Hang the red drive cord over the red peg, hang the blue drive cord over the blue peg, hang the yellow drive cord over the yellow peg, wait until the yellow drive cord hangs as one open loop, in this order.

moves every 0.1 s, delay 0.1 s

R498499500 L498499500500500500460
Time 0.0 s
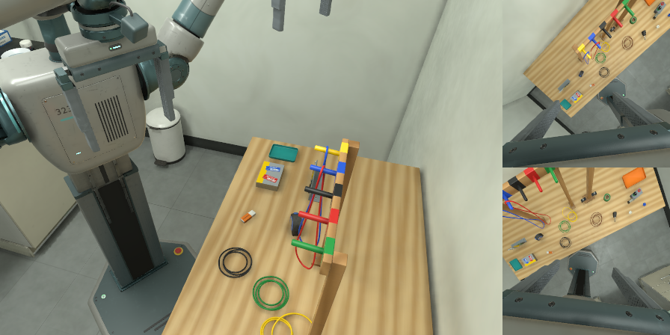C543 R447593371500600500421500439128e374549333 L526572441500600500421500439128e497538515

L498502497500502500460
L499507492499504500460
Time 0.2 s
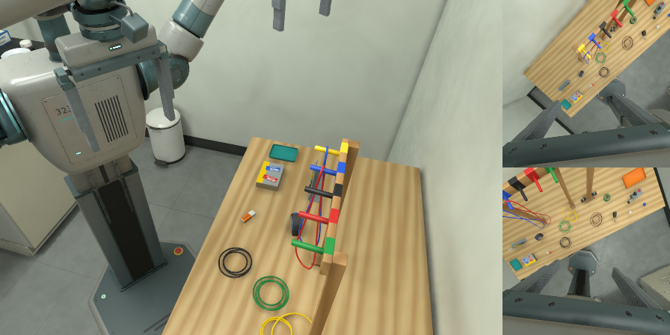C543 R447593371500600500421500439128e374549333 L526572441500600500421500439095e498538514

L501516482498509499460
L504525472496514499460
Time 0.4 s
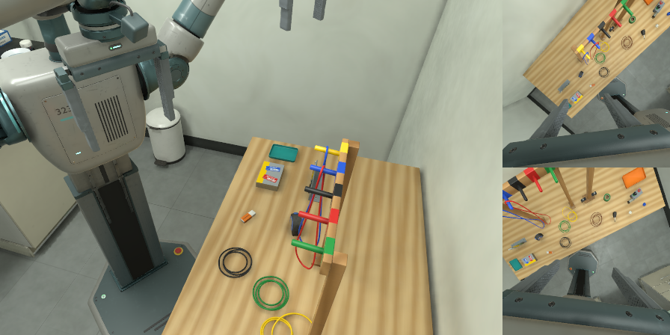C543 R447593371500600500421500439128e374549333 L526574439500600499419499442056e499538514

L506533463495518499465
L507539457494521499500
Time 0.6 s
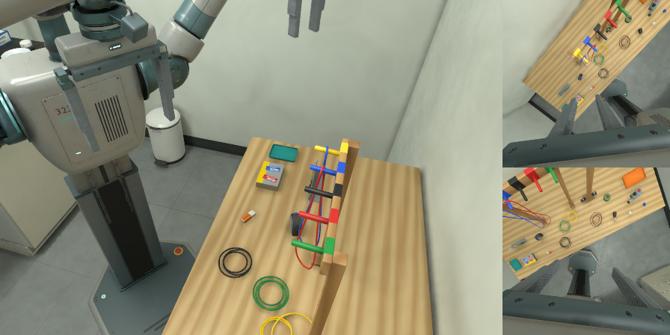C543 R447593371500600500421500439128e374549333 L527579433500600497414499450021e502540512

L508541454494522499500
L507542453494523499500
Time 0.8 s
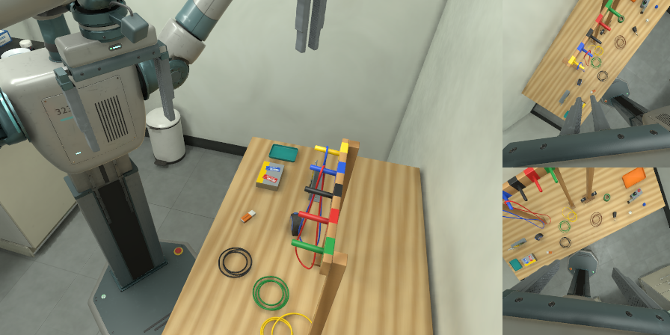C543 R447593371500600500421500439128e374549333 L529586426500600494408498461021e506542509

L507542453494523499500
L506542453494523499500
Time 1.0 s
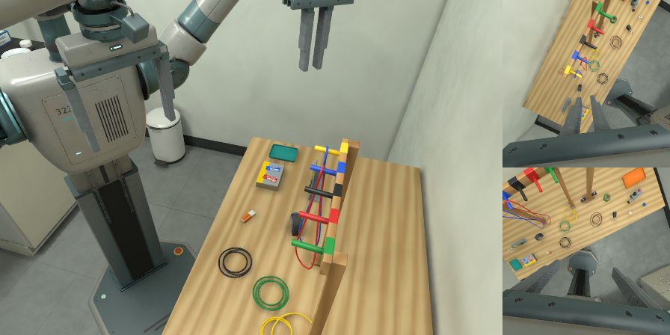C543 R447593371500600500421500439128e374549334 L531593418499600491404497473021e510545505

L507542453493523498500
L507542453493523498500
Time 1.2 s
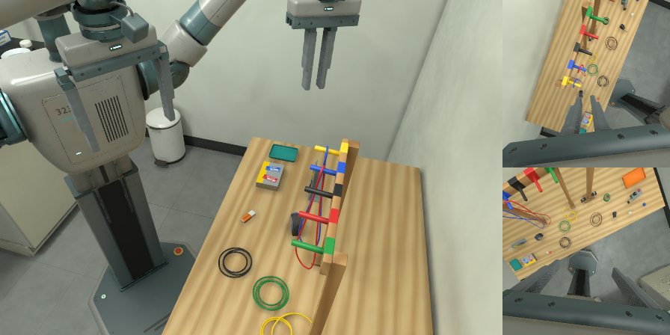C543 R447593371500600500421500439128e374549334 L532600411499599489401497485021e513547501

L507542453493523498500
L506542453493523499500
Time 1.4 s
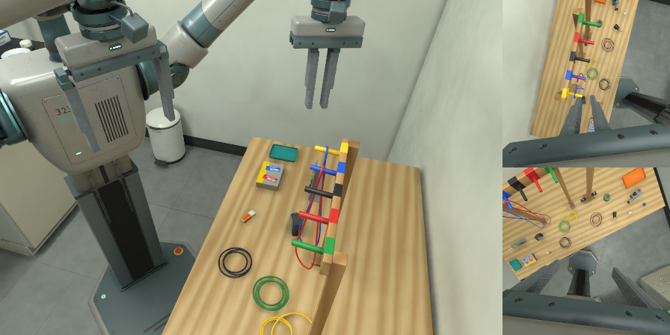C543 R447593371500600500421500439128e374549334 L533607403498599485400498498021e517550496

L506542455494522499500
L506542458494521499500
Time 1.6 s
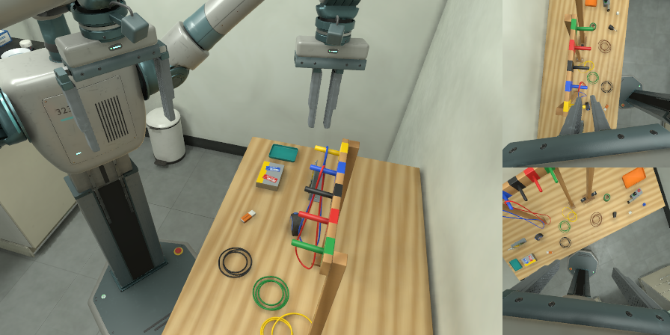C543 R447593371500600500421500439128e374549334 L535614396496598483401498511021e520553491

L504540466495517499500
L503538476496512499500
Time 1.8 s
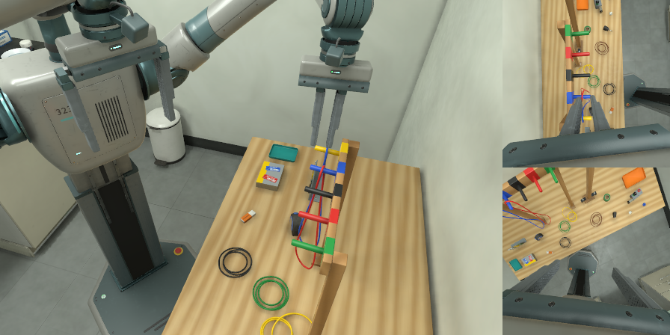C543 R447593371500600500421500439128e374549334 L536621389494598481402499522021e523557487

L501535486497507499500
L499534493
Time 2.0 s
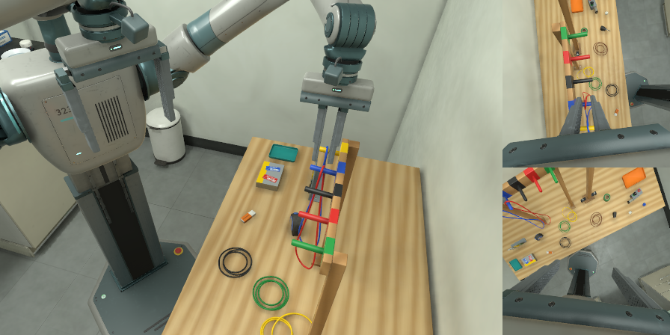C543 R447593371500600500421500439128e374549334 L537627386494598479404499527021e525559485

L498531498
L498528499
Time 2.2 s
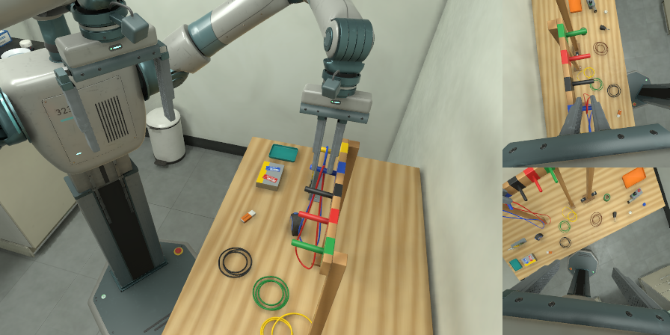C543 R447593371500600500421500439128e374549334 L537633386494598479404500528021e527561484

L498520500
L499512500
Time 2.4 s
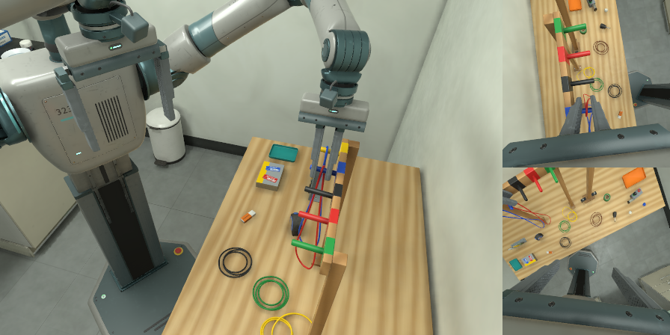C543 R447593371500600500421500439128e374549334 L537637386494597479404500528021e528563484

hold
hold
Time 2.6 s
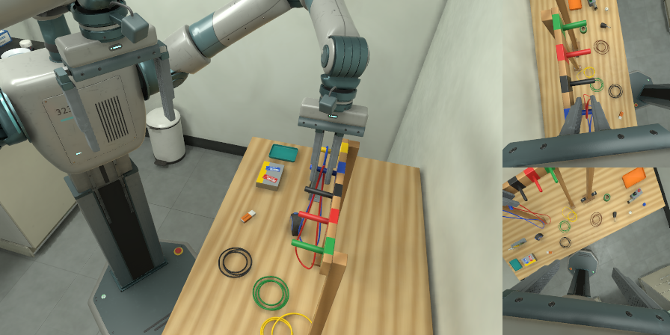C543 R447593371500600500421500439128e374549334 L537639385494597479404500528021e528563484

hold
hold
hold
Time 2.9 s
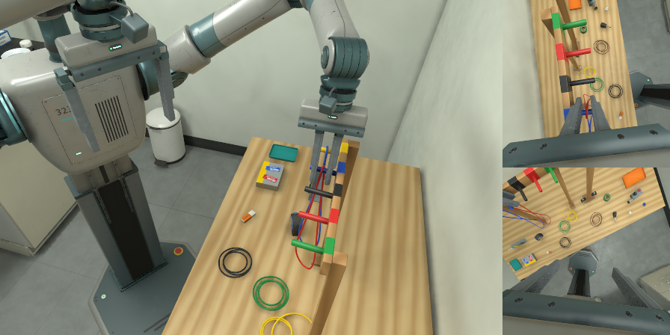C543 R447593371500600500421500439128e374549334 L537639386494597478404500528021e528563484

L498498500
L497497500
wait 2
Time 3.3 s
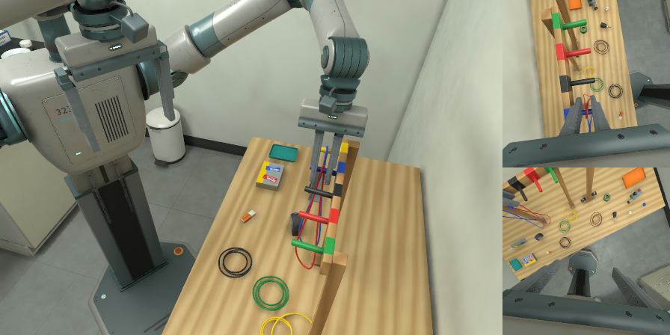C543 R447593371500600500421500439128e374549334 L537638386494597478404500528021e528563484

L497498501
hold
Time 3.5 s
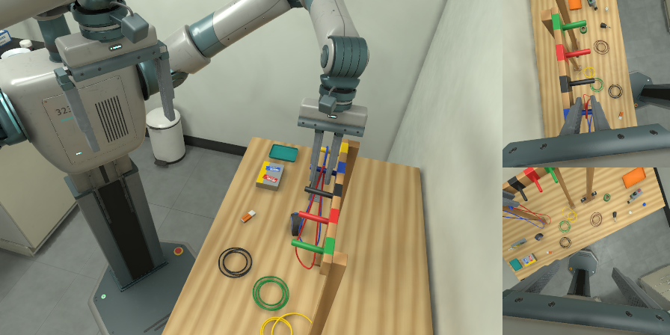C543 R447593371500600500421500439128e374549334 L537638386494597478404500528021e528563484

hold
hold
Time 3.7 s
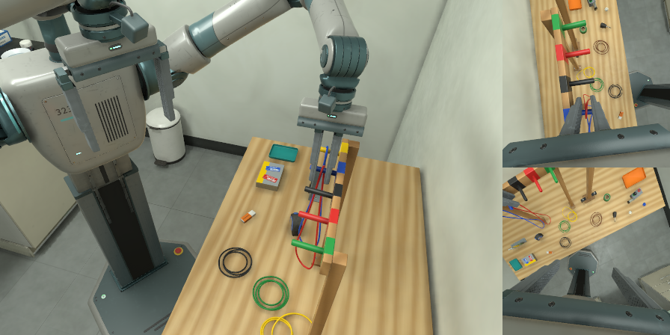C543 R447593371500600500421500439128e374549334 L536638386494597478404500528021e528563484

L498499500500500500479
hold
hold
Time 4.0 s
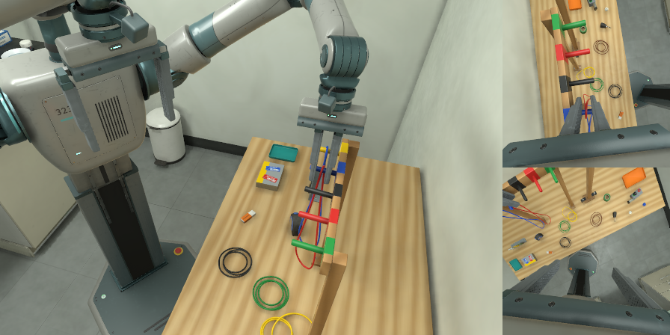C543 R447593371500600500421500439128e374549334 L536638386494597478404500528004e528563484

hold
hold
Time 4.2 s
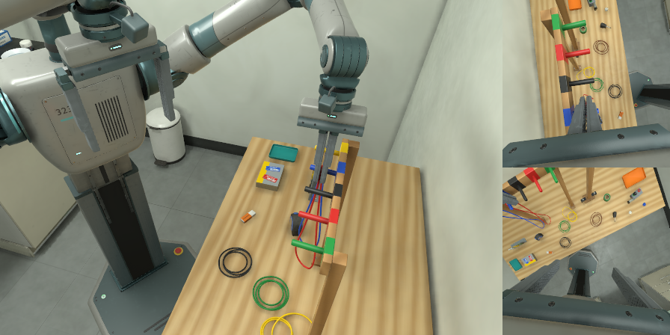C543 R447593371500600500421500439128e374549334 L536638386494597478404500528004e528563484

hold
hold
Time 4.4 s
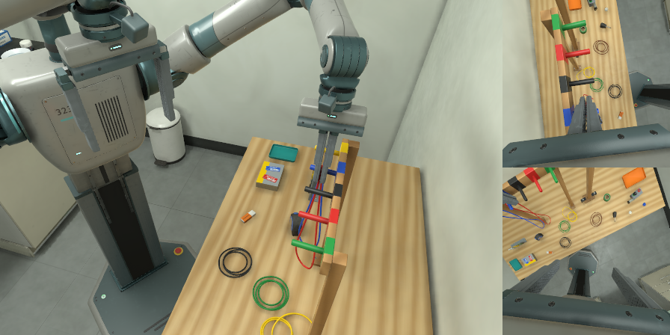C543 R447593371500600500421500439128e374549334 L536638386494597478404500528004e528563484

hold
hold
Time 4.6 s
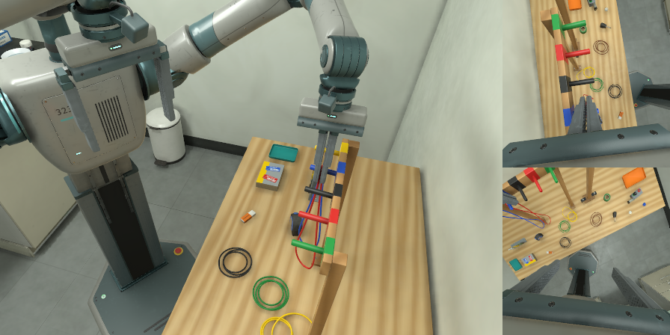C543 R447593371500600500421500439128e374549334 L536638386494597478404500528004e528563484

hold
hold
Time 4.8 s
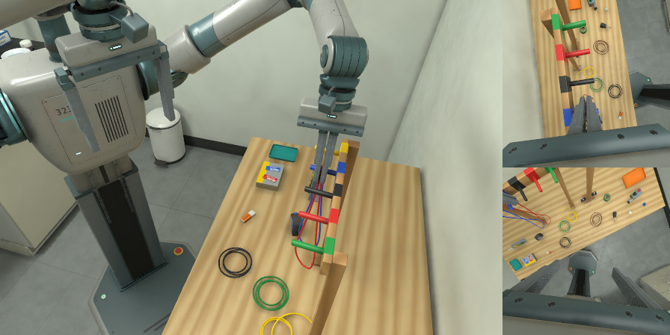C543 R447593371500600500421500439128e374549334 L536638386494597479404500528004e528563484

hold
hold
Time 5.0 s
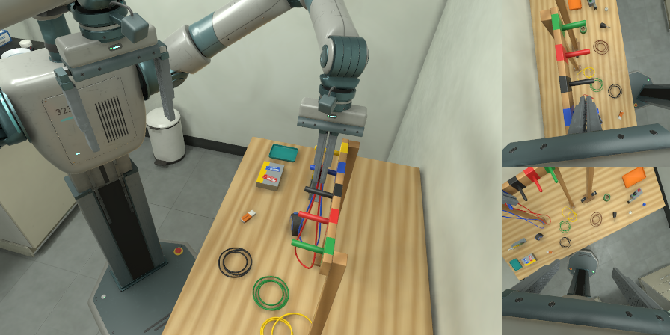C543 R447593371500600500421500439128e374549334 L536638386494597479404500528004e528563484

L497492501
L494484502
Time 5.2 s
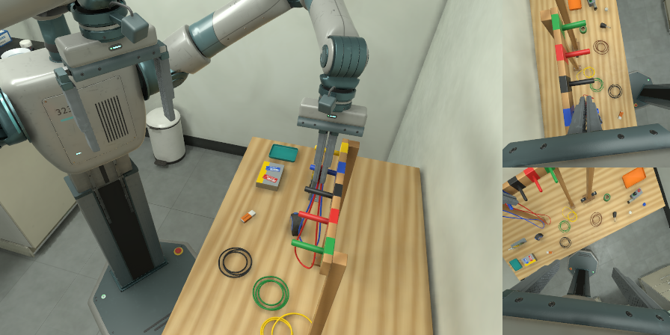C543 R447593371500600500421500439128e374549334 L536638386494597479404500528004e528563484

L485478504
L475478507
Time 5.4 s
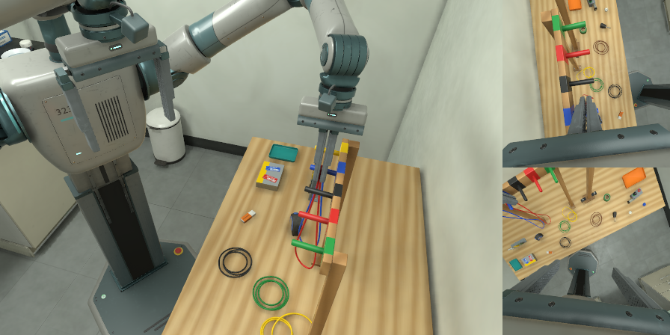C543 R447593371500600500421500439128e374549334 L536636386494597478404500528004e527562485

L464483507
L458488504
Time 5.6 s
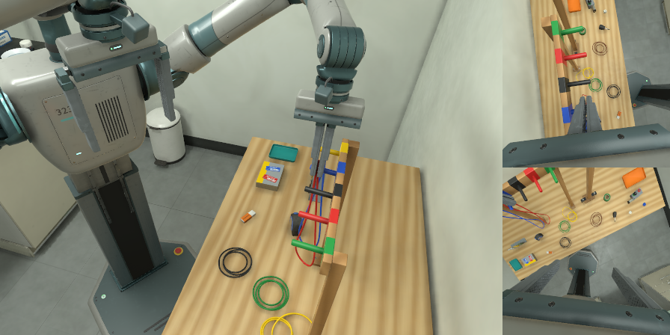C543 R447593371500600500421500439128e374549334 L532632387494597478404500528004e525559487

L460493489
L466496473
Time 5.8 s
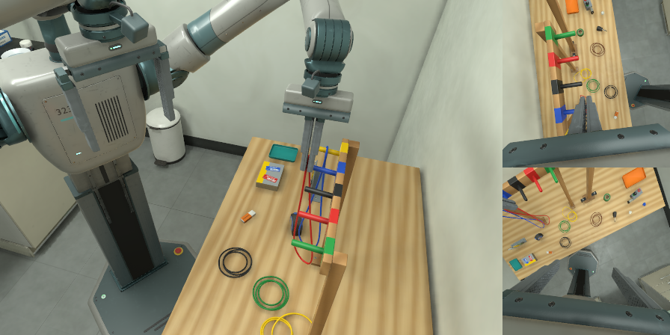C543 R447593371500600500421500439128e374549334 L525631387494597478404501528004e524557487

L474499459e499499455
L479500451e502506450
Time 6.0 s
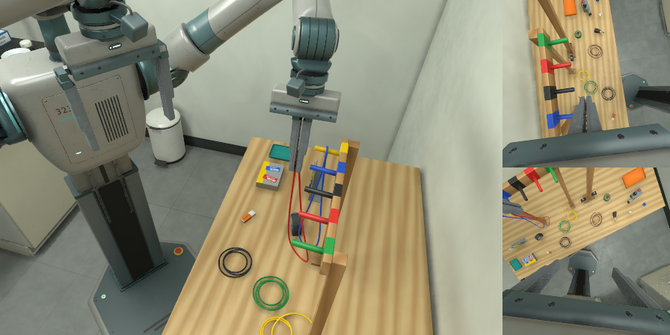C543 R447593372500600500421500439128e374549334 L520630383494598479404500528004e522555480

L482501449e505514448
L484500449e502512449
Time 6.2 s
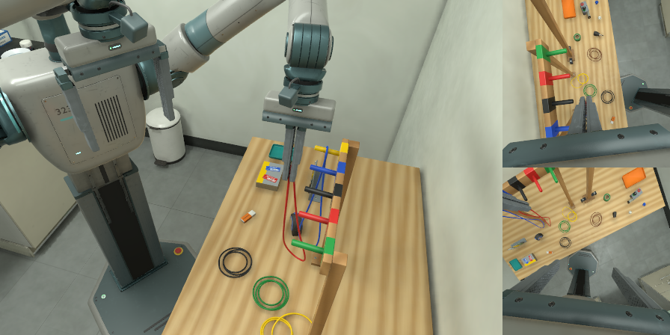C543 R447593371500600500421500439128e374549334 L517630375494598479404500528004e523557472

L489500452e498510450
L496500455e500515454
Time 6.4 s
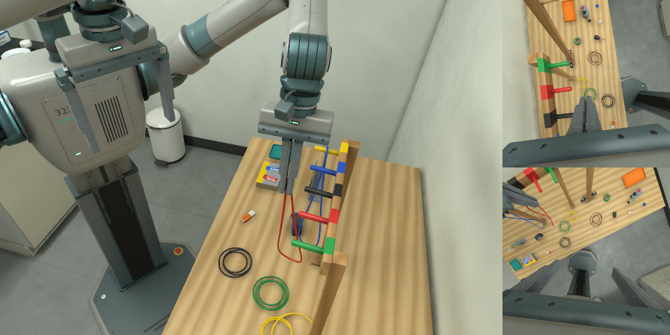C543 R447593371500600500421500439128e374548334 L515631366494598479404500528004e523558464

L509501464e504521463
L521502474e509525473
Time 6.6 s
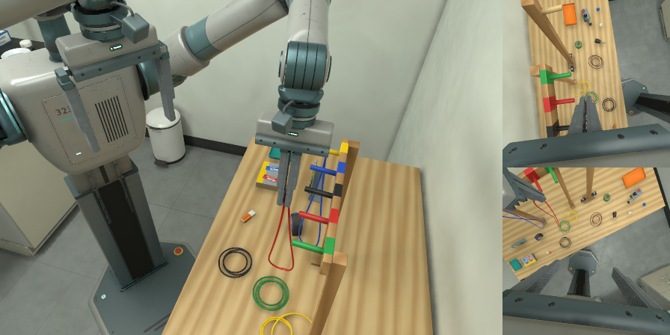C543 R447593371500600500421500439128e374549334 L515631359494598479404500528004e523561457

L531504483e510525481
L533505488e509523485
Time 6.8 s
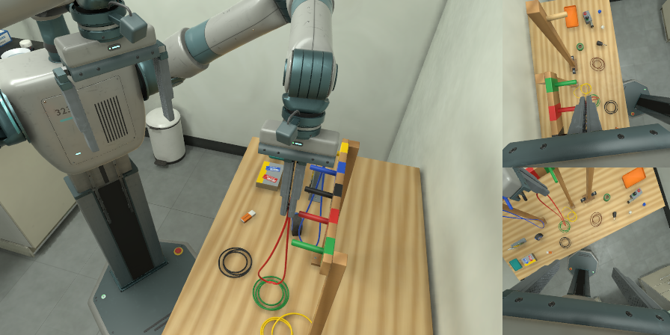C543 R447593371500600500421500439128e374548334 L518631355494598479404500528004e525565454

L527509492
L518513495
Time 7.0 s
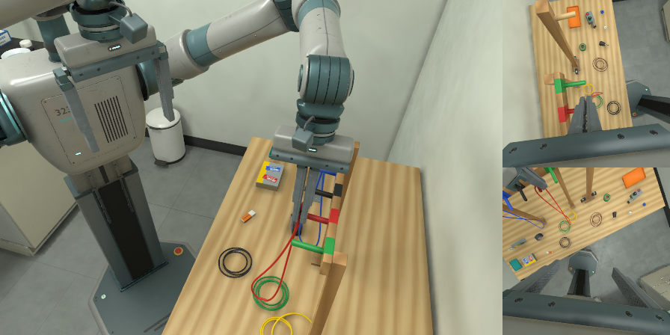C543 R447593371500600500421500439128e374549334 L524632353493598479404499528004e526568453

L508516498
L502516499
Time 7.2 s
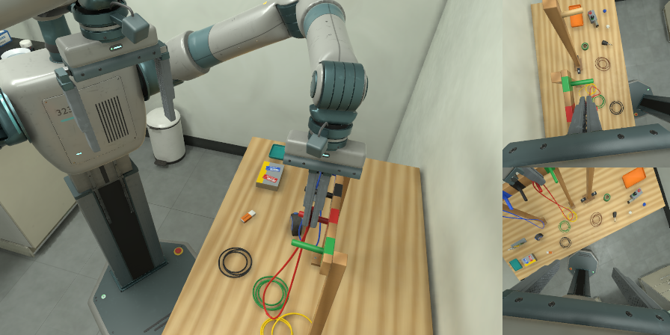C543 R447593371500600500421500439128e374549334 L527635352493597479404500528004e527570452

L499512500
hold
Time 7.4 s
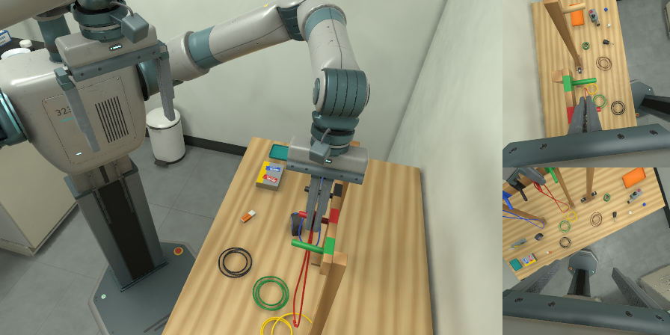C543 R447593371500600500421500439128e374549334 L528638352494597479404500528004e528571452

hold
hold
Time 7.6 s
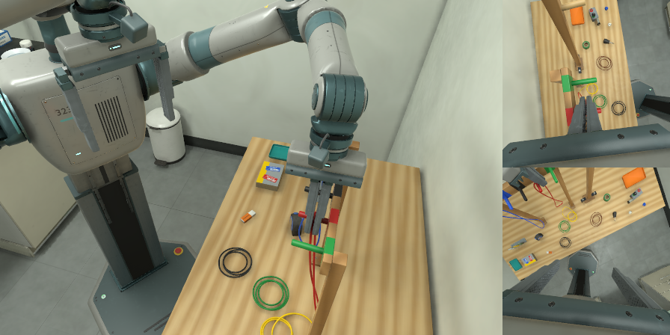C543 R447593371500600500421500439128e374549334 L528639352494597479404500528004e528571452

hold
hold
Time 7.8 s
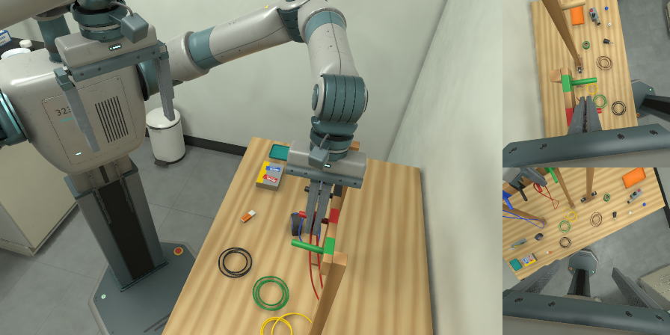C543 R447593371500600500421500439128e374549334 L528639352494597479404500528004e528571452

hold
hold
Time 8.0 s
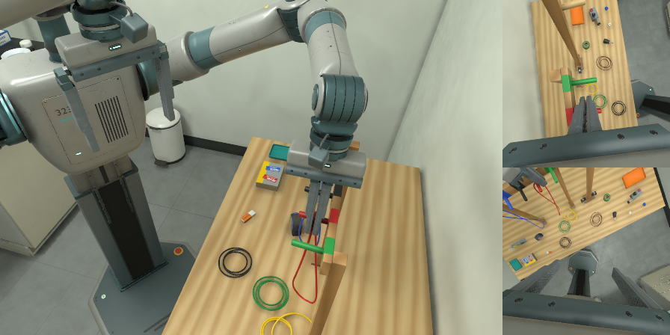C543 R447593371500600500421500439128e374549334 L528639352494597479404500528004e528571452

hold
hold
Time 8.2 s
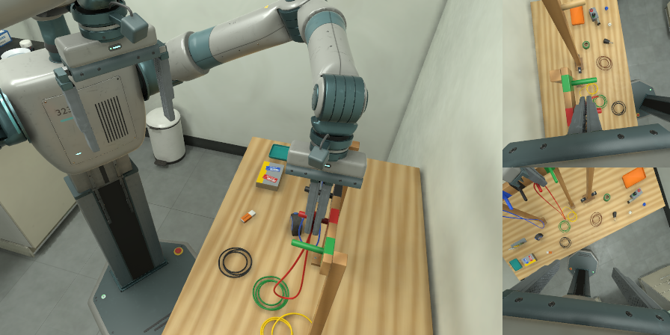C543 R447593371500600500421500439128e374549334 L528639352494597479404500528004e528571452

hold
hold
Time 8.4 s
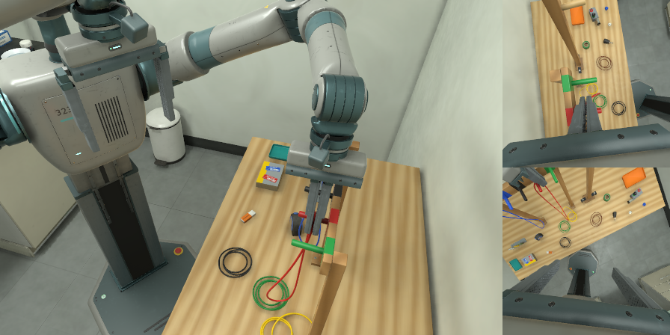C543 R447593371500600500421500439128e374549334 L528639352494597479404500528004e528571452

hold
hold
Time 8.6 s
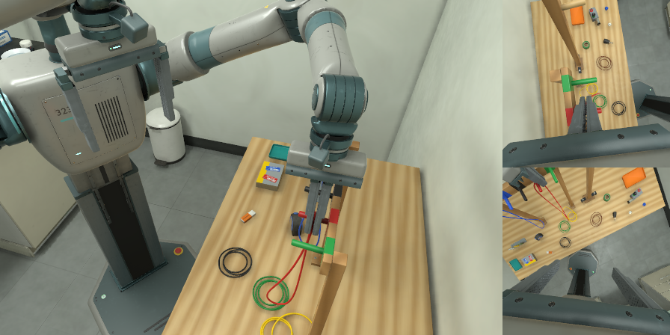C543 R447593371500600500421500439128e374549334 L528639352494597479404500528004e528571452

hold
hold
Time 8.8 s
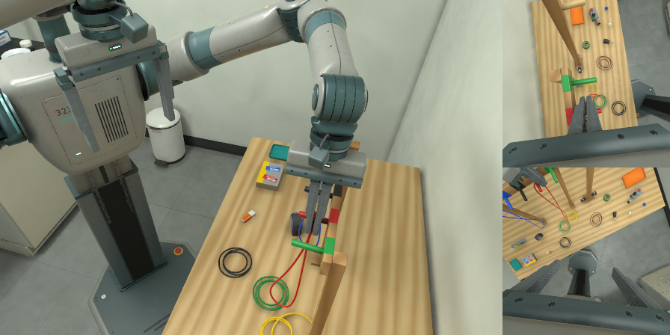C543 R447593371500600500421500439128e374549334 L528639352494597479404500528004e528571452

hold
hold
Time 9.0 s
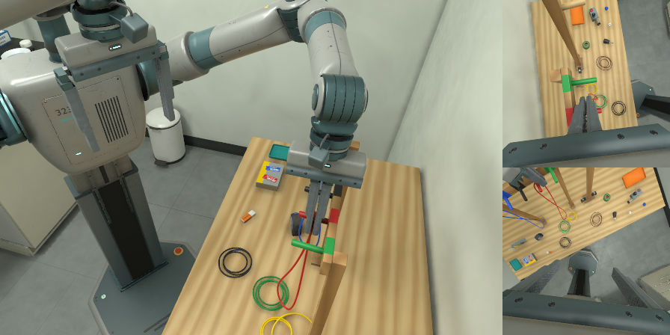C543 R447593371500600500421500439128e374549334 L528639352494597479404500528004e528571452

hold
hold
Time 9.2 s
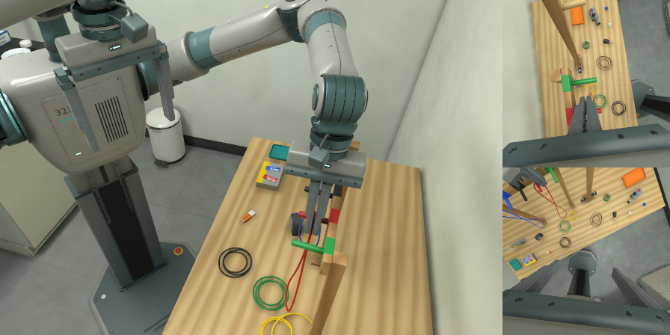C543 R447593371500600500421500439128e374549334 L528639352494597479404500528004e528571452

L498499501500500500518
hold
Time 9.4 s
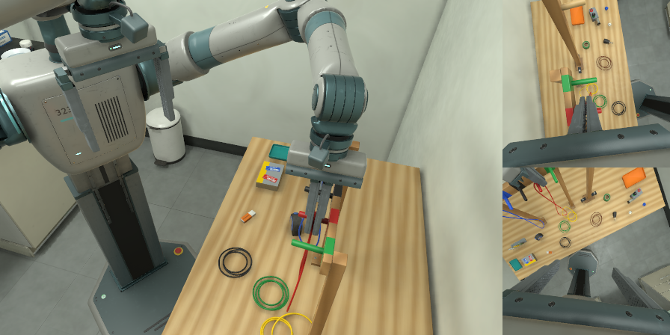C543 R447593371500600500421500439128e374549334 L528639352494597479404500528004e528571452

hold
hold
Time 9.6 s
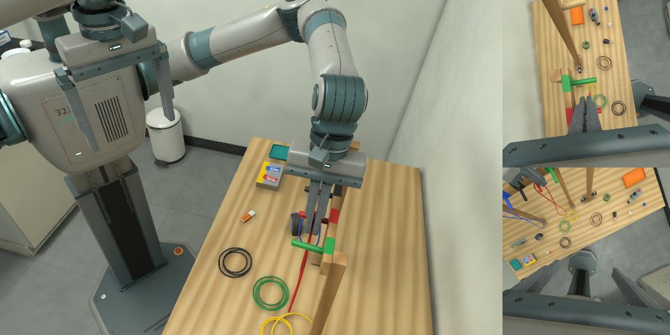C543 R447593371500600500421500439128e374549334 L528639352494597479404500528004e528571452

hold
hold
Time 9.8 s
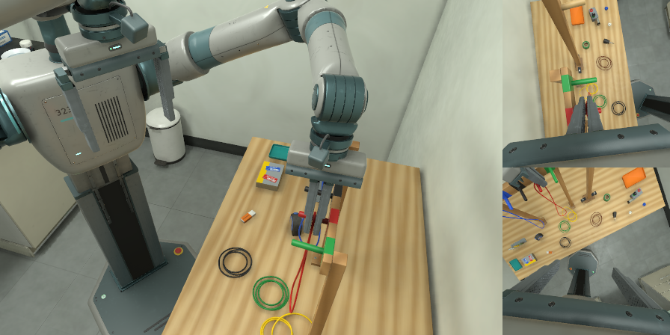C543 R447593371500600500421500439128e374549334 L528639352494597479404500528022e528571452

L498495500
L498488500
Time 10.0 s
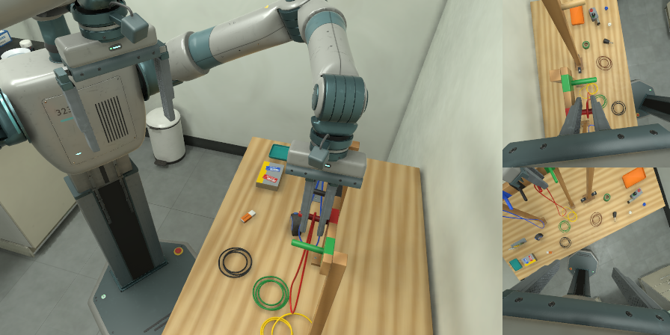C543 R447593371500600500421500439128e374549334 L528639352494597479404500528022e528571452

L499476503
L501465508
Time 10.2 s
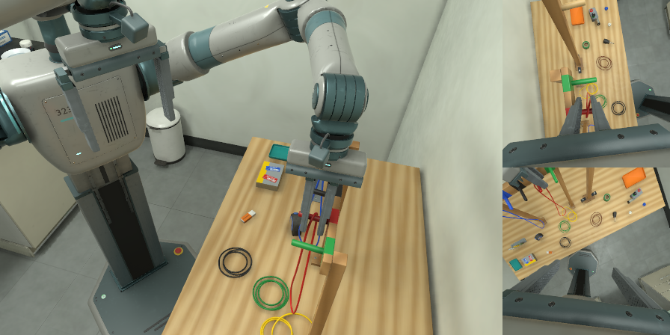C543 R447593371500600500421500439128e374549334 L528637352494597479404500528022e527570452

L504464521
L509473539
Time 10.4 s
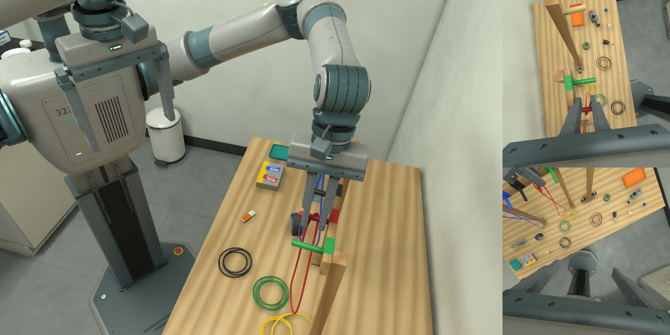C543 R447593371500600500421500439128e374549334 L528632353494597478404500528022e526568454

L514486554
L517494564
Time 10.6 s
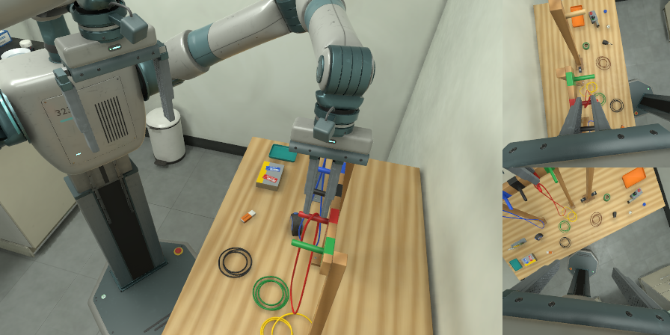C543 R447593371500600500421500439128e374549334 L530627359494597478404500528022e528567462

L518498567
L517499567e513515559
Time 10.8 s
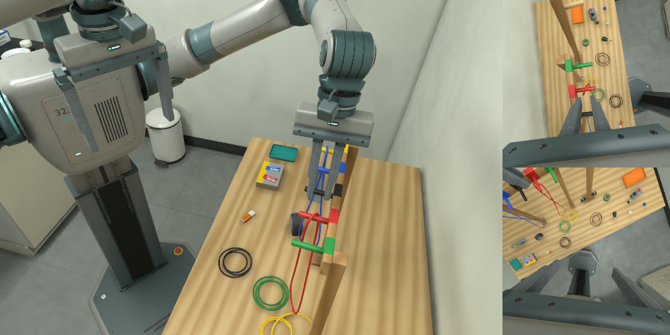C543 R447593371500600500421500439128e374549334 L533627370494597478404500528022e530568472

L517499565
L516498565
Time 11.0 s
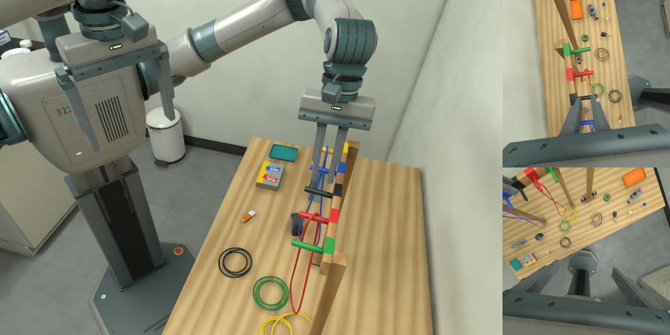C543 R447593371500600500421500439128e374549334 L536627381494597478404500528022e532570482

L514502559
L511508549
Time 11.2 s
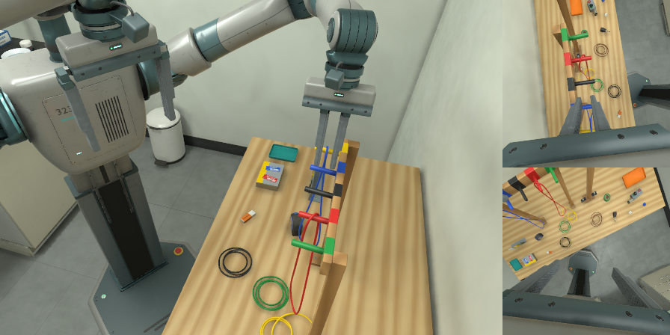C543 R447593371500600500421500439128e374549333 L539627391494597478404500528022e533573492

L508516535
L504524520
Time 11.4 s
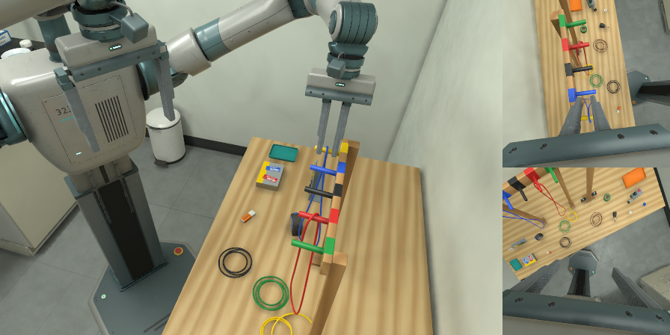C543 R447593371500600500421500439128e374549333 L541628399494597478404500528022e533576498

L501528509
L499527502
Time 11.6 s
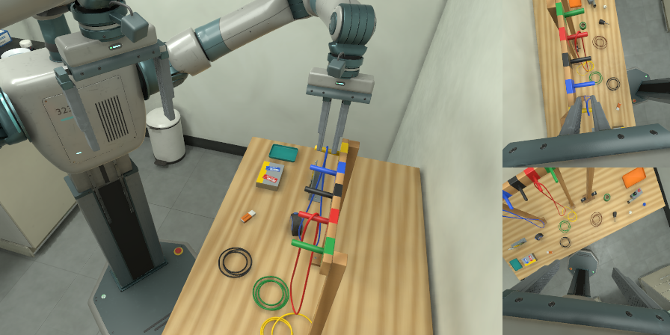C543 R447593371500600500421500439128e374549333 L542632402494597478404500528022e534578500

L498521500
hold
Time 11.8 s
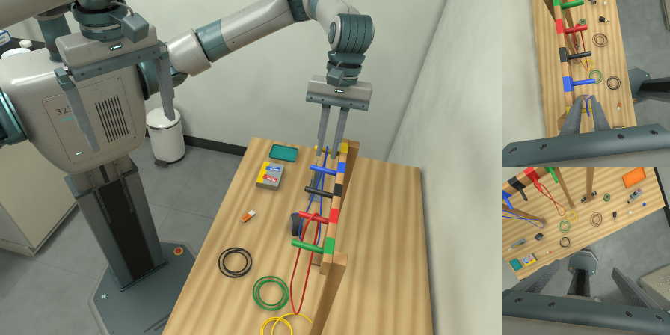C543 R447593371500600500421500439128e374549333 L542637402494597478404500528022e534580501

L498504501
hold
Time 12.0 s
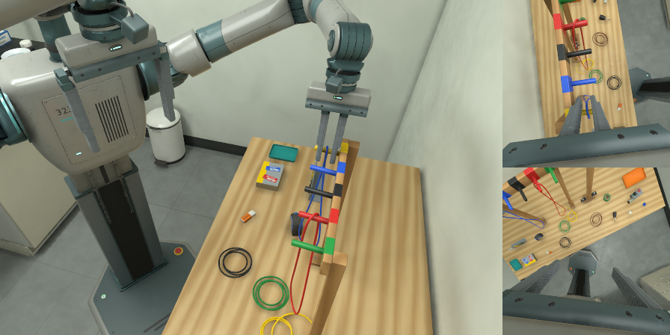C543 R447593371500600500421500439128e374549333 L542639402494597479404500528022e534580501

hold
hold
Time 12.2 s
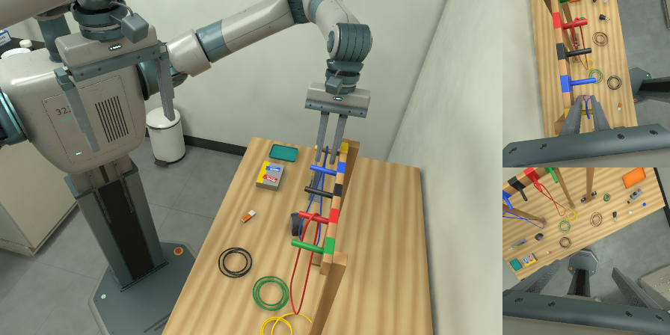C543 R447593371500600500421500439128e374549333 L542639402494597479404500528022e534580501

L498499500500500500479
hold
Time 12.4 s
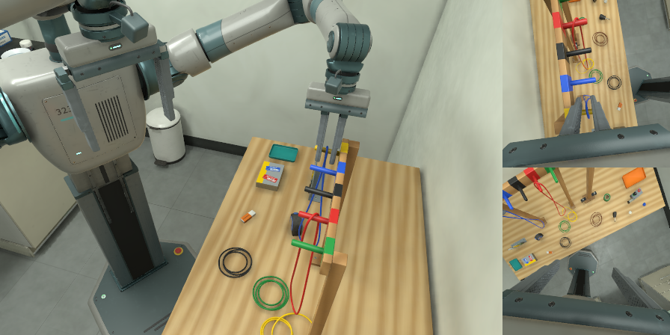C543 R447593371500600500421500439128e374549333 L542639402494597479404500528022e534580501

hold
hold
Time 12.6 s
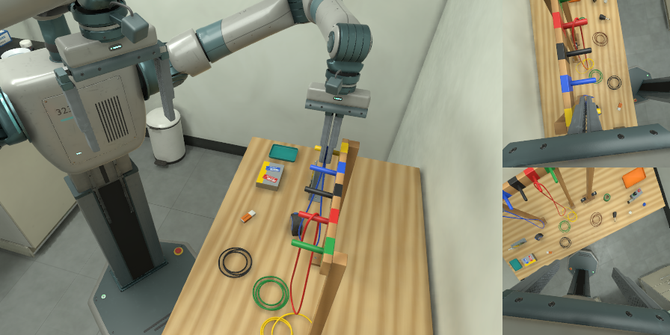C543 R447593371500600500421500439128e374549333 L542639402494597479404500528004e534580501

hold
L498498500
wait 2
L497491501
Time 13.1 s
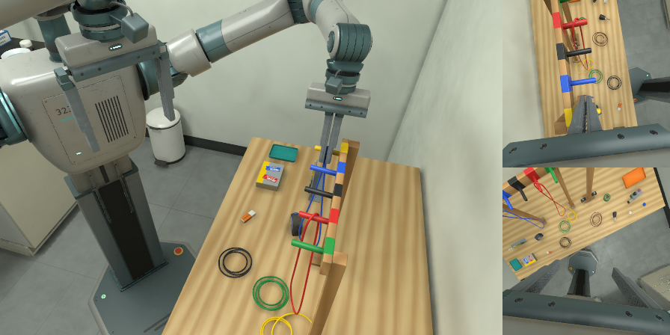C543 R447593371500600500421500439128e374549333 L542639402494597479404500528004e534580501

L494484502e500498498
L485478504
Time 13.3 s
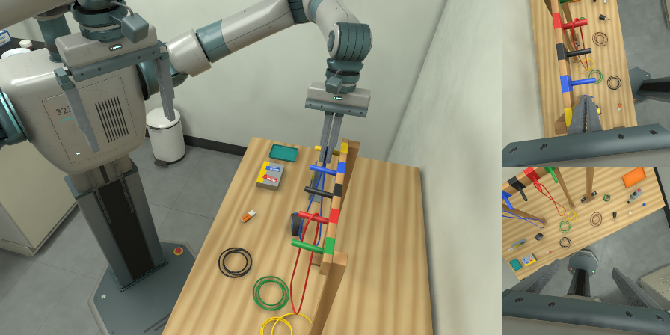C543 R447593371500600500421500439128e374549333 L542637402494597478404500528004e534580501

L474479507
L463483508
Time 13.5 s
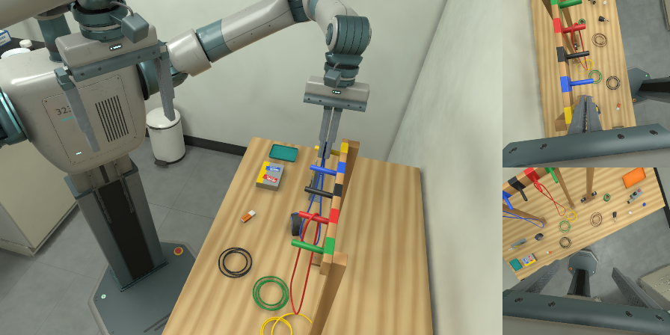C543 R447593371500600500421500439128e374548333 L539634403494597478404500528004e534579502

L457488506
L459493492
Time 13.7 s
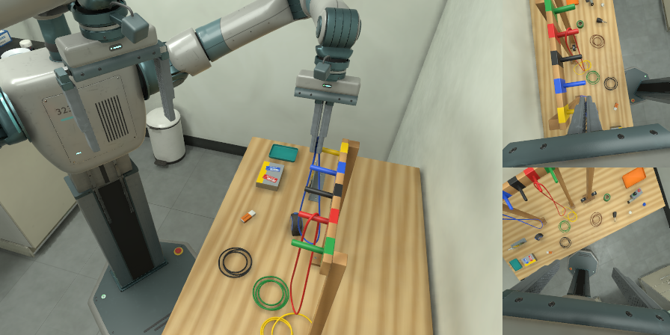C543 R447593371500600500421500439128e374549333 L533632404494597478404501528004e533578503

L465496475
L478498461
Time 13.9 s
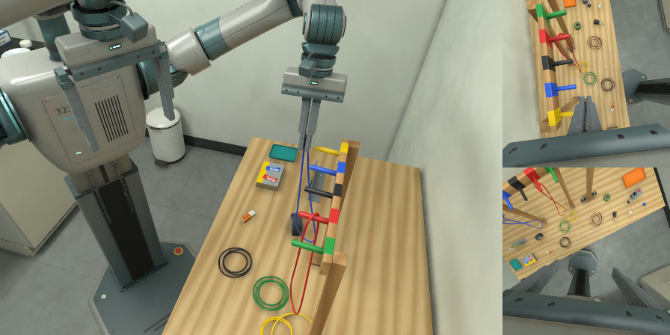C543 R447593372500600500421500439128e374549333 L527631402494597478404500528004e532575501

L491500456e500487456
L507501462e502496464
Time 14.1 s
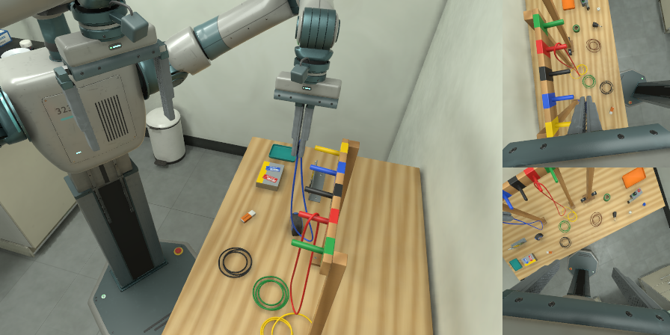C543 R447593371500600500421500439128e374549333 L524631395494598479404500528004e532572493

L520501472
L530502482
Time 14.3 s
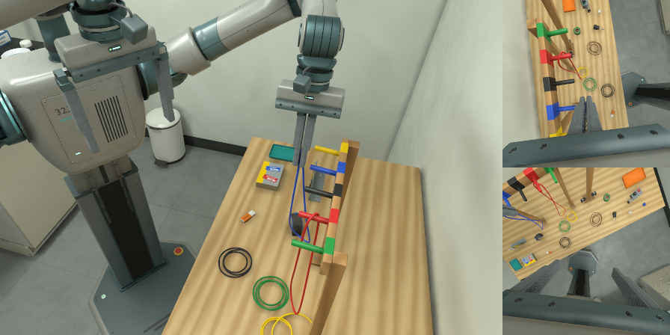C543 R447593371500600500421500439128e374549333 L527631389493598479404499528004e532572488

L533504488
L527508492
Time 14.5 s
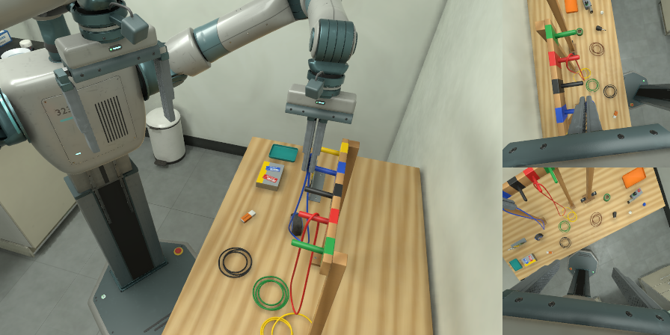C543 R447593371500600500421500439128e374548334 L533632387493597479404499528004e533572486

L518513494
L508516496
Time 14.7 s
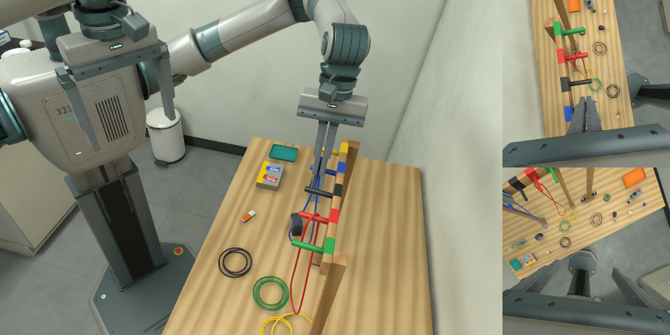C543 R447593372500600500421500439128e374548334 L537634386493597479404499528004e534574485

L502517498
L499512501
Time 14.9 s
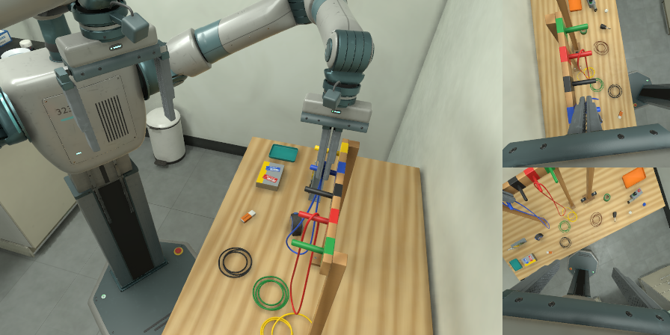C543 R447593371500600500421500439128e374549333 L538637385493597479404500528004e534575485

hold
hold
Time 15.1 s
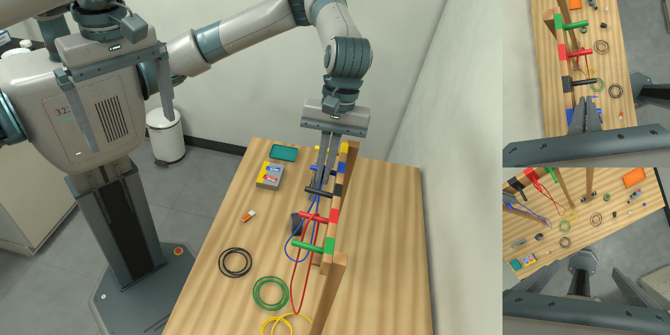C543 R447593371500600500421500439128e374549333 L538639385494597479404500528004e534575485

L498499500
hold
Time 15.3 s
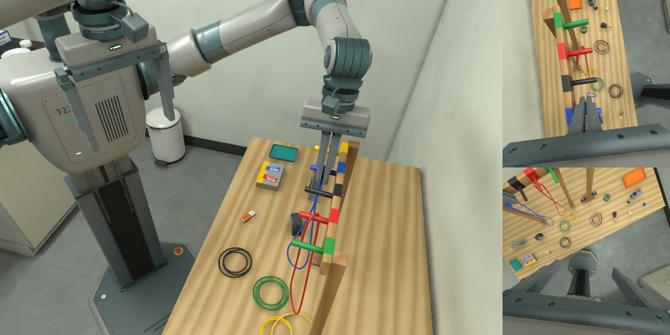C543 R447593371500600500421500439128e374549333 L538639385494597479404500528004e534575485

hold
L498499500
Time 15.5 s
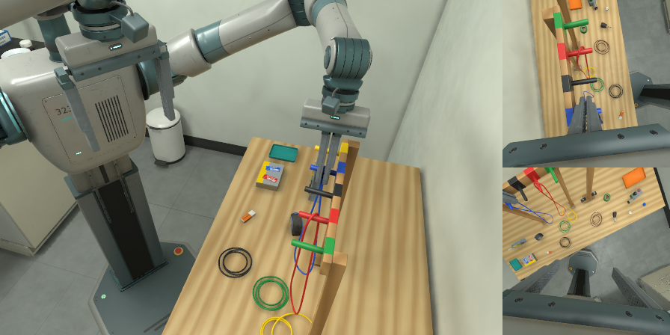C543 R447593371500600500421500439128e374549333 L538639385494597479404500528004e534575485

hold
hold
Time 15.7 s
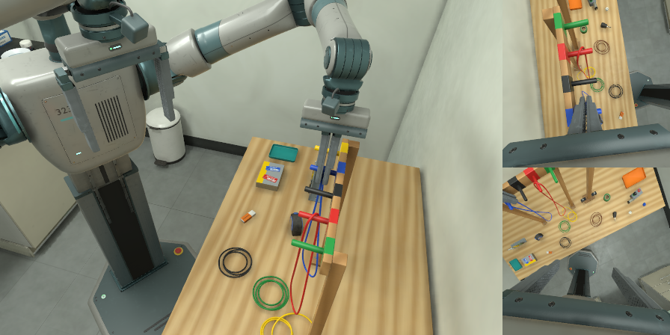C543 R447593371500600500421500439128e374549333 L538639385494597479404500528004e534575485

hold
hold
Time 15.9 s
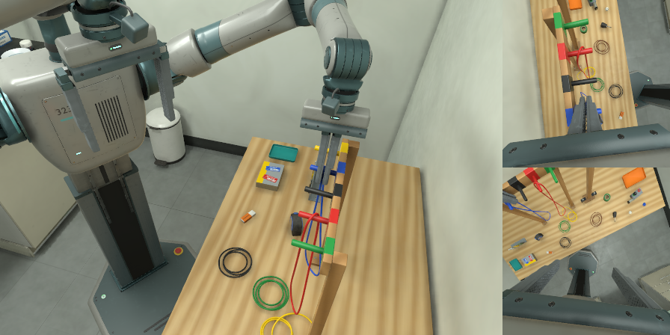C543 R447593371500600500421500439128e374549333 L538639385494597479404500528004e534575485

hold
hold
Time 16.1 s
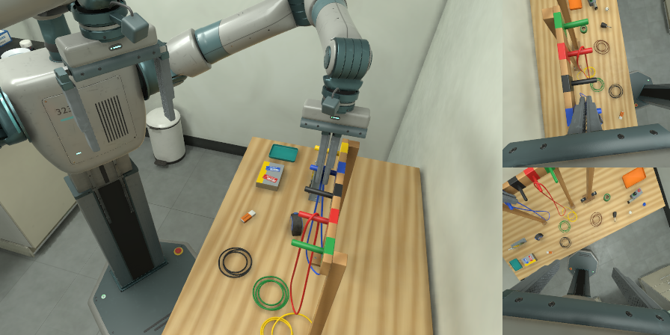C543 R447593371500600500421500439128e374549333 L538639385494597479404500528004e534575485

hold
hold
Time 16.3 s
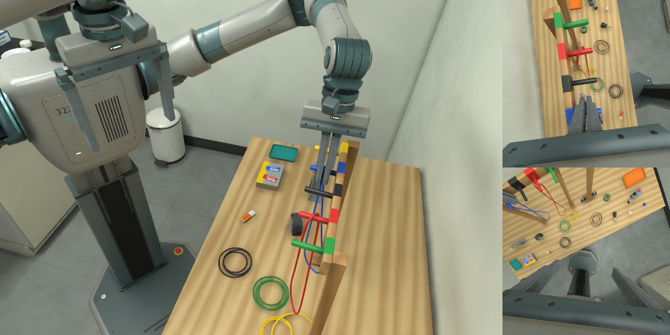C543 R447593371500600500421500439128e374549333 L538639385494597479404500528004e534575485

hold
hold
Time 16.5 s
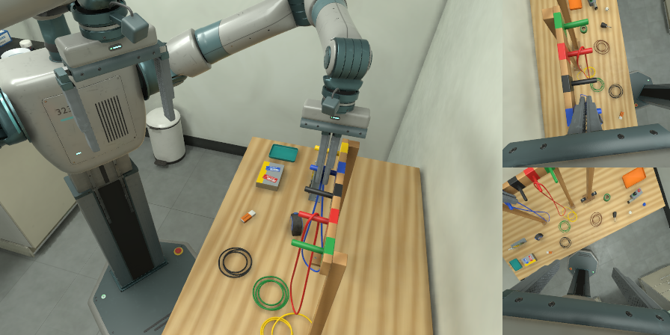C543 R447593371500600500421500439128e374549333 L538639385494597479404500528004e534575485

hold
hold
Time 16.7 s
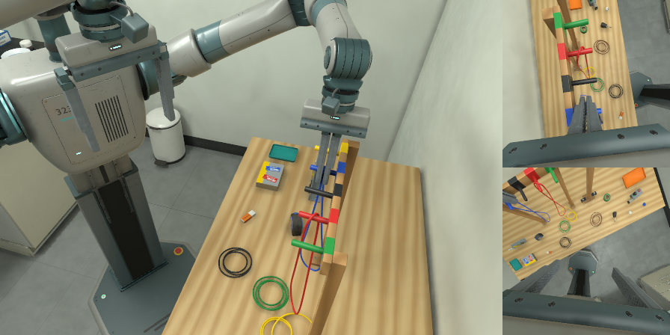C543 R447593371500600500421500439128e374549333 L538639385494597479404500528004e534575485

hold
hold
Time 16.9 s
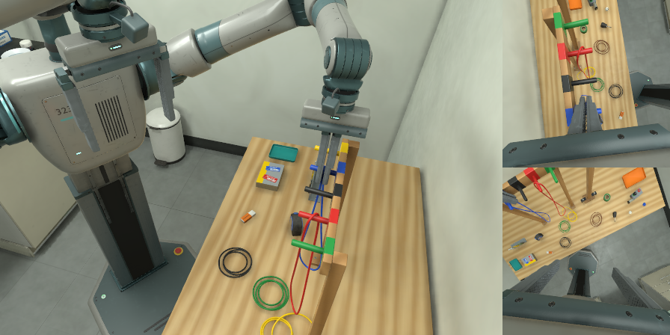C543 R447593371500600500421500439128e374549333 L538639385494597479404500528004e534575485

hold
hold
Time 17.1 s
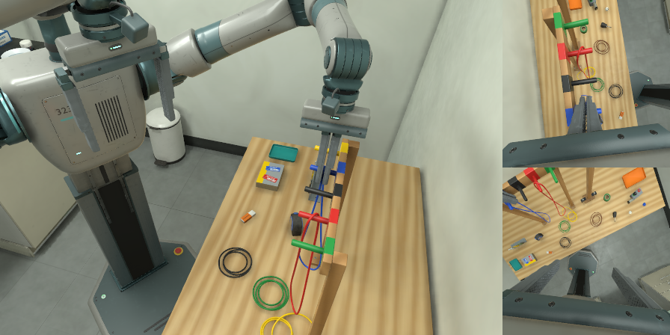C543 R447593371500600500421500439128e374549333 L538639385494597479404500528004e534575485

hold
hold
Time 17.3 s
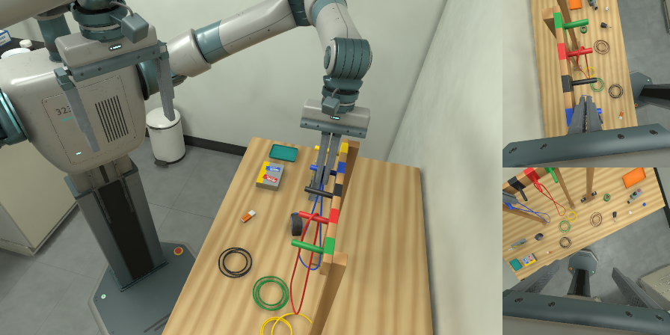C543 R447593371500600500421500439128e374549333 L538639385494597479404500528004e534575485

hold
hold
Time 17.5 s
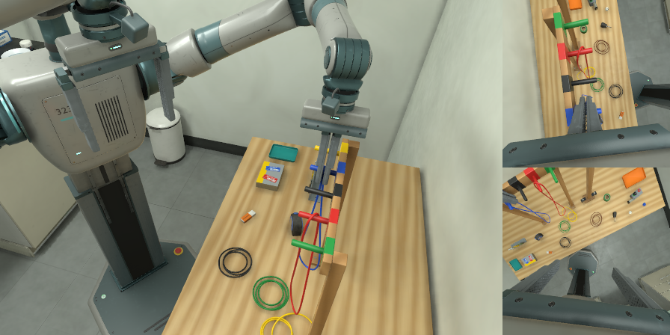C543 R447593371500600500421500439128e374549333 L538639385494597479404500528004e534575485

hold
hold
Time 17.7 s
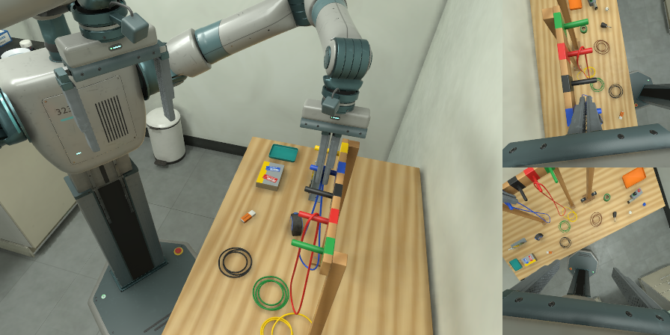C543 R447593371500600500421500439128e374549333 L538639385494597479404500528004e534575485

hold
hold
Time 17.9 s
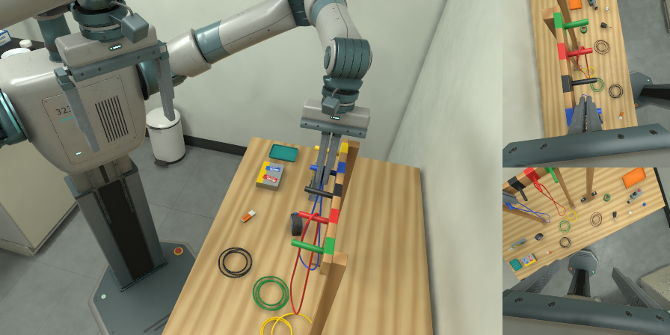C543 R447593371500600500421500439128e374549333 L538639385494597479404500528004e534575485

R501507500501502500460 L498498500500500500517
R504516500502504500460 L498497500
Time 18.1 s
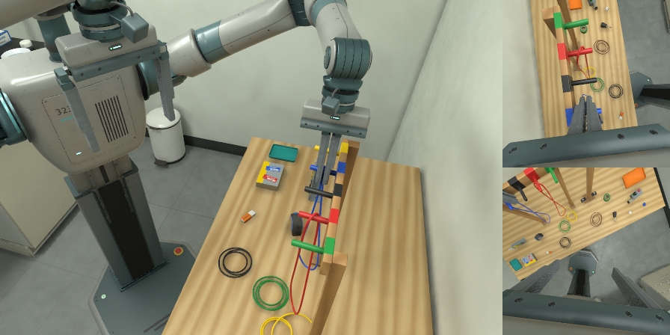C543 R447593371500600500421500439110e374549333 L538639385494597479404500528021e534575485

R510532499504508499460 L498491500
R515544498506512499460 L498484501
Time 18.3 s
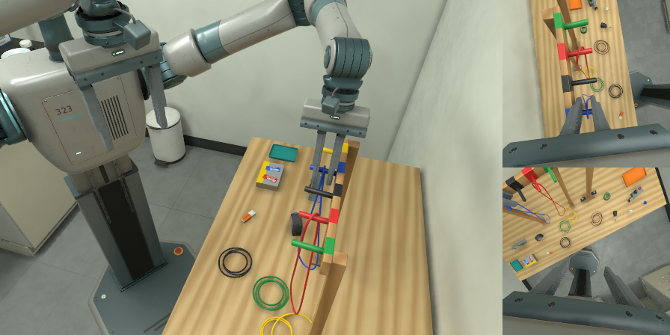C543 R449597371500600502419501442070e375551332 L538638385493597479404500528021e534575485

R519555497508515499460e511528482 L497471504
R522560497509517499473e512531481 L497463510500500499500
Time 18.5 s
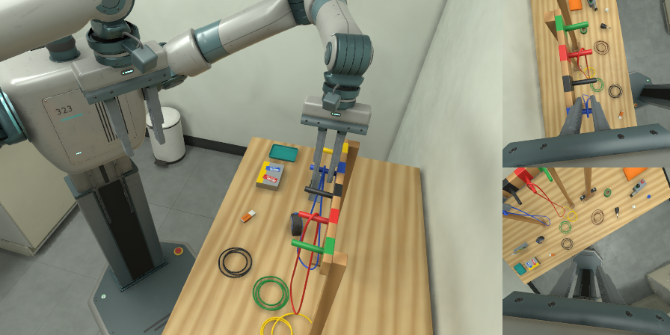C543 R452606371501600506414503448030e377555329 L538635385493597478404500528021e534574485

R523563498509517499500e513533481 L496467527499500498500
R523564499509518499500e514536481 L497476545499500497500
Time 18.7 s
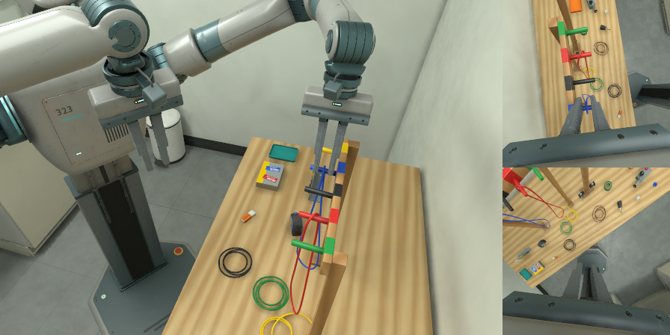C543 R456616370502599511410506457021e379560326 L537629388494597478404501528021e533572487

R523564499508518499500e514538482 L498487559499500496500
R524564499508518499500e514539483 L499493565499500496500
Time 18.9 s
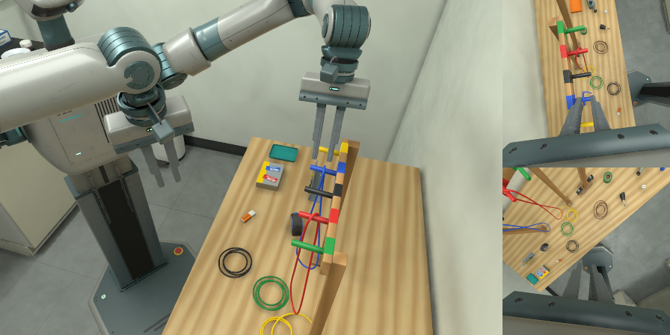C543 R460627370503599515406508467021e381565323 L537626397496597477404503528021e532573497

R525564498508517498500e513540483 L498495566499500496500
R524564496509517498500e513541484 L498496566499500496500
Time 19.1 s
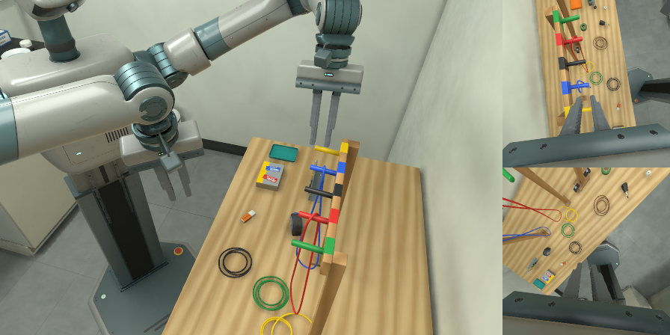C543 R465637370505598519403509477021e384572321 L537625407499597476404506528021e532577507

R524564496509517498500e513542486 L497495565500500495500
R524564495509518499500e513543488 L497495565500500495500
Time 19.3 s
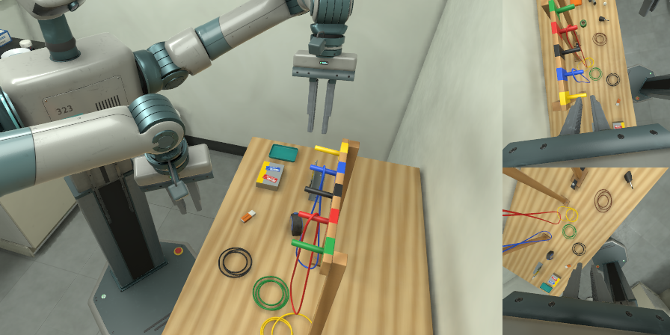C543 R469648369508597524402511487021e385578318 L537625418501597475404508528021e531582517

R524564496509518499500 L498495563500500496500
R525564497508518499500 L498496559500500496500
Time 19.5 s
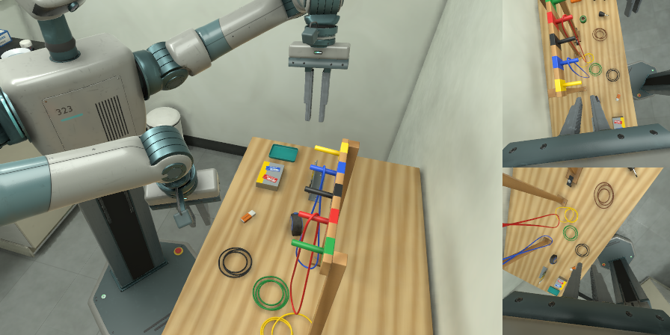C543 R473658368510596528401511497021e388585317 L537624428504597475405511528021e529588525

R525564497508518498500 L499497548
R525564496508518498500 L498497535500501498500
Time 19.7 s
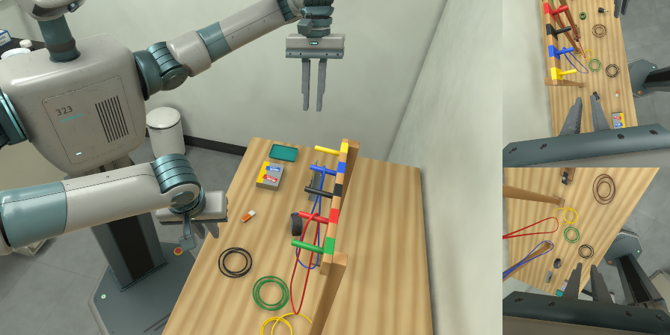C543 R477669368513594531401512508021e390592315 L537624437506596474405513527021e528594531

R525563496509518498500e511546495 L498498520
R524564495509518498500
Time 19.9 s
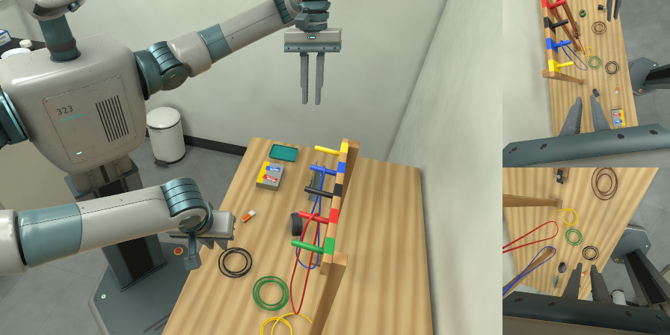C543 R482679367517592534402512518021e392600314 L537623441506596473405514528021e527598534

R525563496509518499500 L498499503
R525564496508518499500
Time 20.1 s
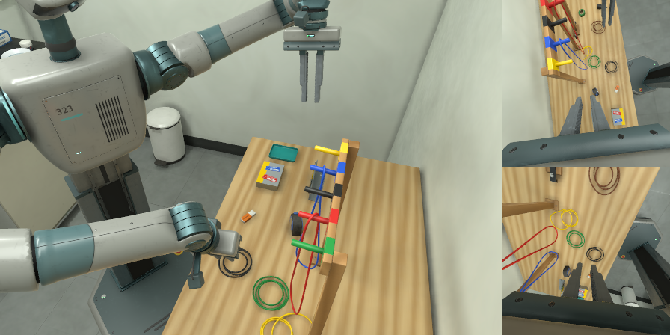C543 R486690366521590537405511528021e393608314 L537623442506596474405514528021e527598534

R526563496508518499500
R526563496508518498500
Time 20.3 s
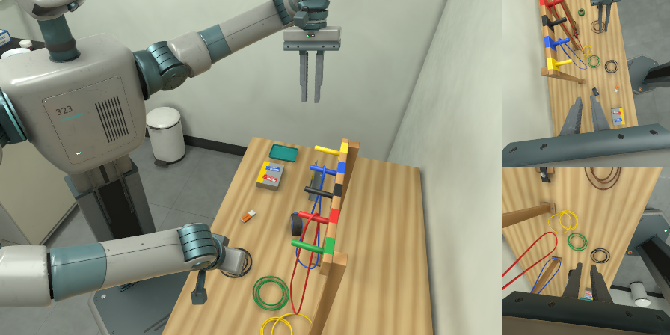C543 R490700366525589539408509538021e396616314 L537623442506596474405514528021e527598534

R526563496508518498500e513552509
R525563495508518498500
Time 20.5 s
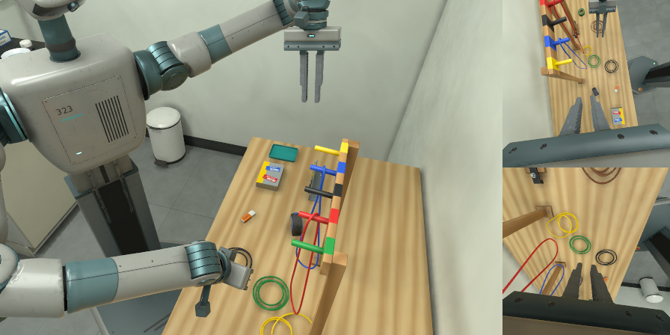C543 R495711365529587540412507547021e397624315 L537623442506596474405514528021e527598534

R525563495508518498500
R526562494508518498500
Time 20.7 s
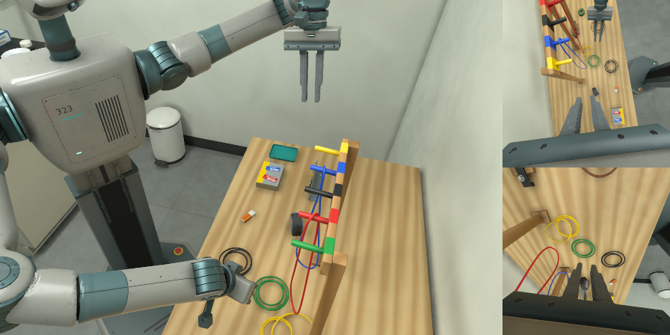C543 R499721364534585541417505556021e399633317 L537623442506596474405514528021e527598534

R528560493508516499500
R531555492507515499500
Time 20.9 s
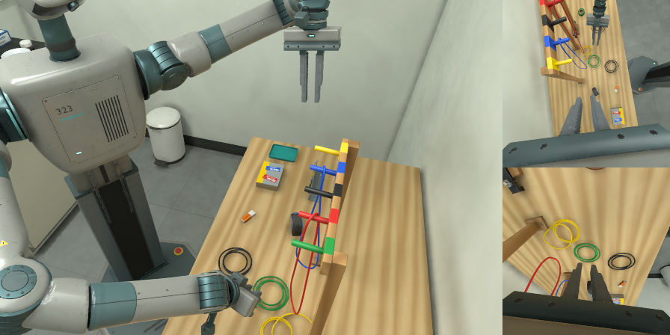C543 R503731363538582542423503564021e401642320 L537623442506596474405514528021e527598534

R533546492505511499500
R534536491503508499500
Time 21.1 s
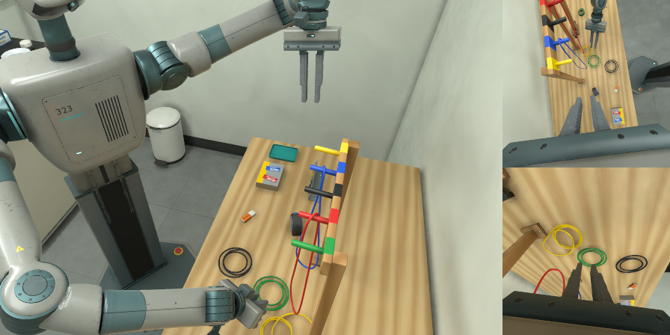C543 R509740362541581543428500569021e403651325 L537623442506596474405514528021e527598534

R531525492501505499500
R526516492
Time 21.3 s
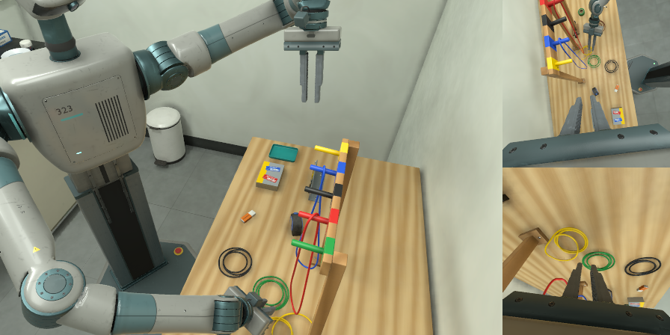C543 R514745361542580542430499571021e407657331 L537623442506596474405514528021e527598534

R516507495
hold
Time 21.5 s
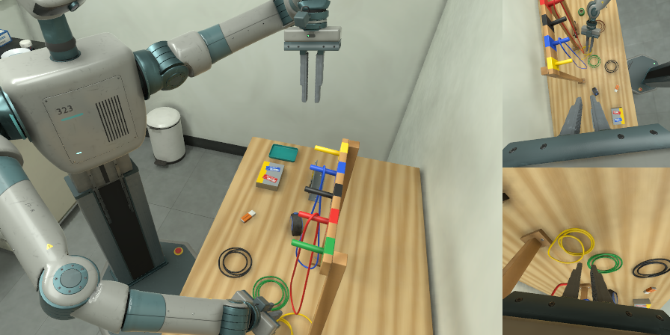C543 R518747360543580542431499572021e411659335 L537623442506596474405514528021e527598534

hold
hold
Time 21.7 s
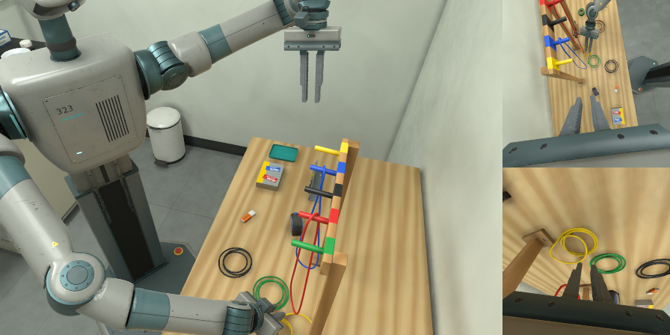C543 R519747359543580542431500572021e411659335 L537623442506596474405514528021e527598534

R499499500
hold
hold
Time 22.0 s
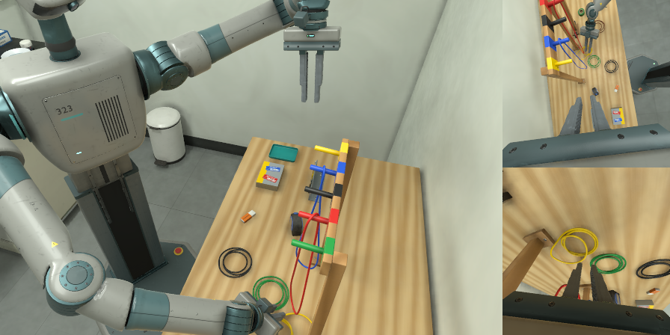C543 R519747359543580541431500572021e411659336 L537623442506596474405514528021e527598534

hold
hold
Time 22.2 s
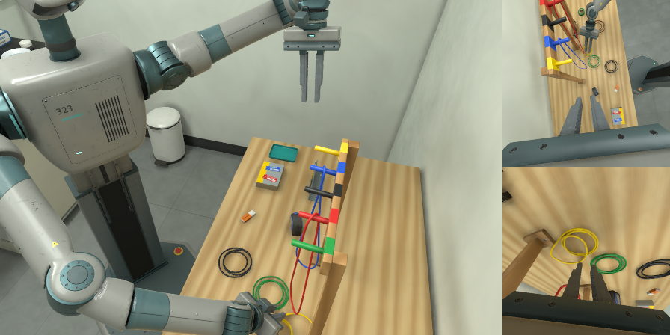C543 R519748359543580541431500572021e411659336 L537623442506596474405514528021e527598534

hold
R496497500
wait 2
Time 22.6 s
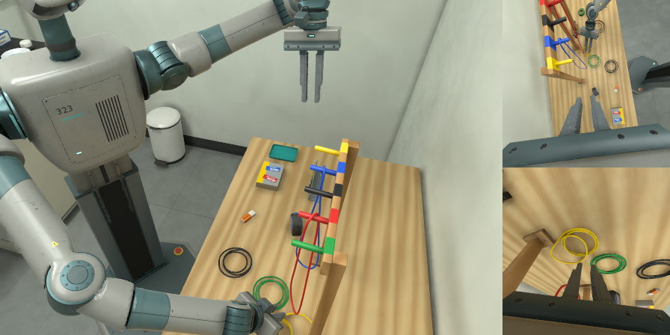C543 R519747359543580541431500572021e411659335 L537623442506596474405514528021e527598534

hold
R498498501
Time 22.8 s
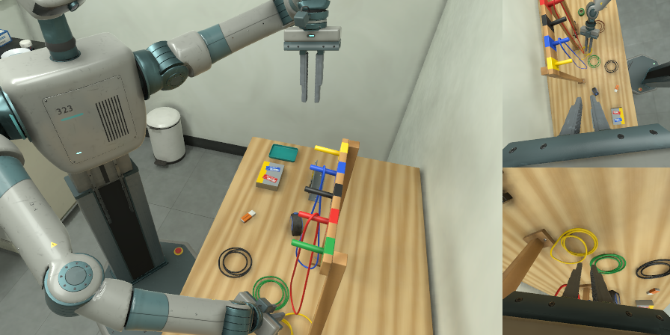C543 R518747359543580541431500572021e411659335 L537623442506596474405514528021e527598534

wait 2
R498504498500500500496
R497511495
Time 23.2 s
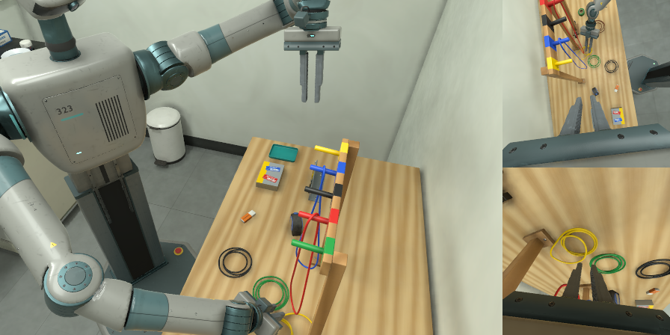C543 R518747359543580541431500572021e411659335 L537623442506596474405514528021e527598534

R497520493
R496525492
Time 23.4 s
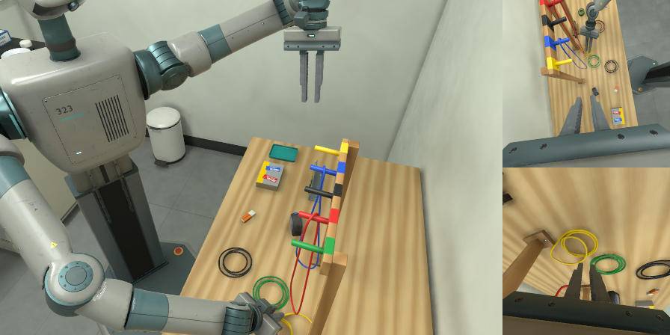C543 R518749358543580541431500572017e411661336 L537623442506596474405514528021e527598534

R497525494
R498521496
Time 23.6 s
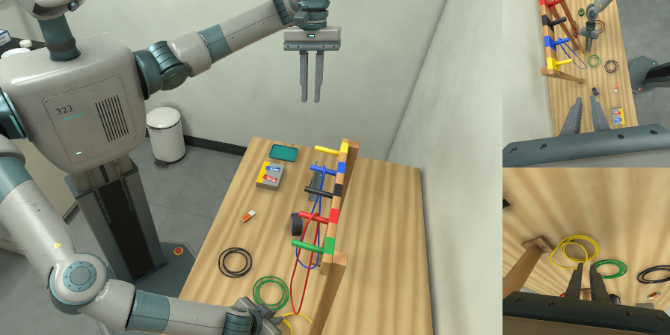C543 R518754357543580542431500572017e412664339 L537623442506596474405514528021e527598534

R498514498
hold
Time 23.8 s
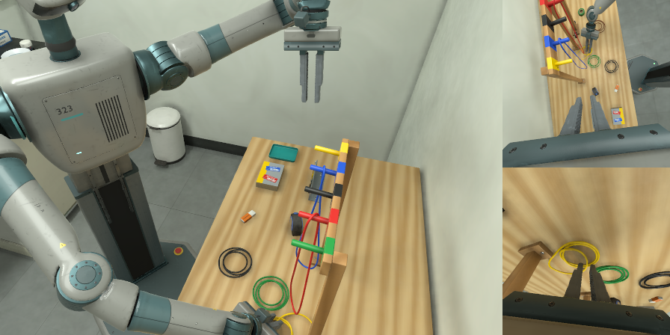C543 R518757356543580542431500572017e413667342 L537623442506596474405514528021e527598534

hold
hold
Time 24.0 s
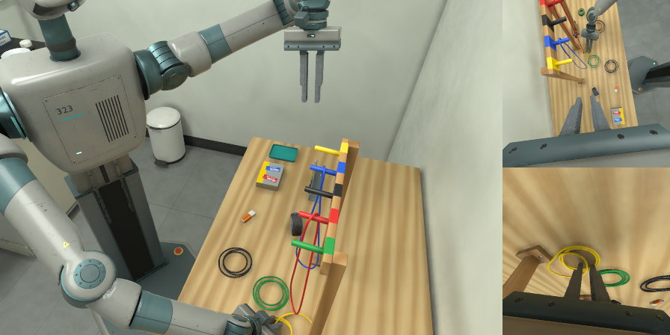C543 R518758356543580542431500572017e413667342 L537623442506596474405514528021e527598534

hold
R498498500500500499483
hold
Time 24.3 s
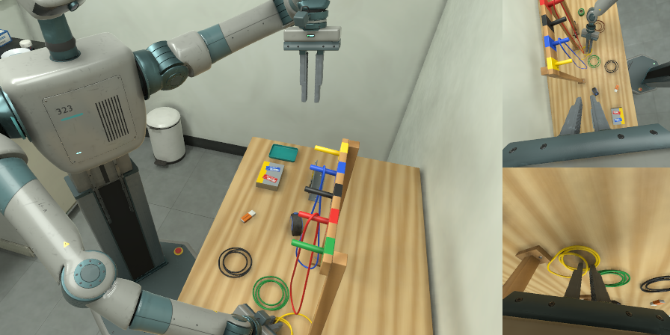C543 R518758356543580542431500572017e413667342 L537623442506596474405514528021e527598534

hold
hold
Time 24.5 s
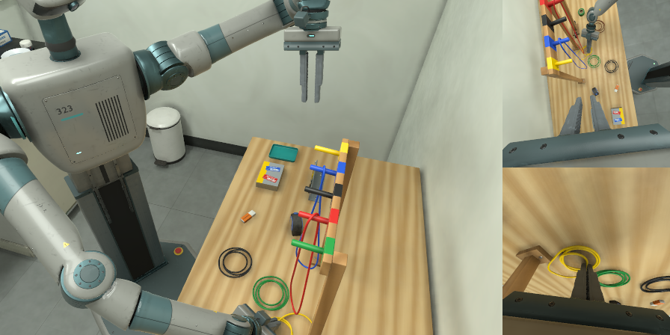C543 R518758356544580542431500572003e412667342 L537623442506596474405514528021e527598534

hold
hold
R498492502
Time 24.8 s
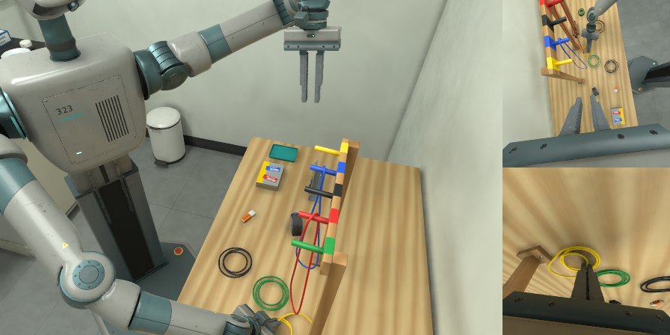C543 R518758356544580542431500572003e412667342 L537623442506596474405514528021e527598534

R496484502
R494472502
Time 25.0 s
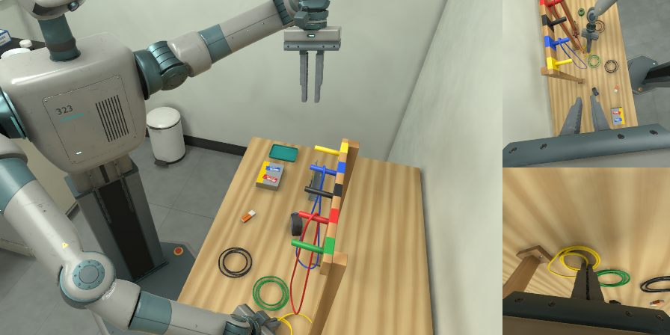C543 R518758356544580542431500572003e412666340 L537623442506596474405514528021e527598534

R488464503
R479461506
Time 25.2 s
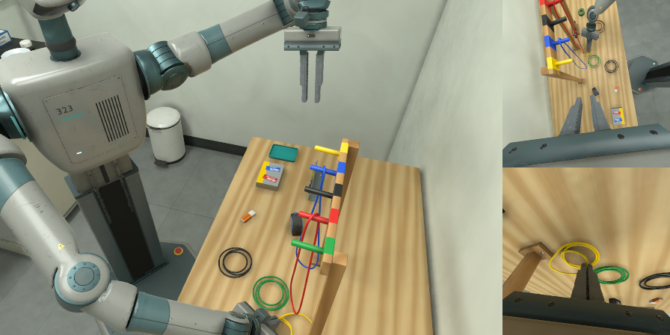C543 R517753356544580541431500572003e409662336 L537623442506596474405514528021e527598534

R470460509e476465461
R465459511500499500500e474462462
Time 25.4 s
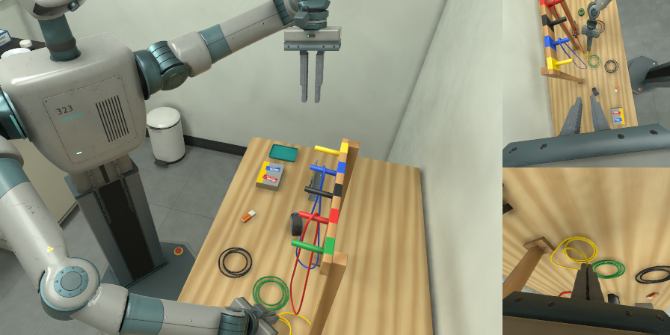C543 R514747357544580541431501573003e405657329 L537623442506596474405514528021e527598534

R466456511500498499500e475459466
R474448508500495498500e480459473
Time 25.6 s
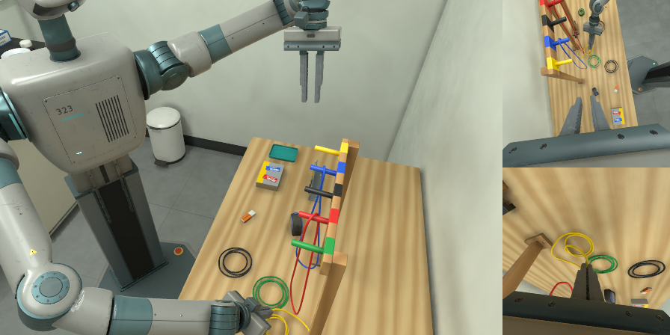C543 R509741359544580541431501572003e400649322 L537623442506596474405514528021e527598534

R484441505499494497500e485460479
R493434503499492497500e490460485
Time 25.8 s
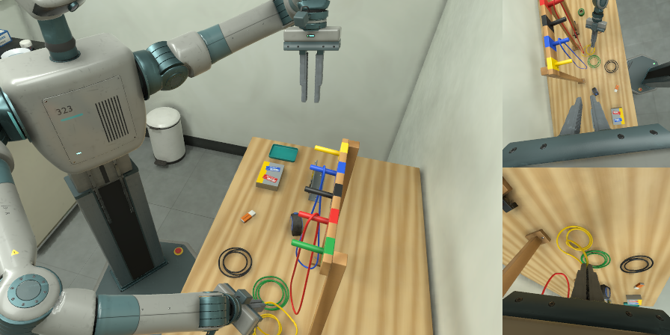C543 R505733360544579541430503571003e397642318 L537623442506596474405514528021e527598534

R497432502498492497500e494463489
R499431501498492496500e495463491
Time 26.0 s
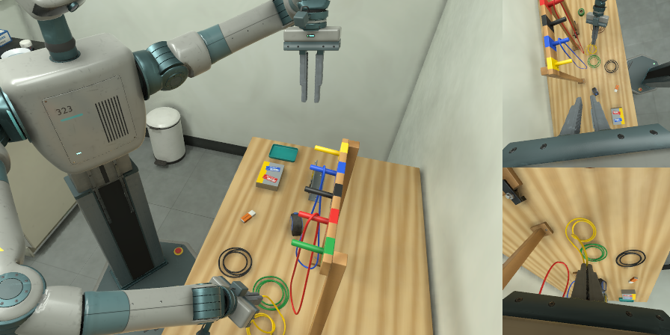C543 R504722360544579542427505568003e396636316 L537623442506596474405514528021e527598534

R498431500498492496500
R498431500498492496500
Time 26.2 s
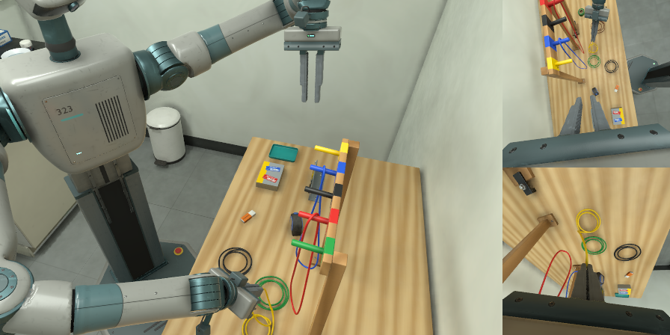C543 R504711360544579543424507565003e394629314 L537623442506596474405514528021e527598534

R498431501498492496500
R498431501497492496500
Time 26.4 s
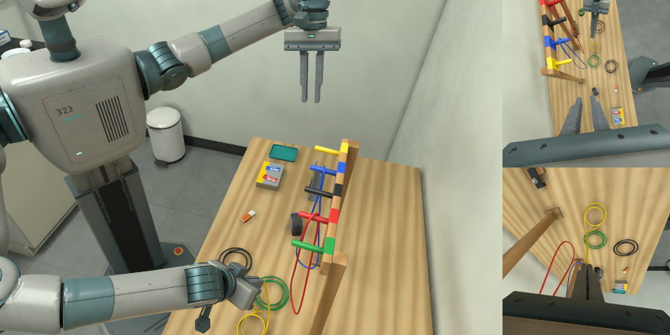C543 R504700360544578544421509561003e393623313 L537623442506596474405514528021e527598534

R499432501498493496500
R499431502498492496500
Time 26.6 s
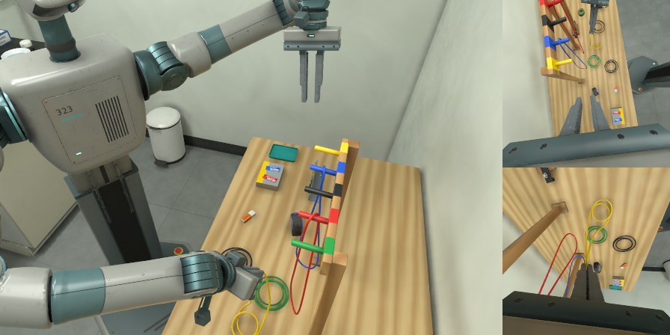C543 R504689360544578545419512558003e392618312 L537623442506596474405514528021e527598534

R499431501498492496500e498469501
R498431501498492496500e498468502
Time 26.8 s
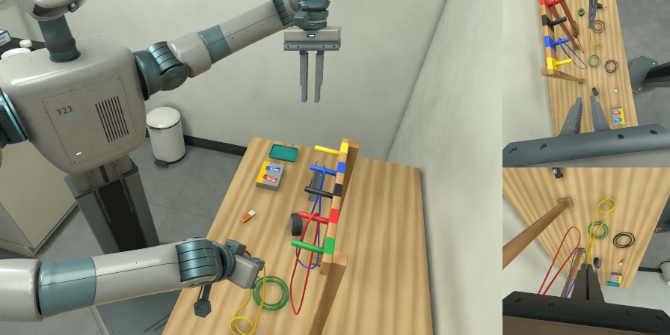C543 R504679361543578546417515554003e391613312 L537623442506596474405514528021e527598534

R498432500497493496500e499469503
R499432503498493495500e502469505
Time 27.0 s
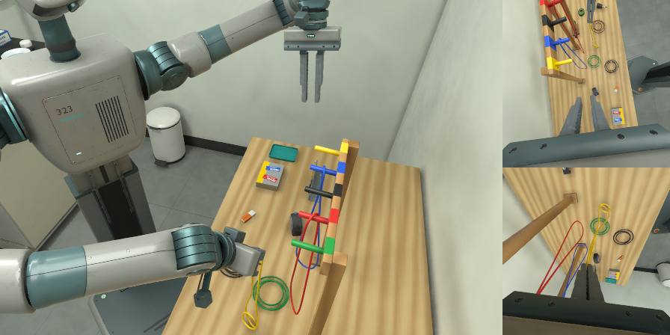C543 R504667361543577546415517550003e391607313 L537623442506596474405514528021e527598534

R500433506498493495500e504469507
R503437514498492496500e507472510
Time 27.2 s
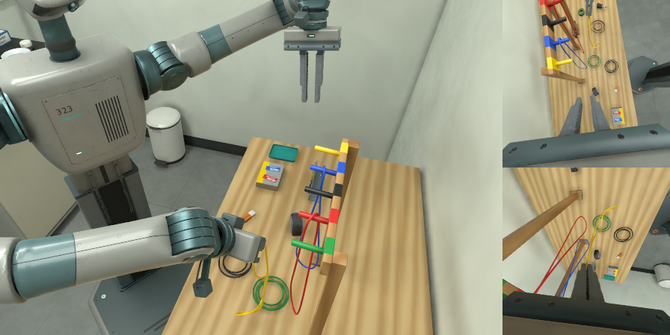C543 R504657361543577547414520547002e390602313 L537623442506596474405514528021e527598534

R506442522498493496500
R510452532498493497500
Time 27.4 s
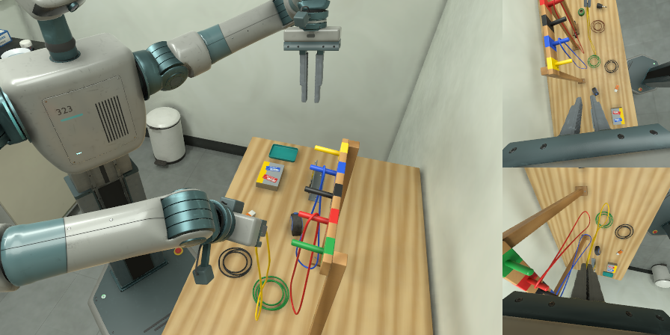C543 R504647363543576548412523543002e392597315 L537623442506596474405514528021e527598534

R513462539498494497500
R514473545498495497500
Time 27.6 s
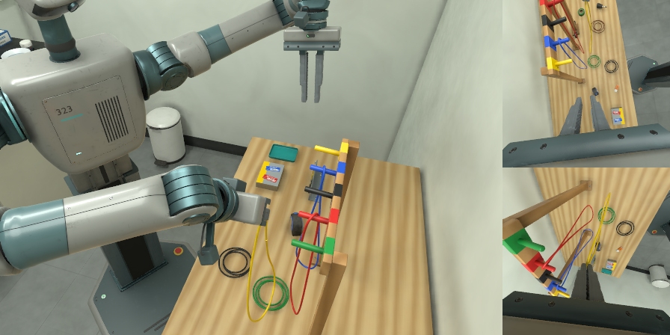C543 R506639368543576549411525539002e395593318 L537623442506596474405514528021e527598534

R516479548499496497500
R516483550499497497500
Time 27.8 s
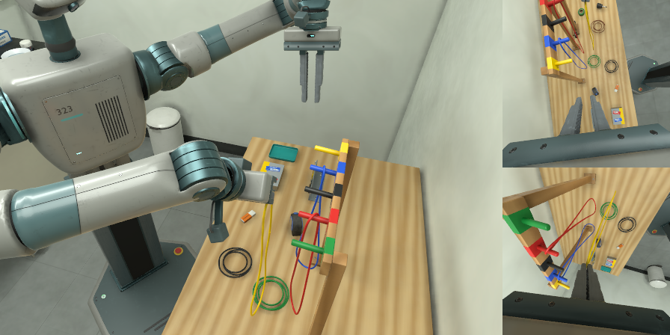C543 R509635375542576549411526536002e399591321 L537623442506596474405514528021e527598534

R516484550499497497500
R516485550499497497500
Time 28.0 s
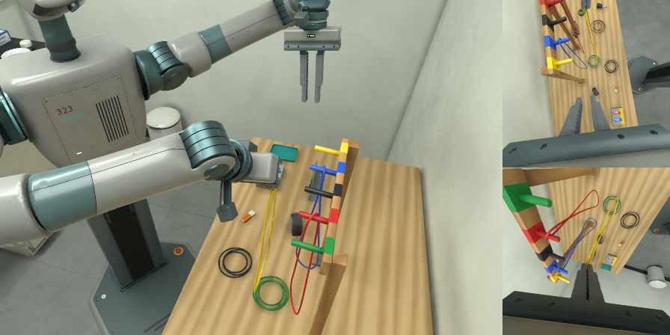C543 R512632383542576549410528534002e403589325 L537623442506596474405514528021e527598534

R516485550499497498500e530487529
R517485551499497498500e529486531
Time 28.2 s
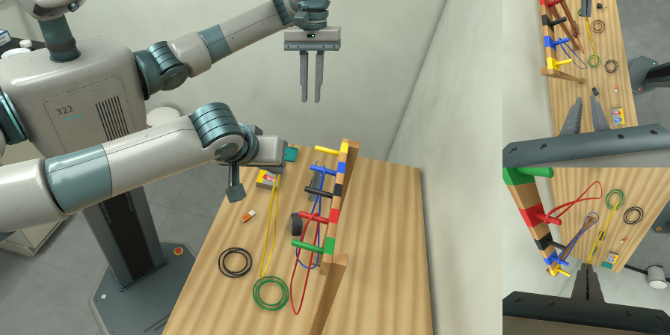C543 R515630391543576549410529533002e408587329 L537623442506596474405514528021e527598534

R517485551499497498500
R516486549499497498500
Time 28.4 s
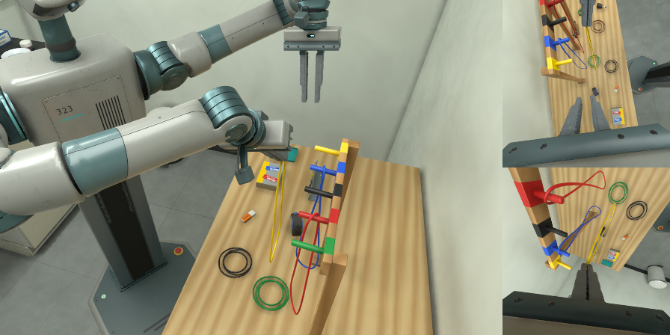C543 R518628400542576550410530531002e412584334 L537623442506596474405514528021e527598534

R515486546499497498500
R511489537499497498500
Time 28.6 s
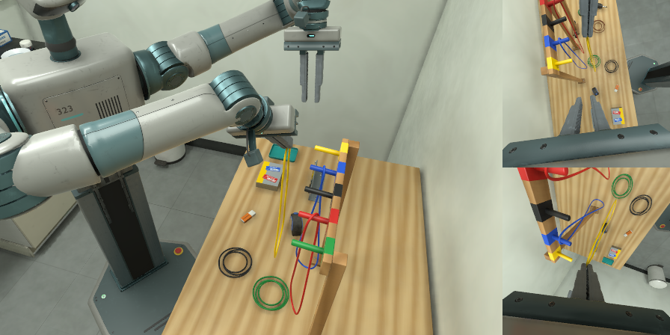C543 R521626408542576550409531529002e416582339 L537623442506596474405514528021e527598534

R508492528
R504494516
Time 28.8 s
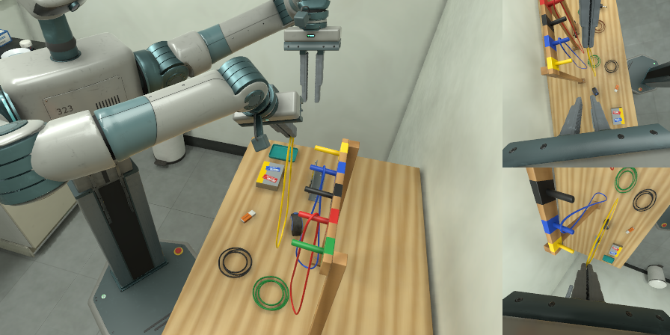C543 R523624414541576550409532527002e419581343 L537623442506596474405514528021e527598534

hold
hold
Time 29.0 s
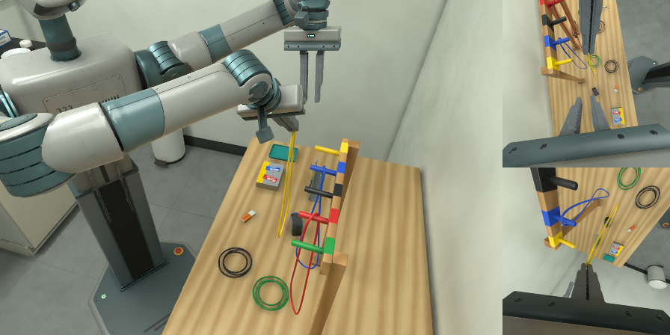C543 R524623416542576550409532527002e420581344 L537623442506596474405514528021e527598534

hold
hold
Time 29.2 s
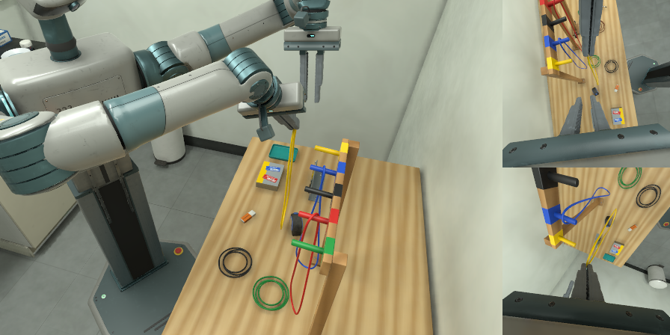C543 R524623416542576550409532527002e420581344 L537623442506596474405514528021e527598534

hold
hold
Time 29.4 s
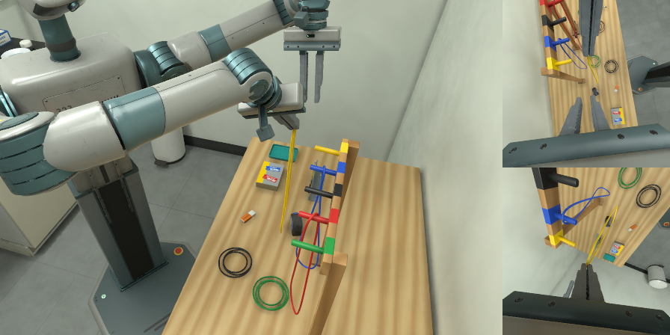C543 R524623417542576550409532527002e420581344 L537623442506596474405514528021e527598534

R498499501
hold
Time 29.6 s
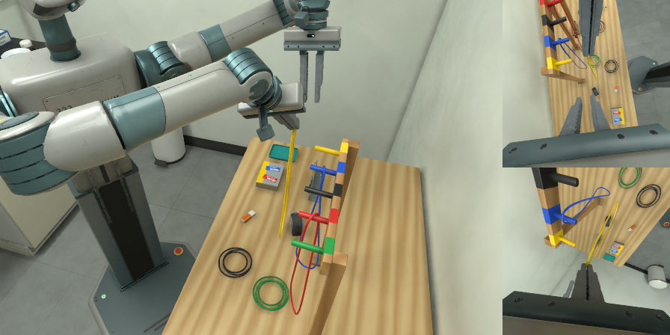C543 R524623417542576550409532527002e420581344 L537623442506596474405514528021e527598534

hold
hold
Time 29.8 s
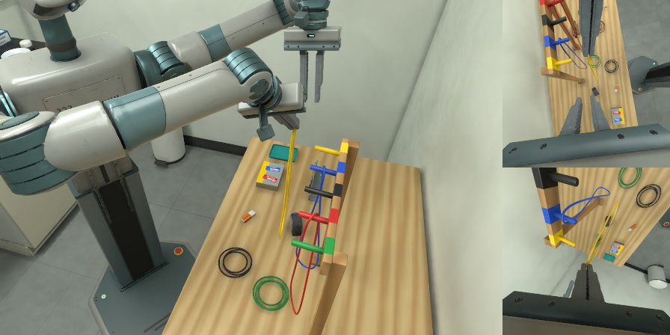C543 R524623417542576550409532527002e420581344 L537623442506596474405514528021e527598534

hold
hold
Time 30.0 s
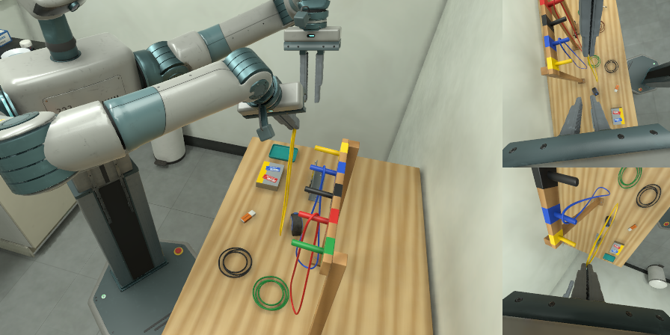C543 R524623417542576550409532527002e420581344 L537623442506596474405514528021e527598534

R499499500
R504499498
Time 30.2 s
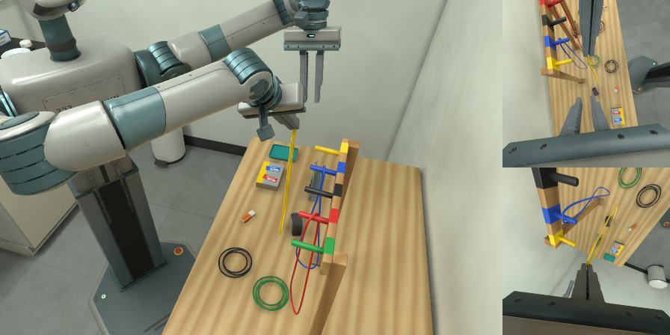C543 R524623417542576550409532527002e420581344 L537623442506596474405514528021e527598534

R511500496
R519501494
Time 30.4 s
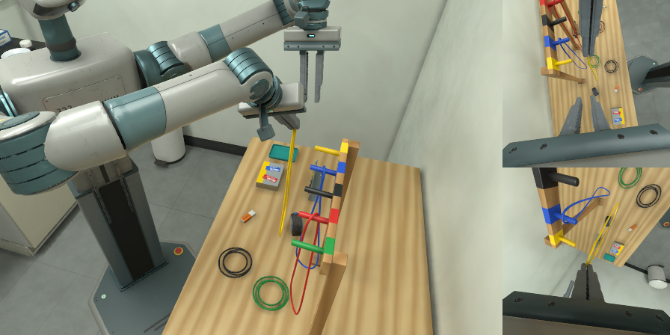C543 R525623416542576550409532527002e421582345 L537623442506596474405514528021e527598534

R525501492
R529501491
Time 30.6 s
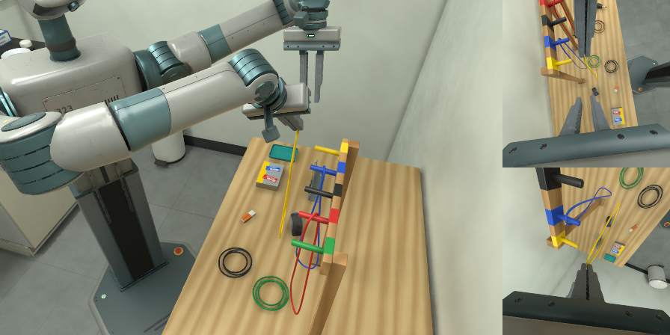C543 R528623415541576551409532527002e424584348 L537623442506596474405514528021e527598534

R531501490
R530502490
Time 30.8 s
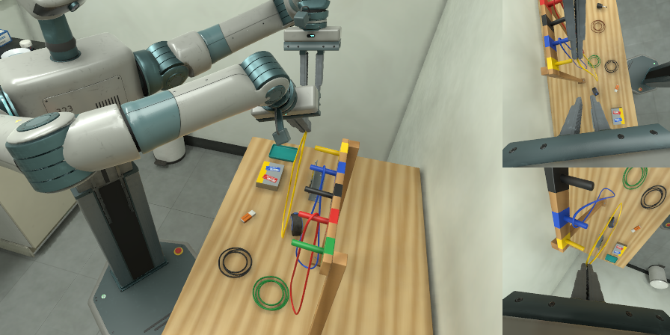C543 R534624414541576551409532526002e427586351 L537623442506596474405514528021e527598534

R528503491
R522507493
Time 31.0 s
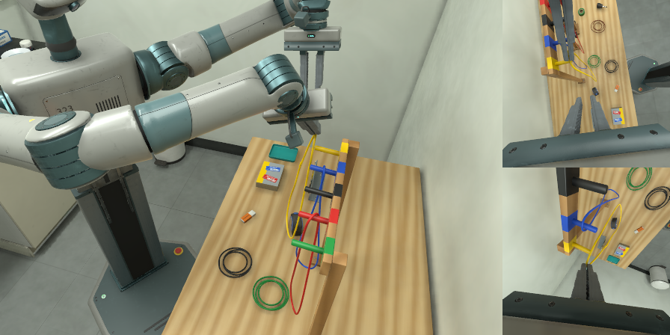C543 R539624412541576551409532526002e431588355 L537623442506596474405514528021e527598534

R515511495
R507514497
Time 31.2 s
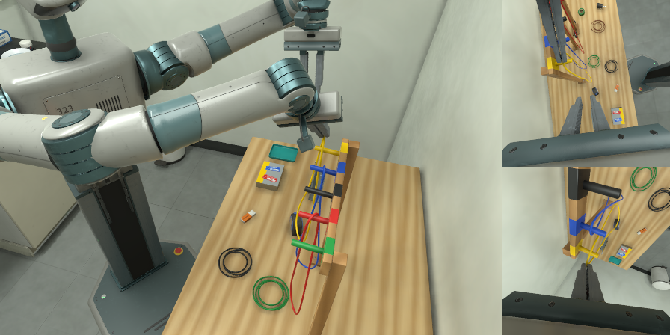C543 R543625411541576551409532527002e433590358 L537623442506596474405514528021e527598534

R501514499
hold
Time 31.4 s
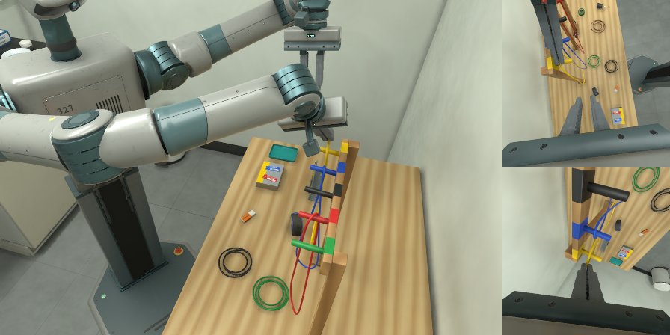C543 R545628411542576550409532527002e433591359 L537623442506596474405514528021e527598534

hold
hold
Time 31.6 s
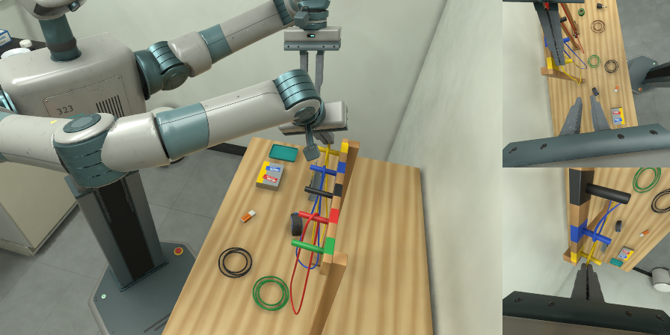C543 R545630410542576550409532527002e433592358 L537623442506596474405514528021e527598534

R498500501
hold
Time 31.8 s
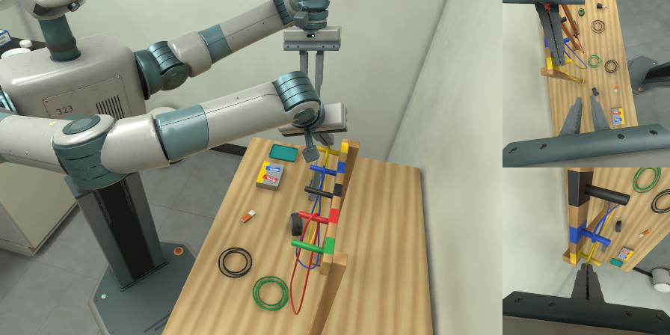C543 R544630410542576550409532527002e433592358 L537623442506596474405514528021e527598534

hold
hold
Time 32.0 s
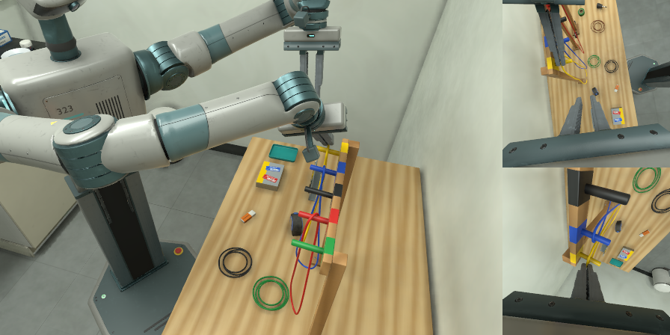C543 R545630411542576550409532527002e433592358 L537623442506596474405514528021e527598534

hold
hold
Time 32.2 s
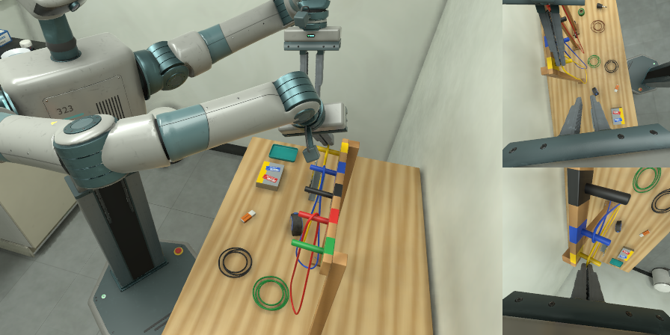C543 R545630411542576550409532527002e433592358 L537623442506596474405514528021e527598534

hold
R497499500
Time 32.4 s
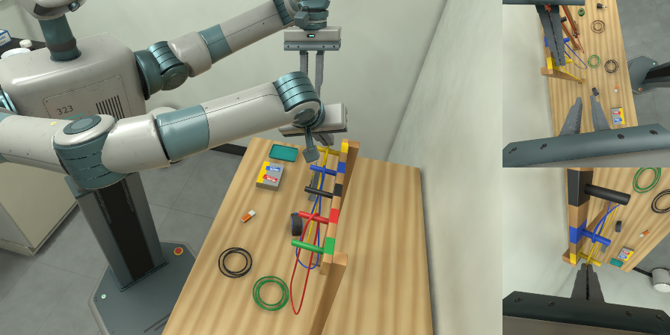C543 R545630411542576550409532527002e433592358 L537623442506596474405514528021e527598534

hold
hold
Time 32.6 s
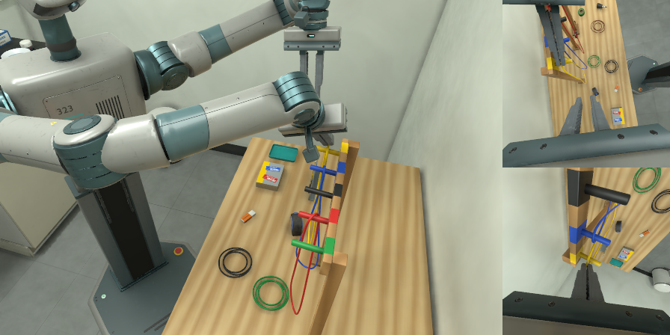C543 R545630411542576550409532527002e433592358 L537623442506596474405514528021e527598534

hold
hold
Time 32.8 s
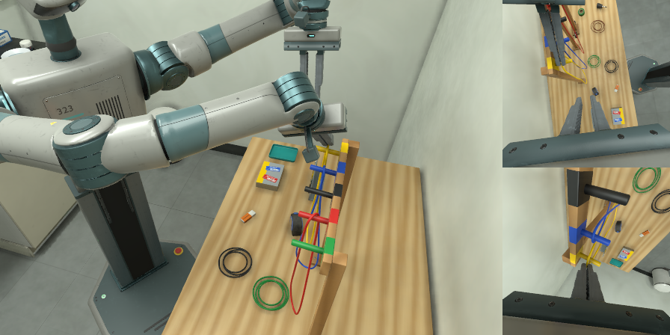C543 R544630410542576550409532527002e433592358 L537623442506596474405514528021e527598534

hold
hold
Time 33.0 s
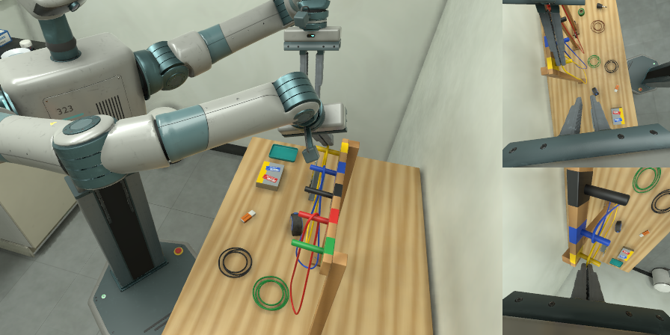C543 R544630410542576550409532527002e433592358 L537623442506596474405514528021e527598534

hold
hold
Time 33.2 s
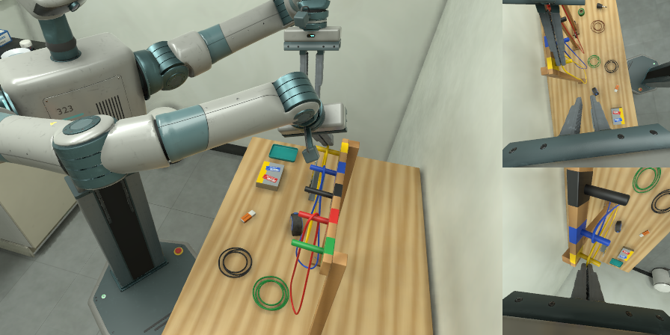C543 R544630410542576550409532527002e433592358 L537623442506596474405514528021e527598534

R498498500500500500515
hold
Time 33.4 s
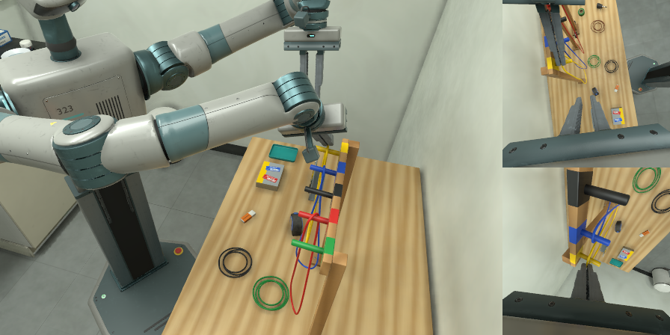C543 R544630410542576550409532527002e433592358 L537623442506596474405514528021e527598534

hold
hold
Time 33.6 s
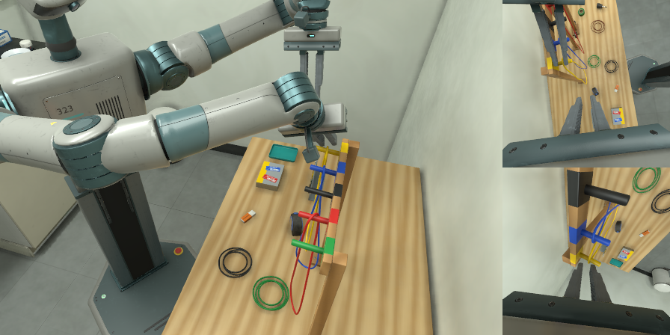C543 R545630410542576550409532527017e433592358 L537623442506596474405514528021e527598534

R497497501
R497490501
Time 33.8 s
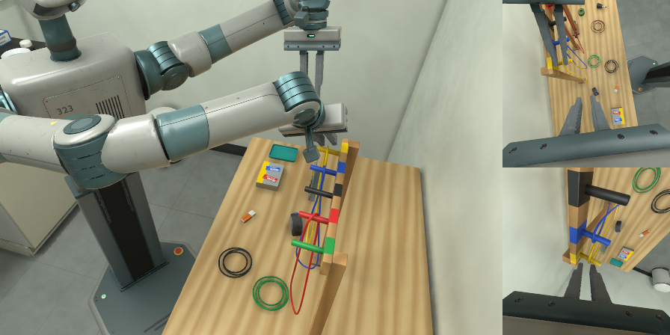C543 R545630410542576550409532527017e433592358 L537623442506596474405514528021e527598534

R493481501
R479474501
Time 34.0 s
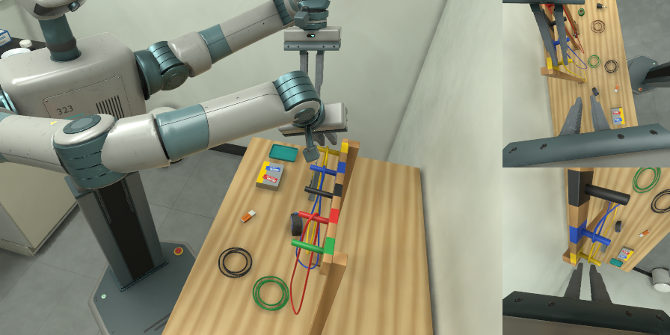C543 R544629410542576550409532527017e433591358 L537623442506596474405514528021e527598534

R463472502
R445476503e464474460
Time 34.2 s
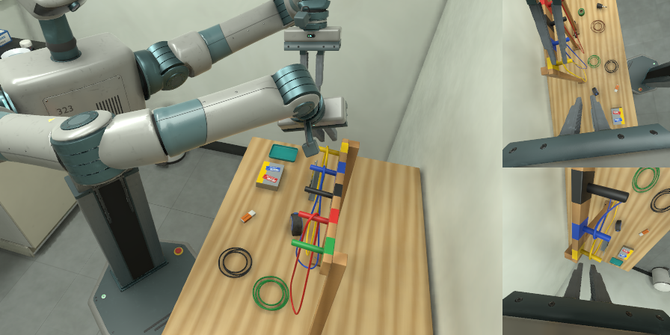C543 R542625411542576550409532527017e430588355 L537624442506596474405514528021e527598534

R435482503e457474456
R432488504e455476458
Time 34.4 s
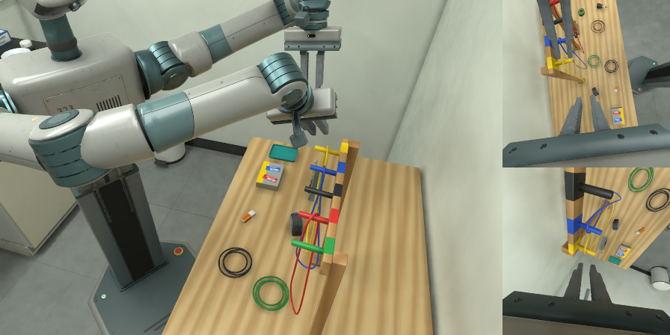C543 R534621411542576550409533527017e423583347 L537623442506596474405514528021e527598534

R436491504
R448493504
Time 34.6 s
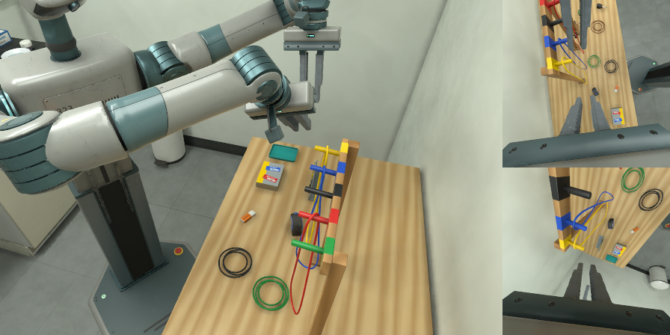C543 R523619411543575550410533527017e415578341 L537623442506596474405514528021e527598534

R463495504
R478497503
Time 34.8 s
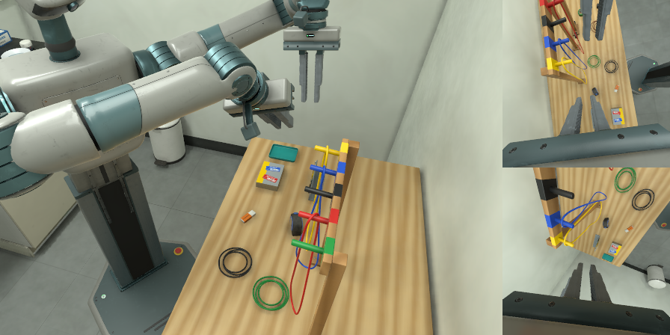C543 R514618412543575550410533527017e410576337 L537623442506596474405514528021e527598534

hold
hold
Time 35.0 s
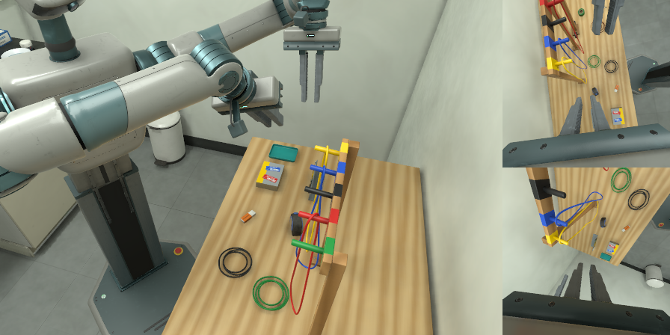C543 R511618413542576550409533527017e409576336 L537623442506596474405514528021e527598534

hold
hold
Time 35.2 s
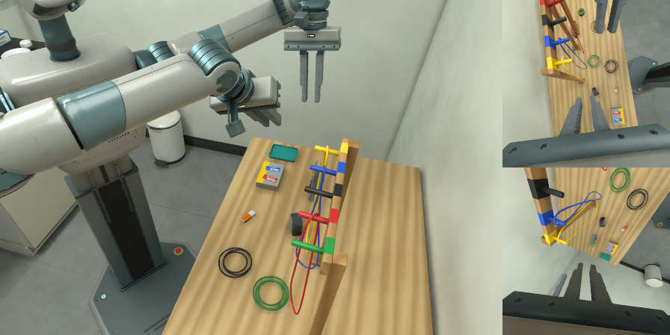C543 R511618413542576550409532527017e409576336 L537623442506596474405514528021e527598534

R498499500500500499540 L497498500500500499540
R498499500500500499540 L497498500500500499540
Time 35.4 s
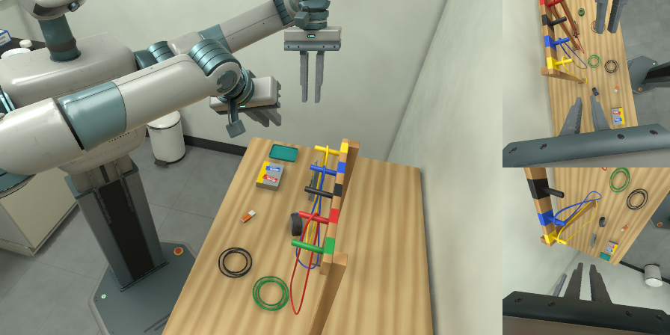C543 R511618412542576550409532527020e409576336 L537623442506596474405514528021e527598534

R498499500500500500540 L498498500500500500540
R498499500500500500540 L498499500500500500540
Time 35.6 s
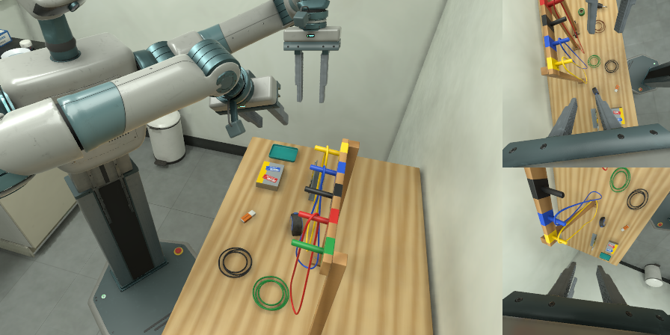C543 R511618412542575550409533527057e409576336 L537623442507596474405514528063e527598534

R498499500500500500540 L498499501500500500540
R498499500500500500540 L498499501500500500529
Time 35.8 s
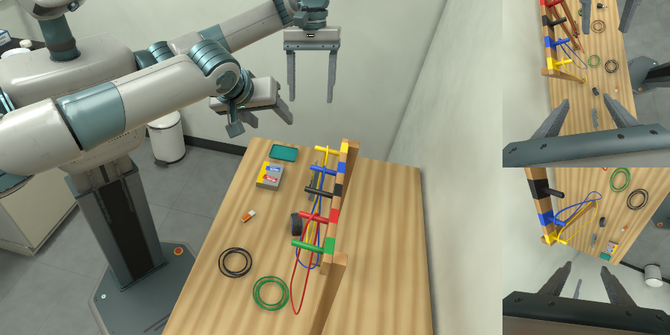C543 R511618412542576550409533527098e409576336 L537623442506596474405514528110e527598534

hold
L498499500
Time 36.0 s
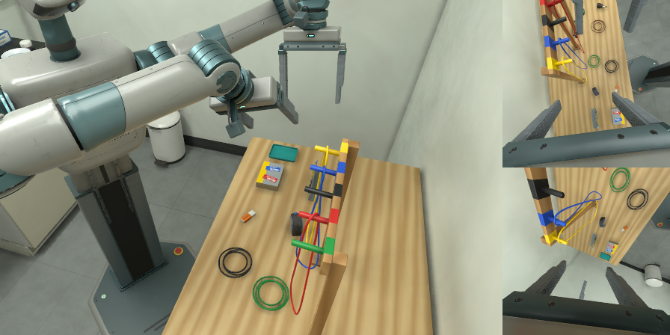C543 R511618412542576550409532527124e409576336 L537623442506596474405514528128e527598534

hold
hold
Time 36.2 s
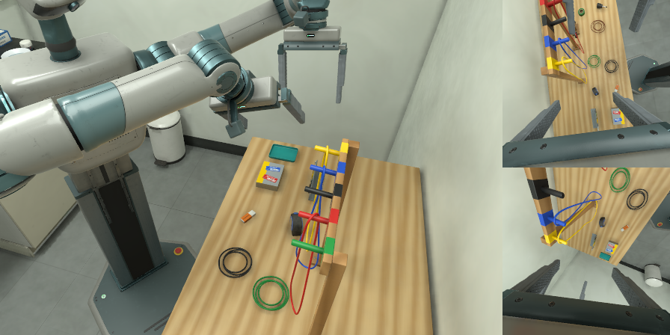C543 R511618412542576550409532527128e409576336 L537623442506596474405514528128e527598534

hold
hold
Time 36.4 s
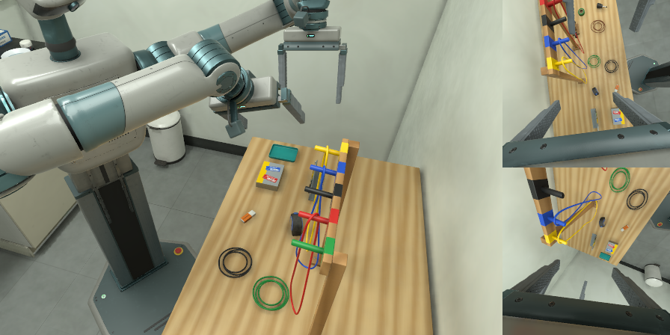C543 R511618412542576550409532527128e409576336 L537623442506596474405514528128e527598534

R498499501
hold
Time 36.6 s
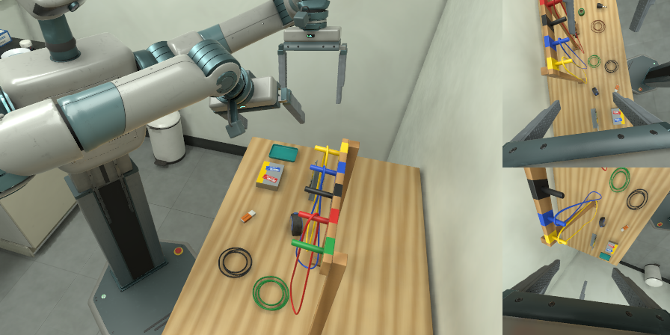C543 R511618412542576550409532527128e409576336 L537623442506596474405514528128e527598534

hold
hold
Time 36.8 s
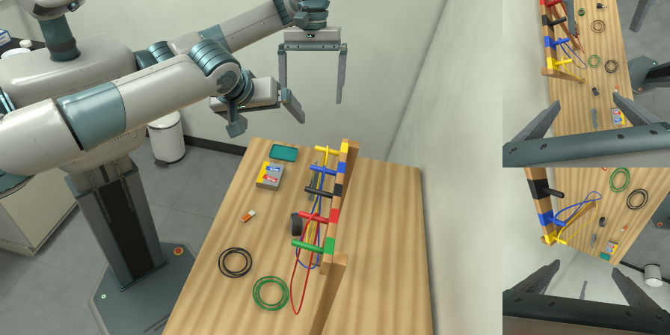C543 R511618412542576550409532527128e409576336 L537623442506596474405514528128e527598534

hold
hold
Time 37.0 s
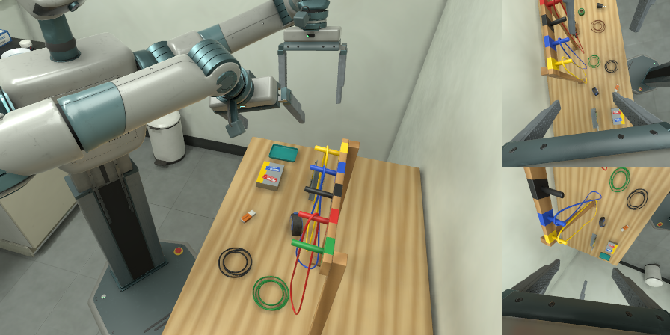C543 R511618412542576550409532527128e409576336 L537623442506596474405514528128e527598534

hold
hold
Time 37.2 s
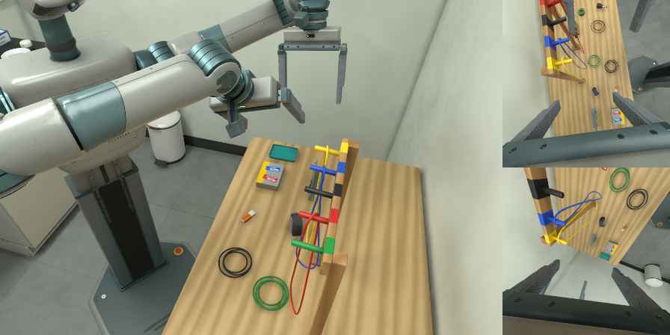C543 R511618412542576550409532527128e409576336 L537623442506596474405514528128e527598534

hold
hold
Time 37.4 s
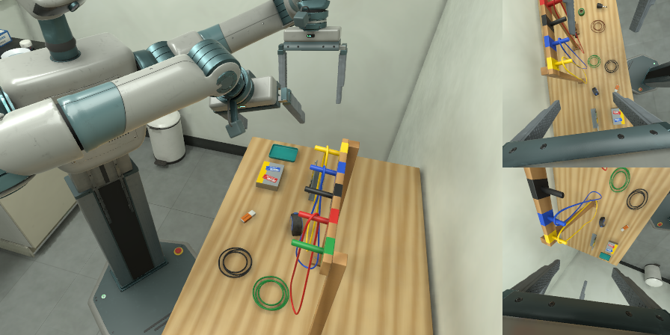C543 R511618412542576550409532527128e409576336 L537623442506596474405514528128e527598534

hold
hold
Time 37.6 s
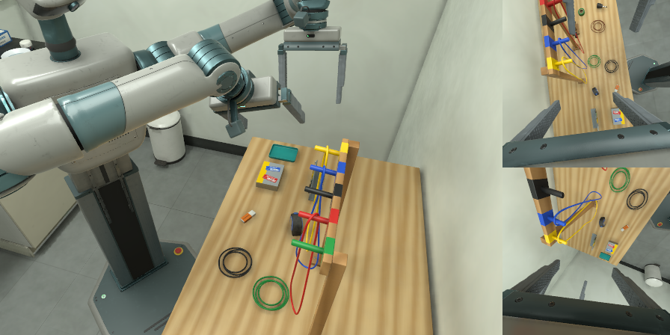C543 R511618412542576550409532527128e409576336 L537623442506596474405514528128e527598534

hold
hold
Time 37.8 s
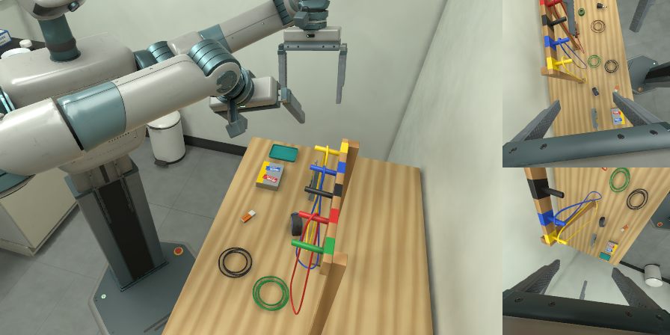C543 R511618412542576550409532527128e409576336 L537623442506596474405514528128e527598534

hold
hold
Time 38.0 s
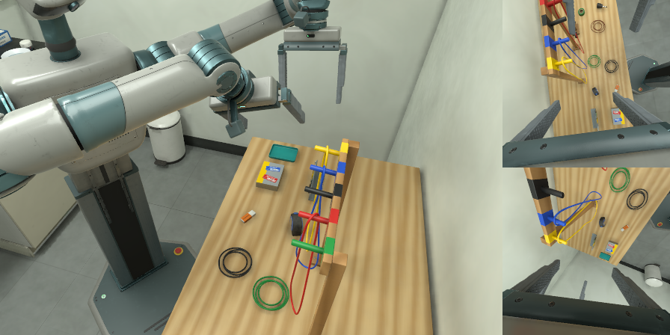C543 R511618412542576550409532527128e409576336 L537623442506596474405514528128e527598534

hold
hold
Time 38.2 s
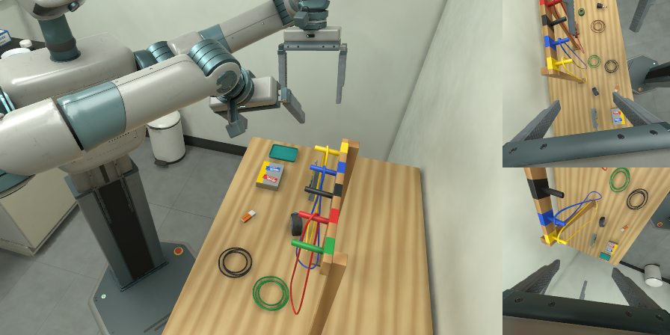C543 R511618412542576550409532527128e409576336 L537623442506596474405514528128e527598534

hold
hold
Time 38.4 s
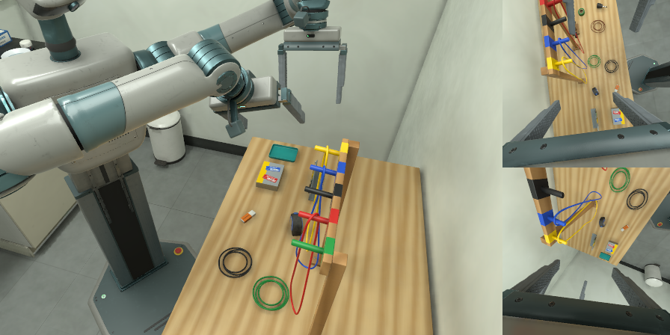C543 R511618412542576550409532527128e409576336 L537623442506596474405514528128e527598534

hold
hold
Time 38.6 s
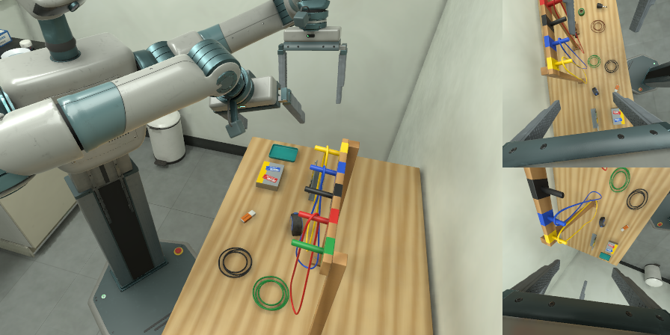C543 R511618412542576550409532527128e409576336 L537623442506596474405514528128e527598534

done
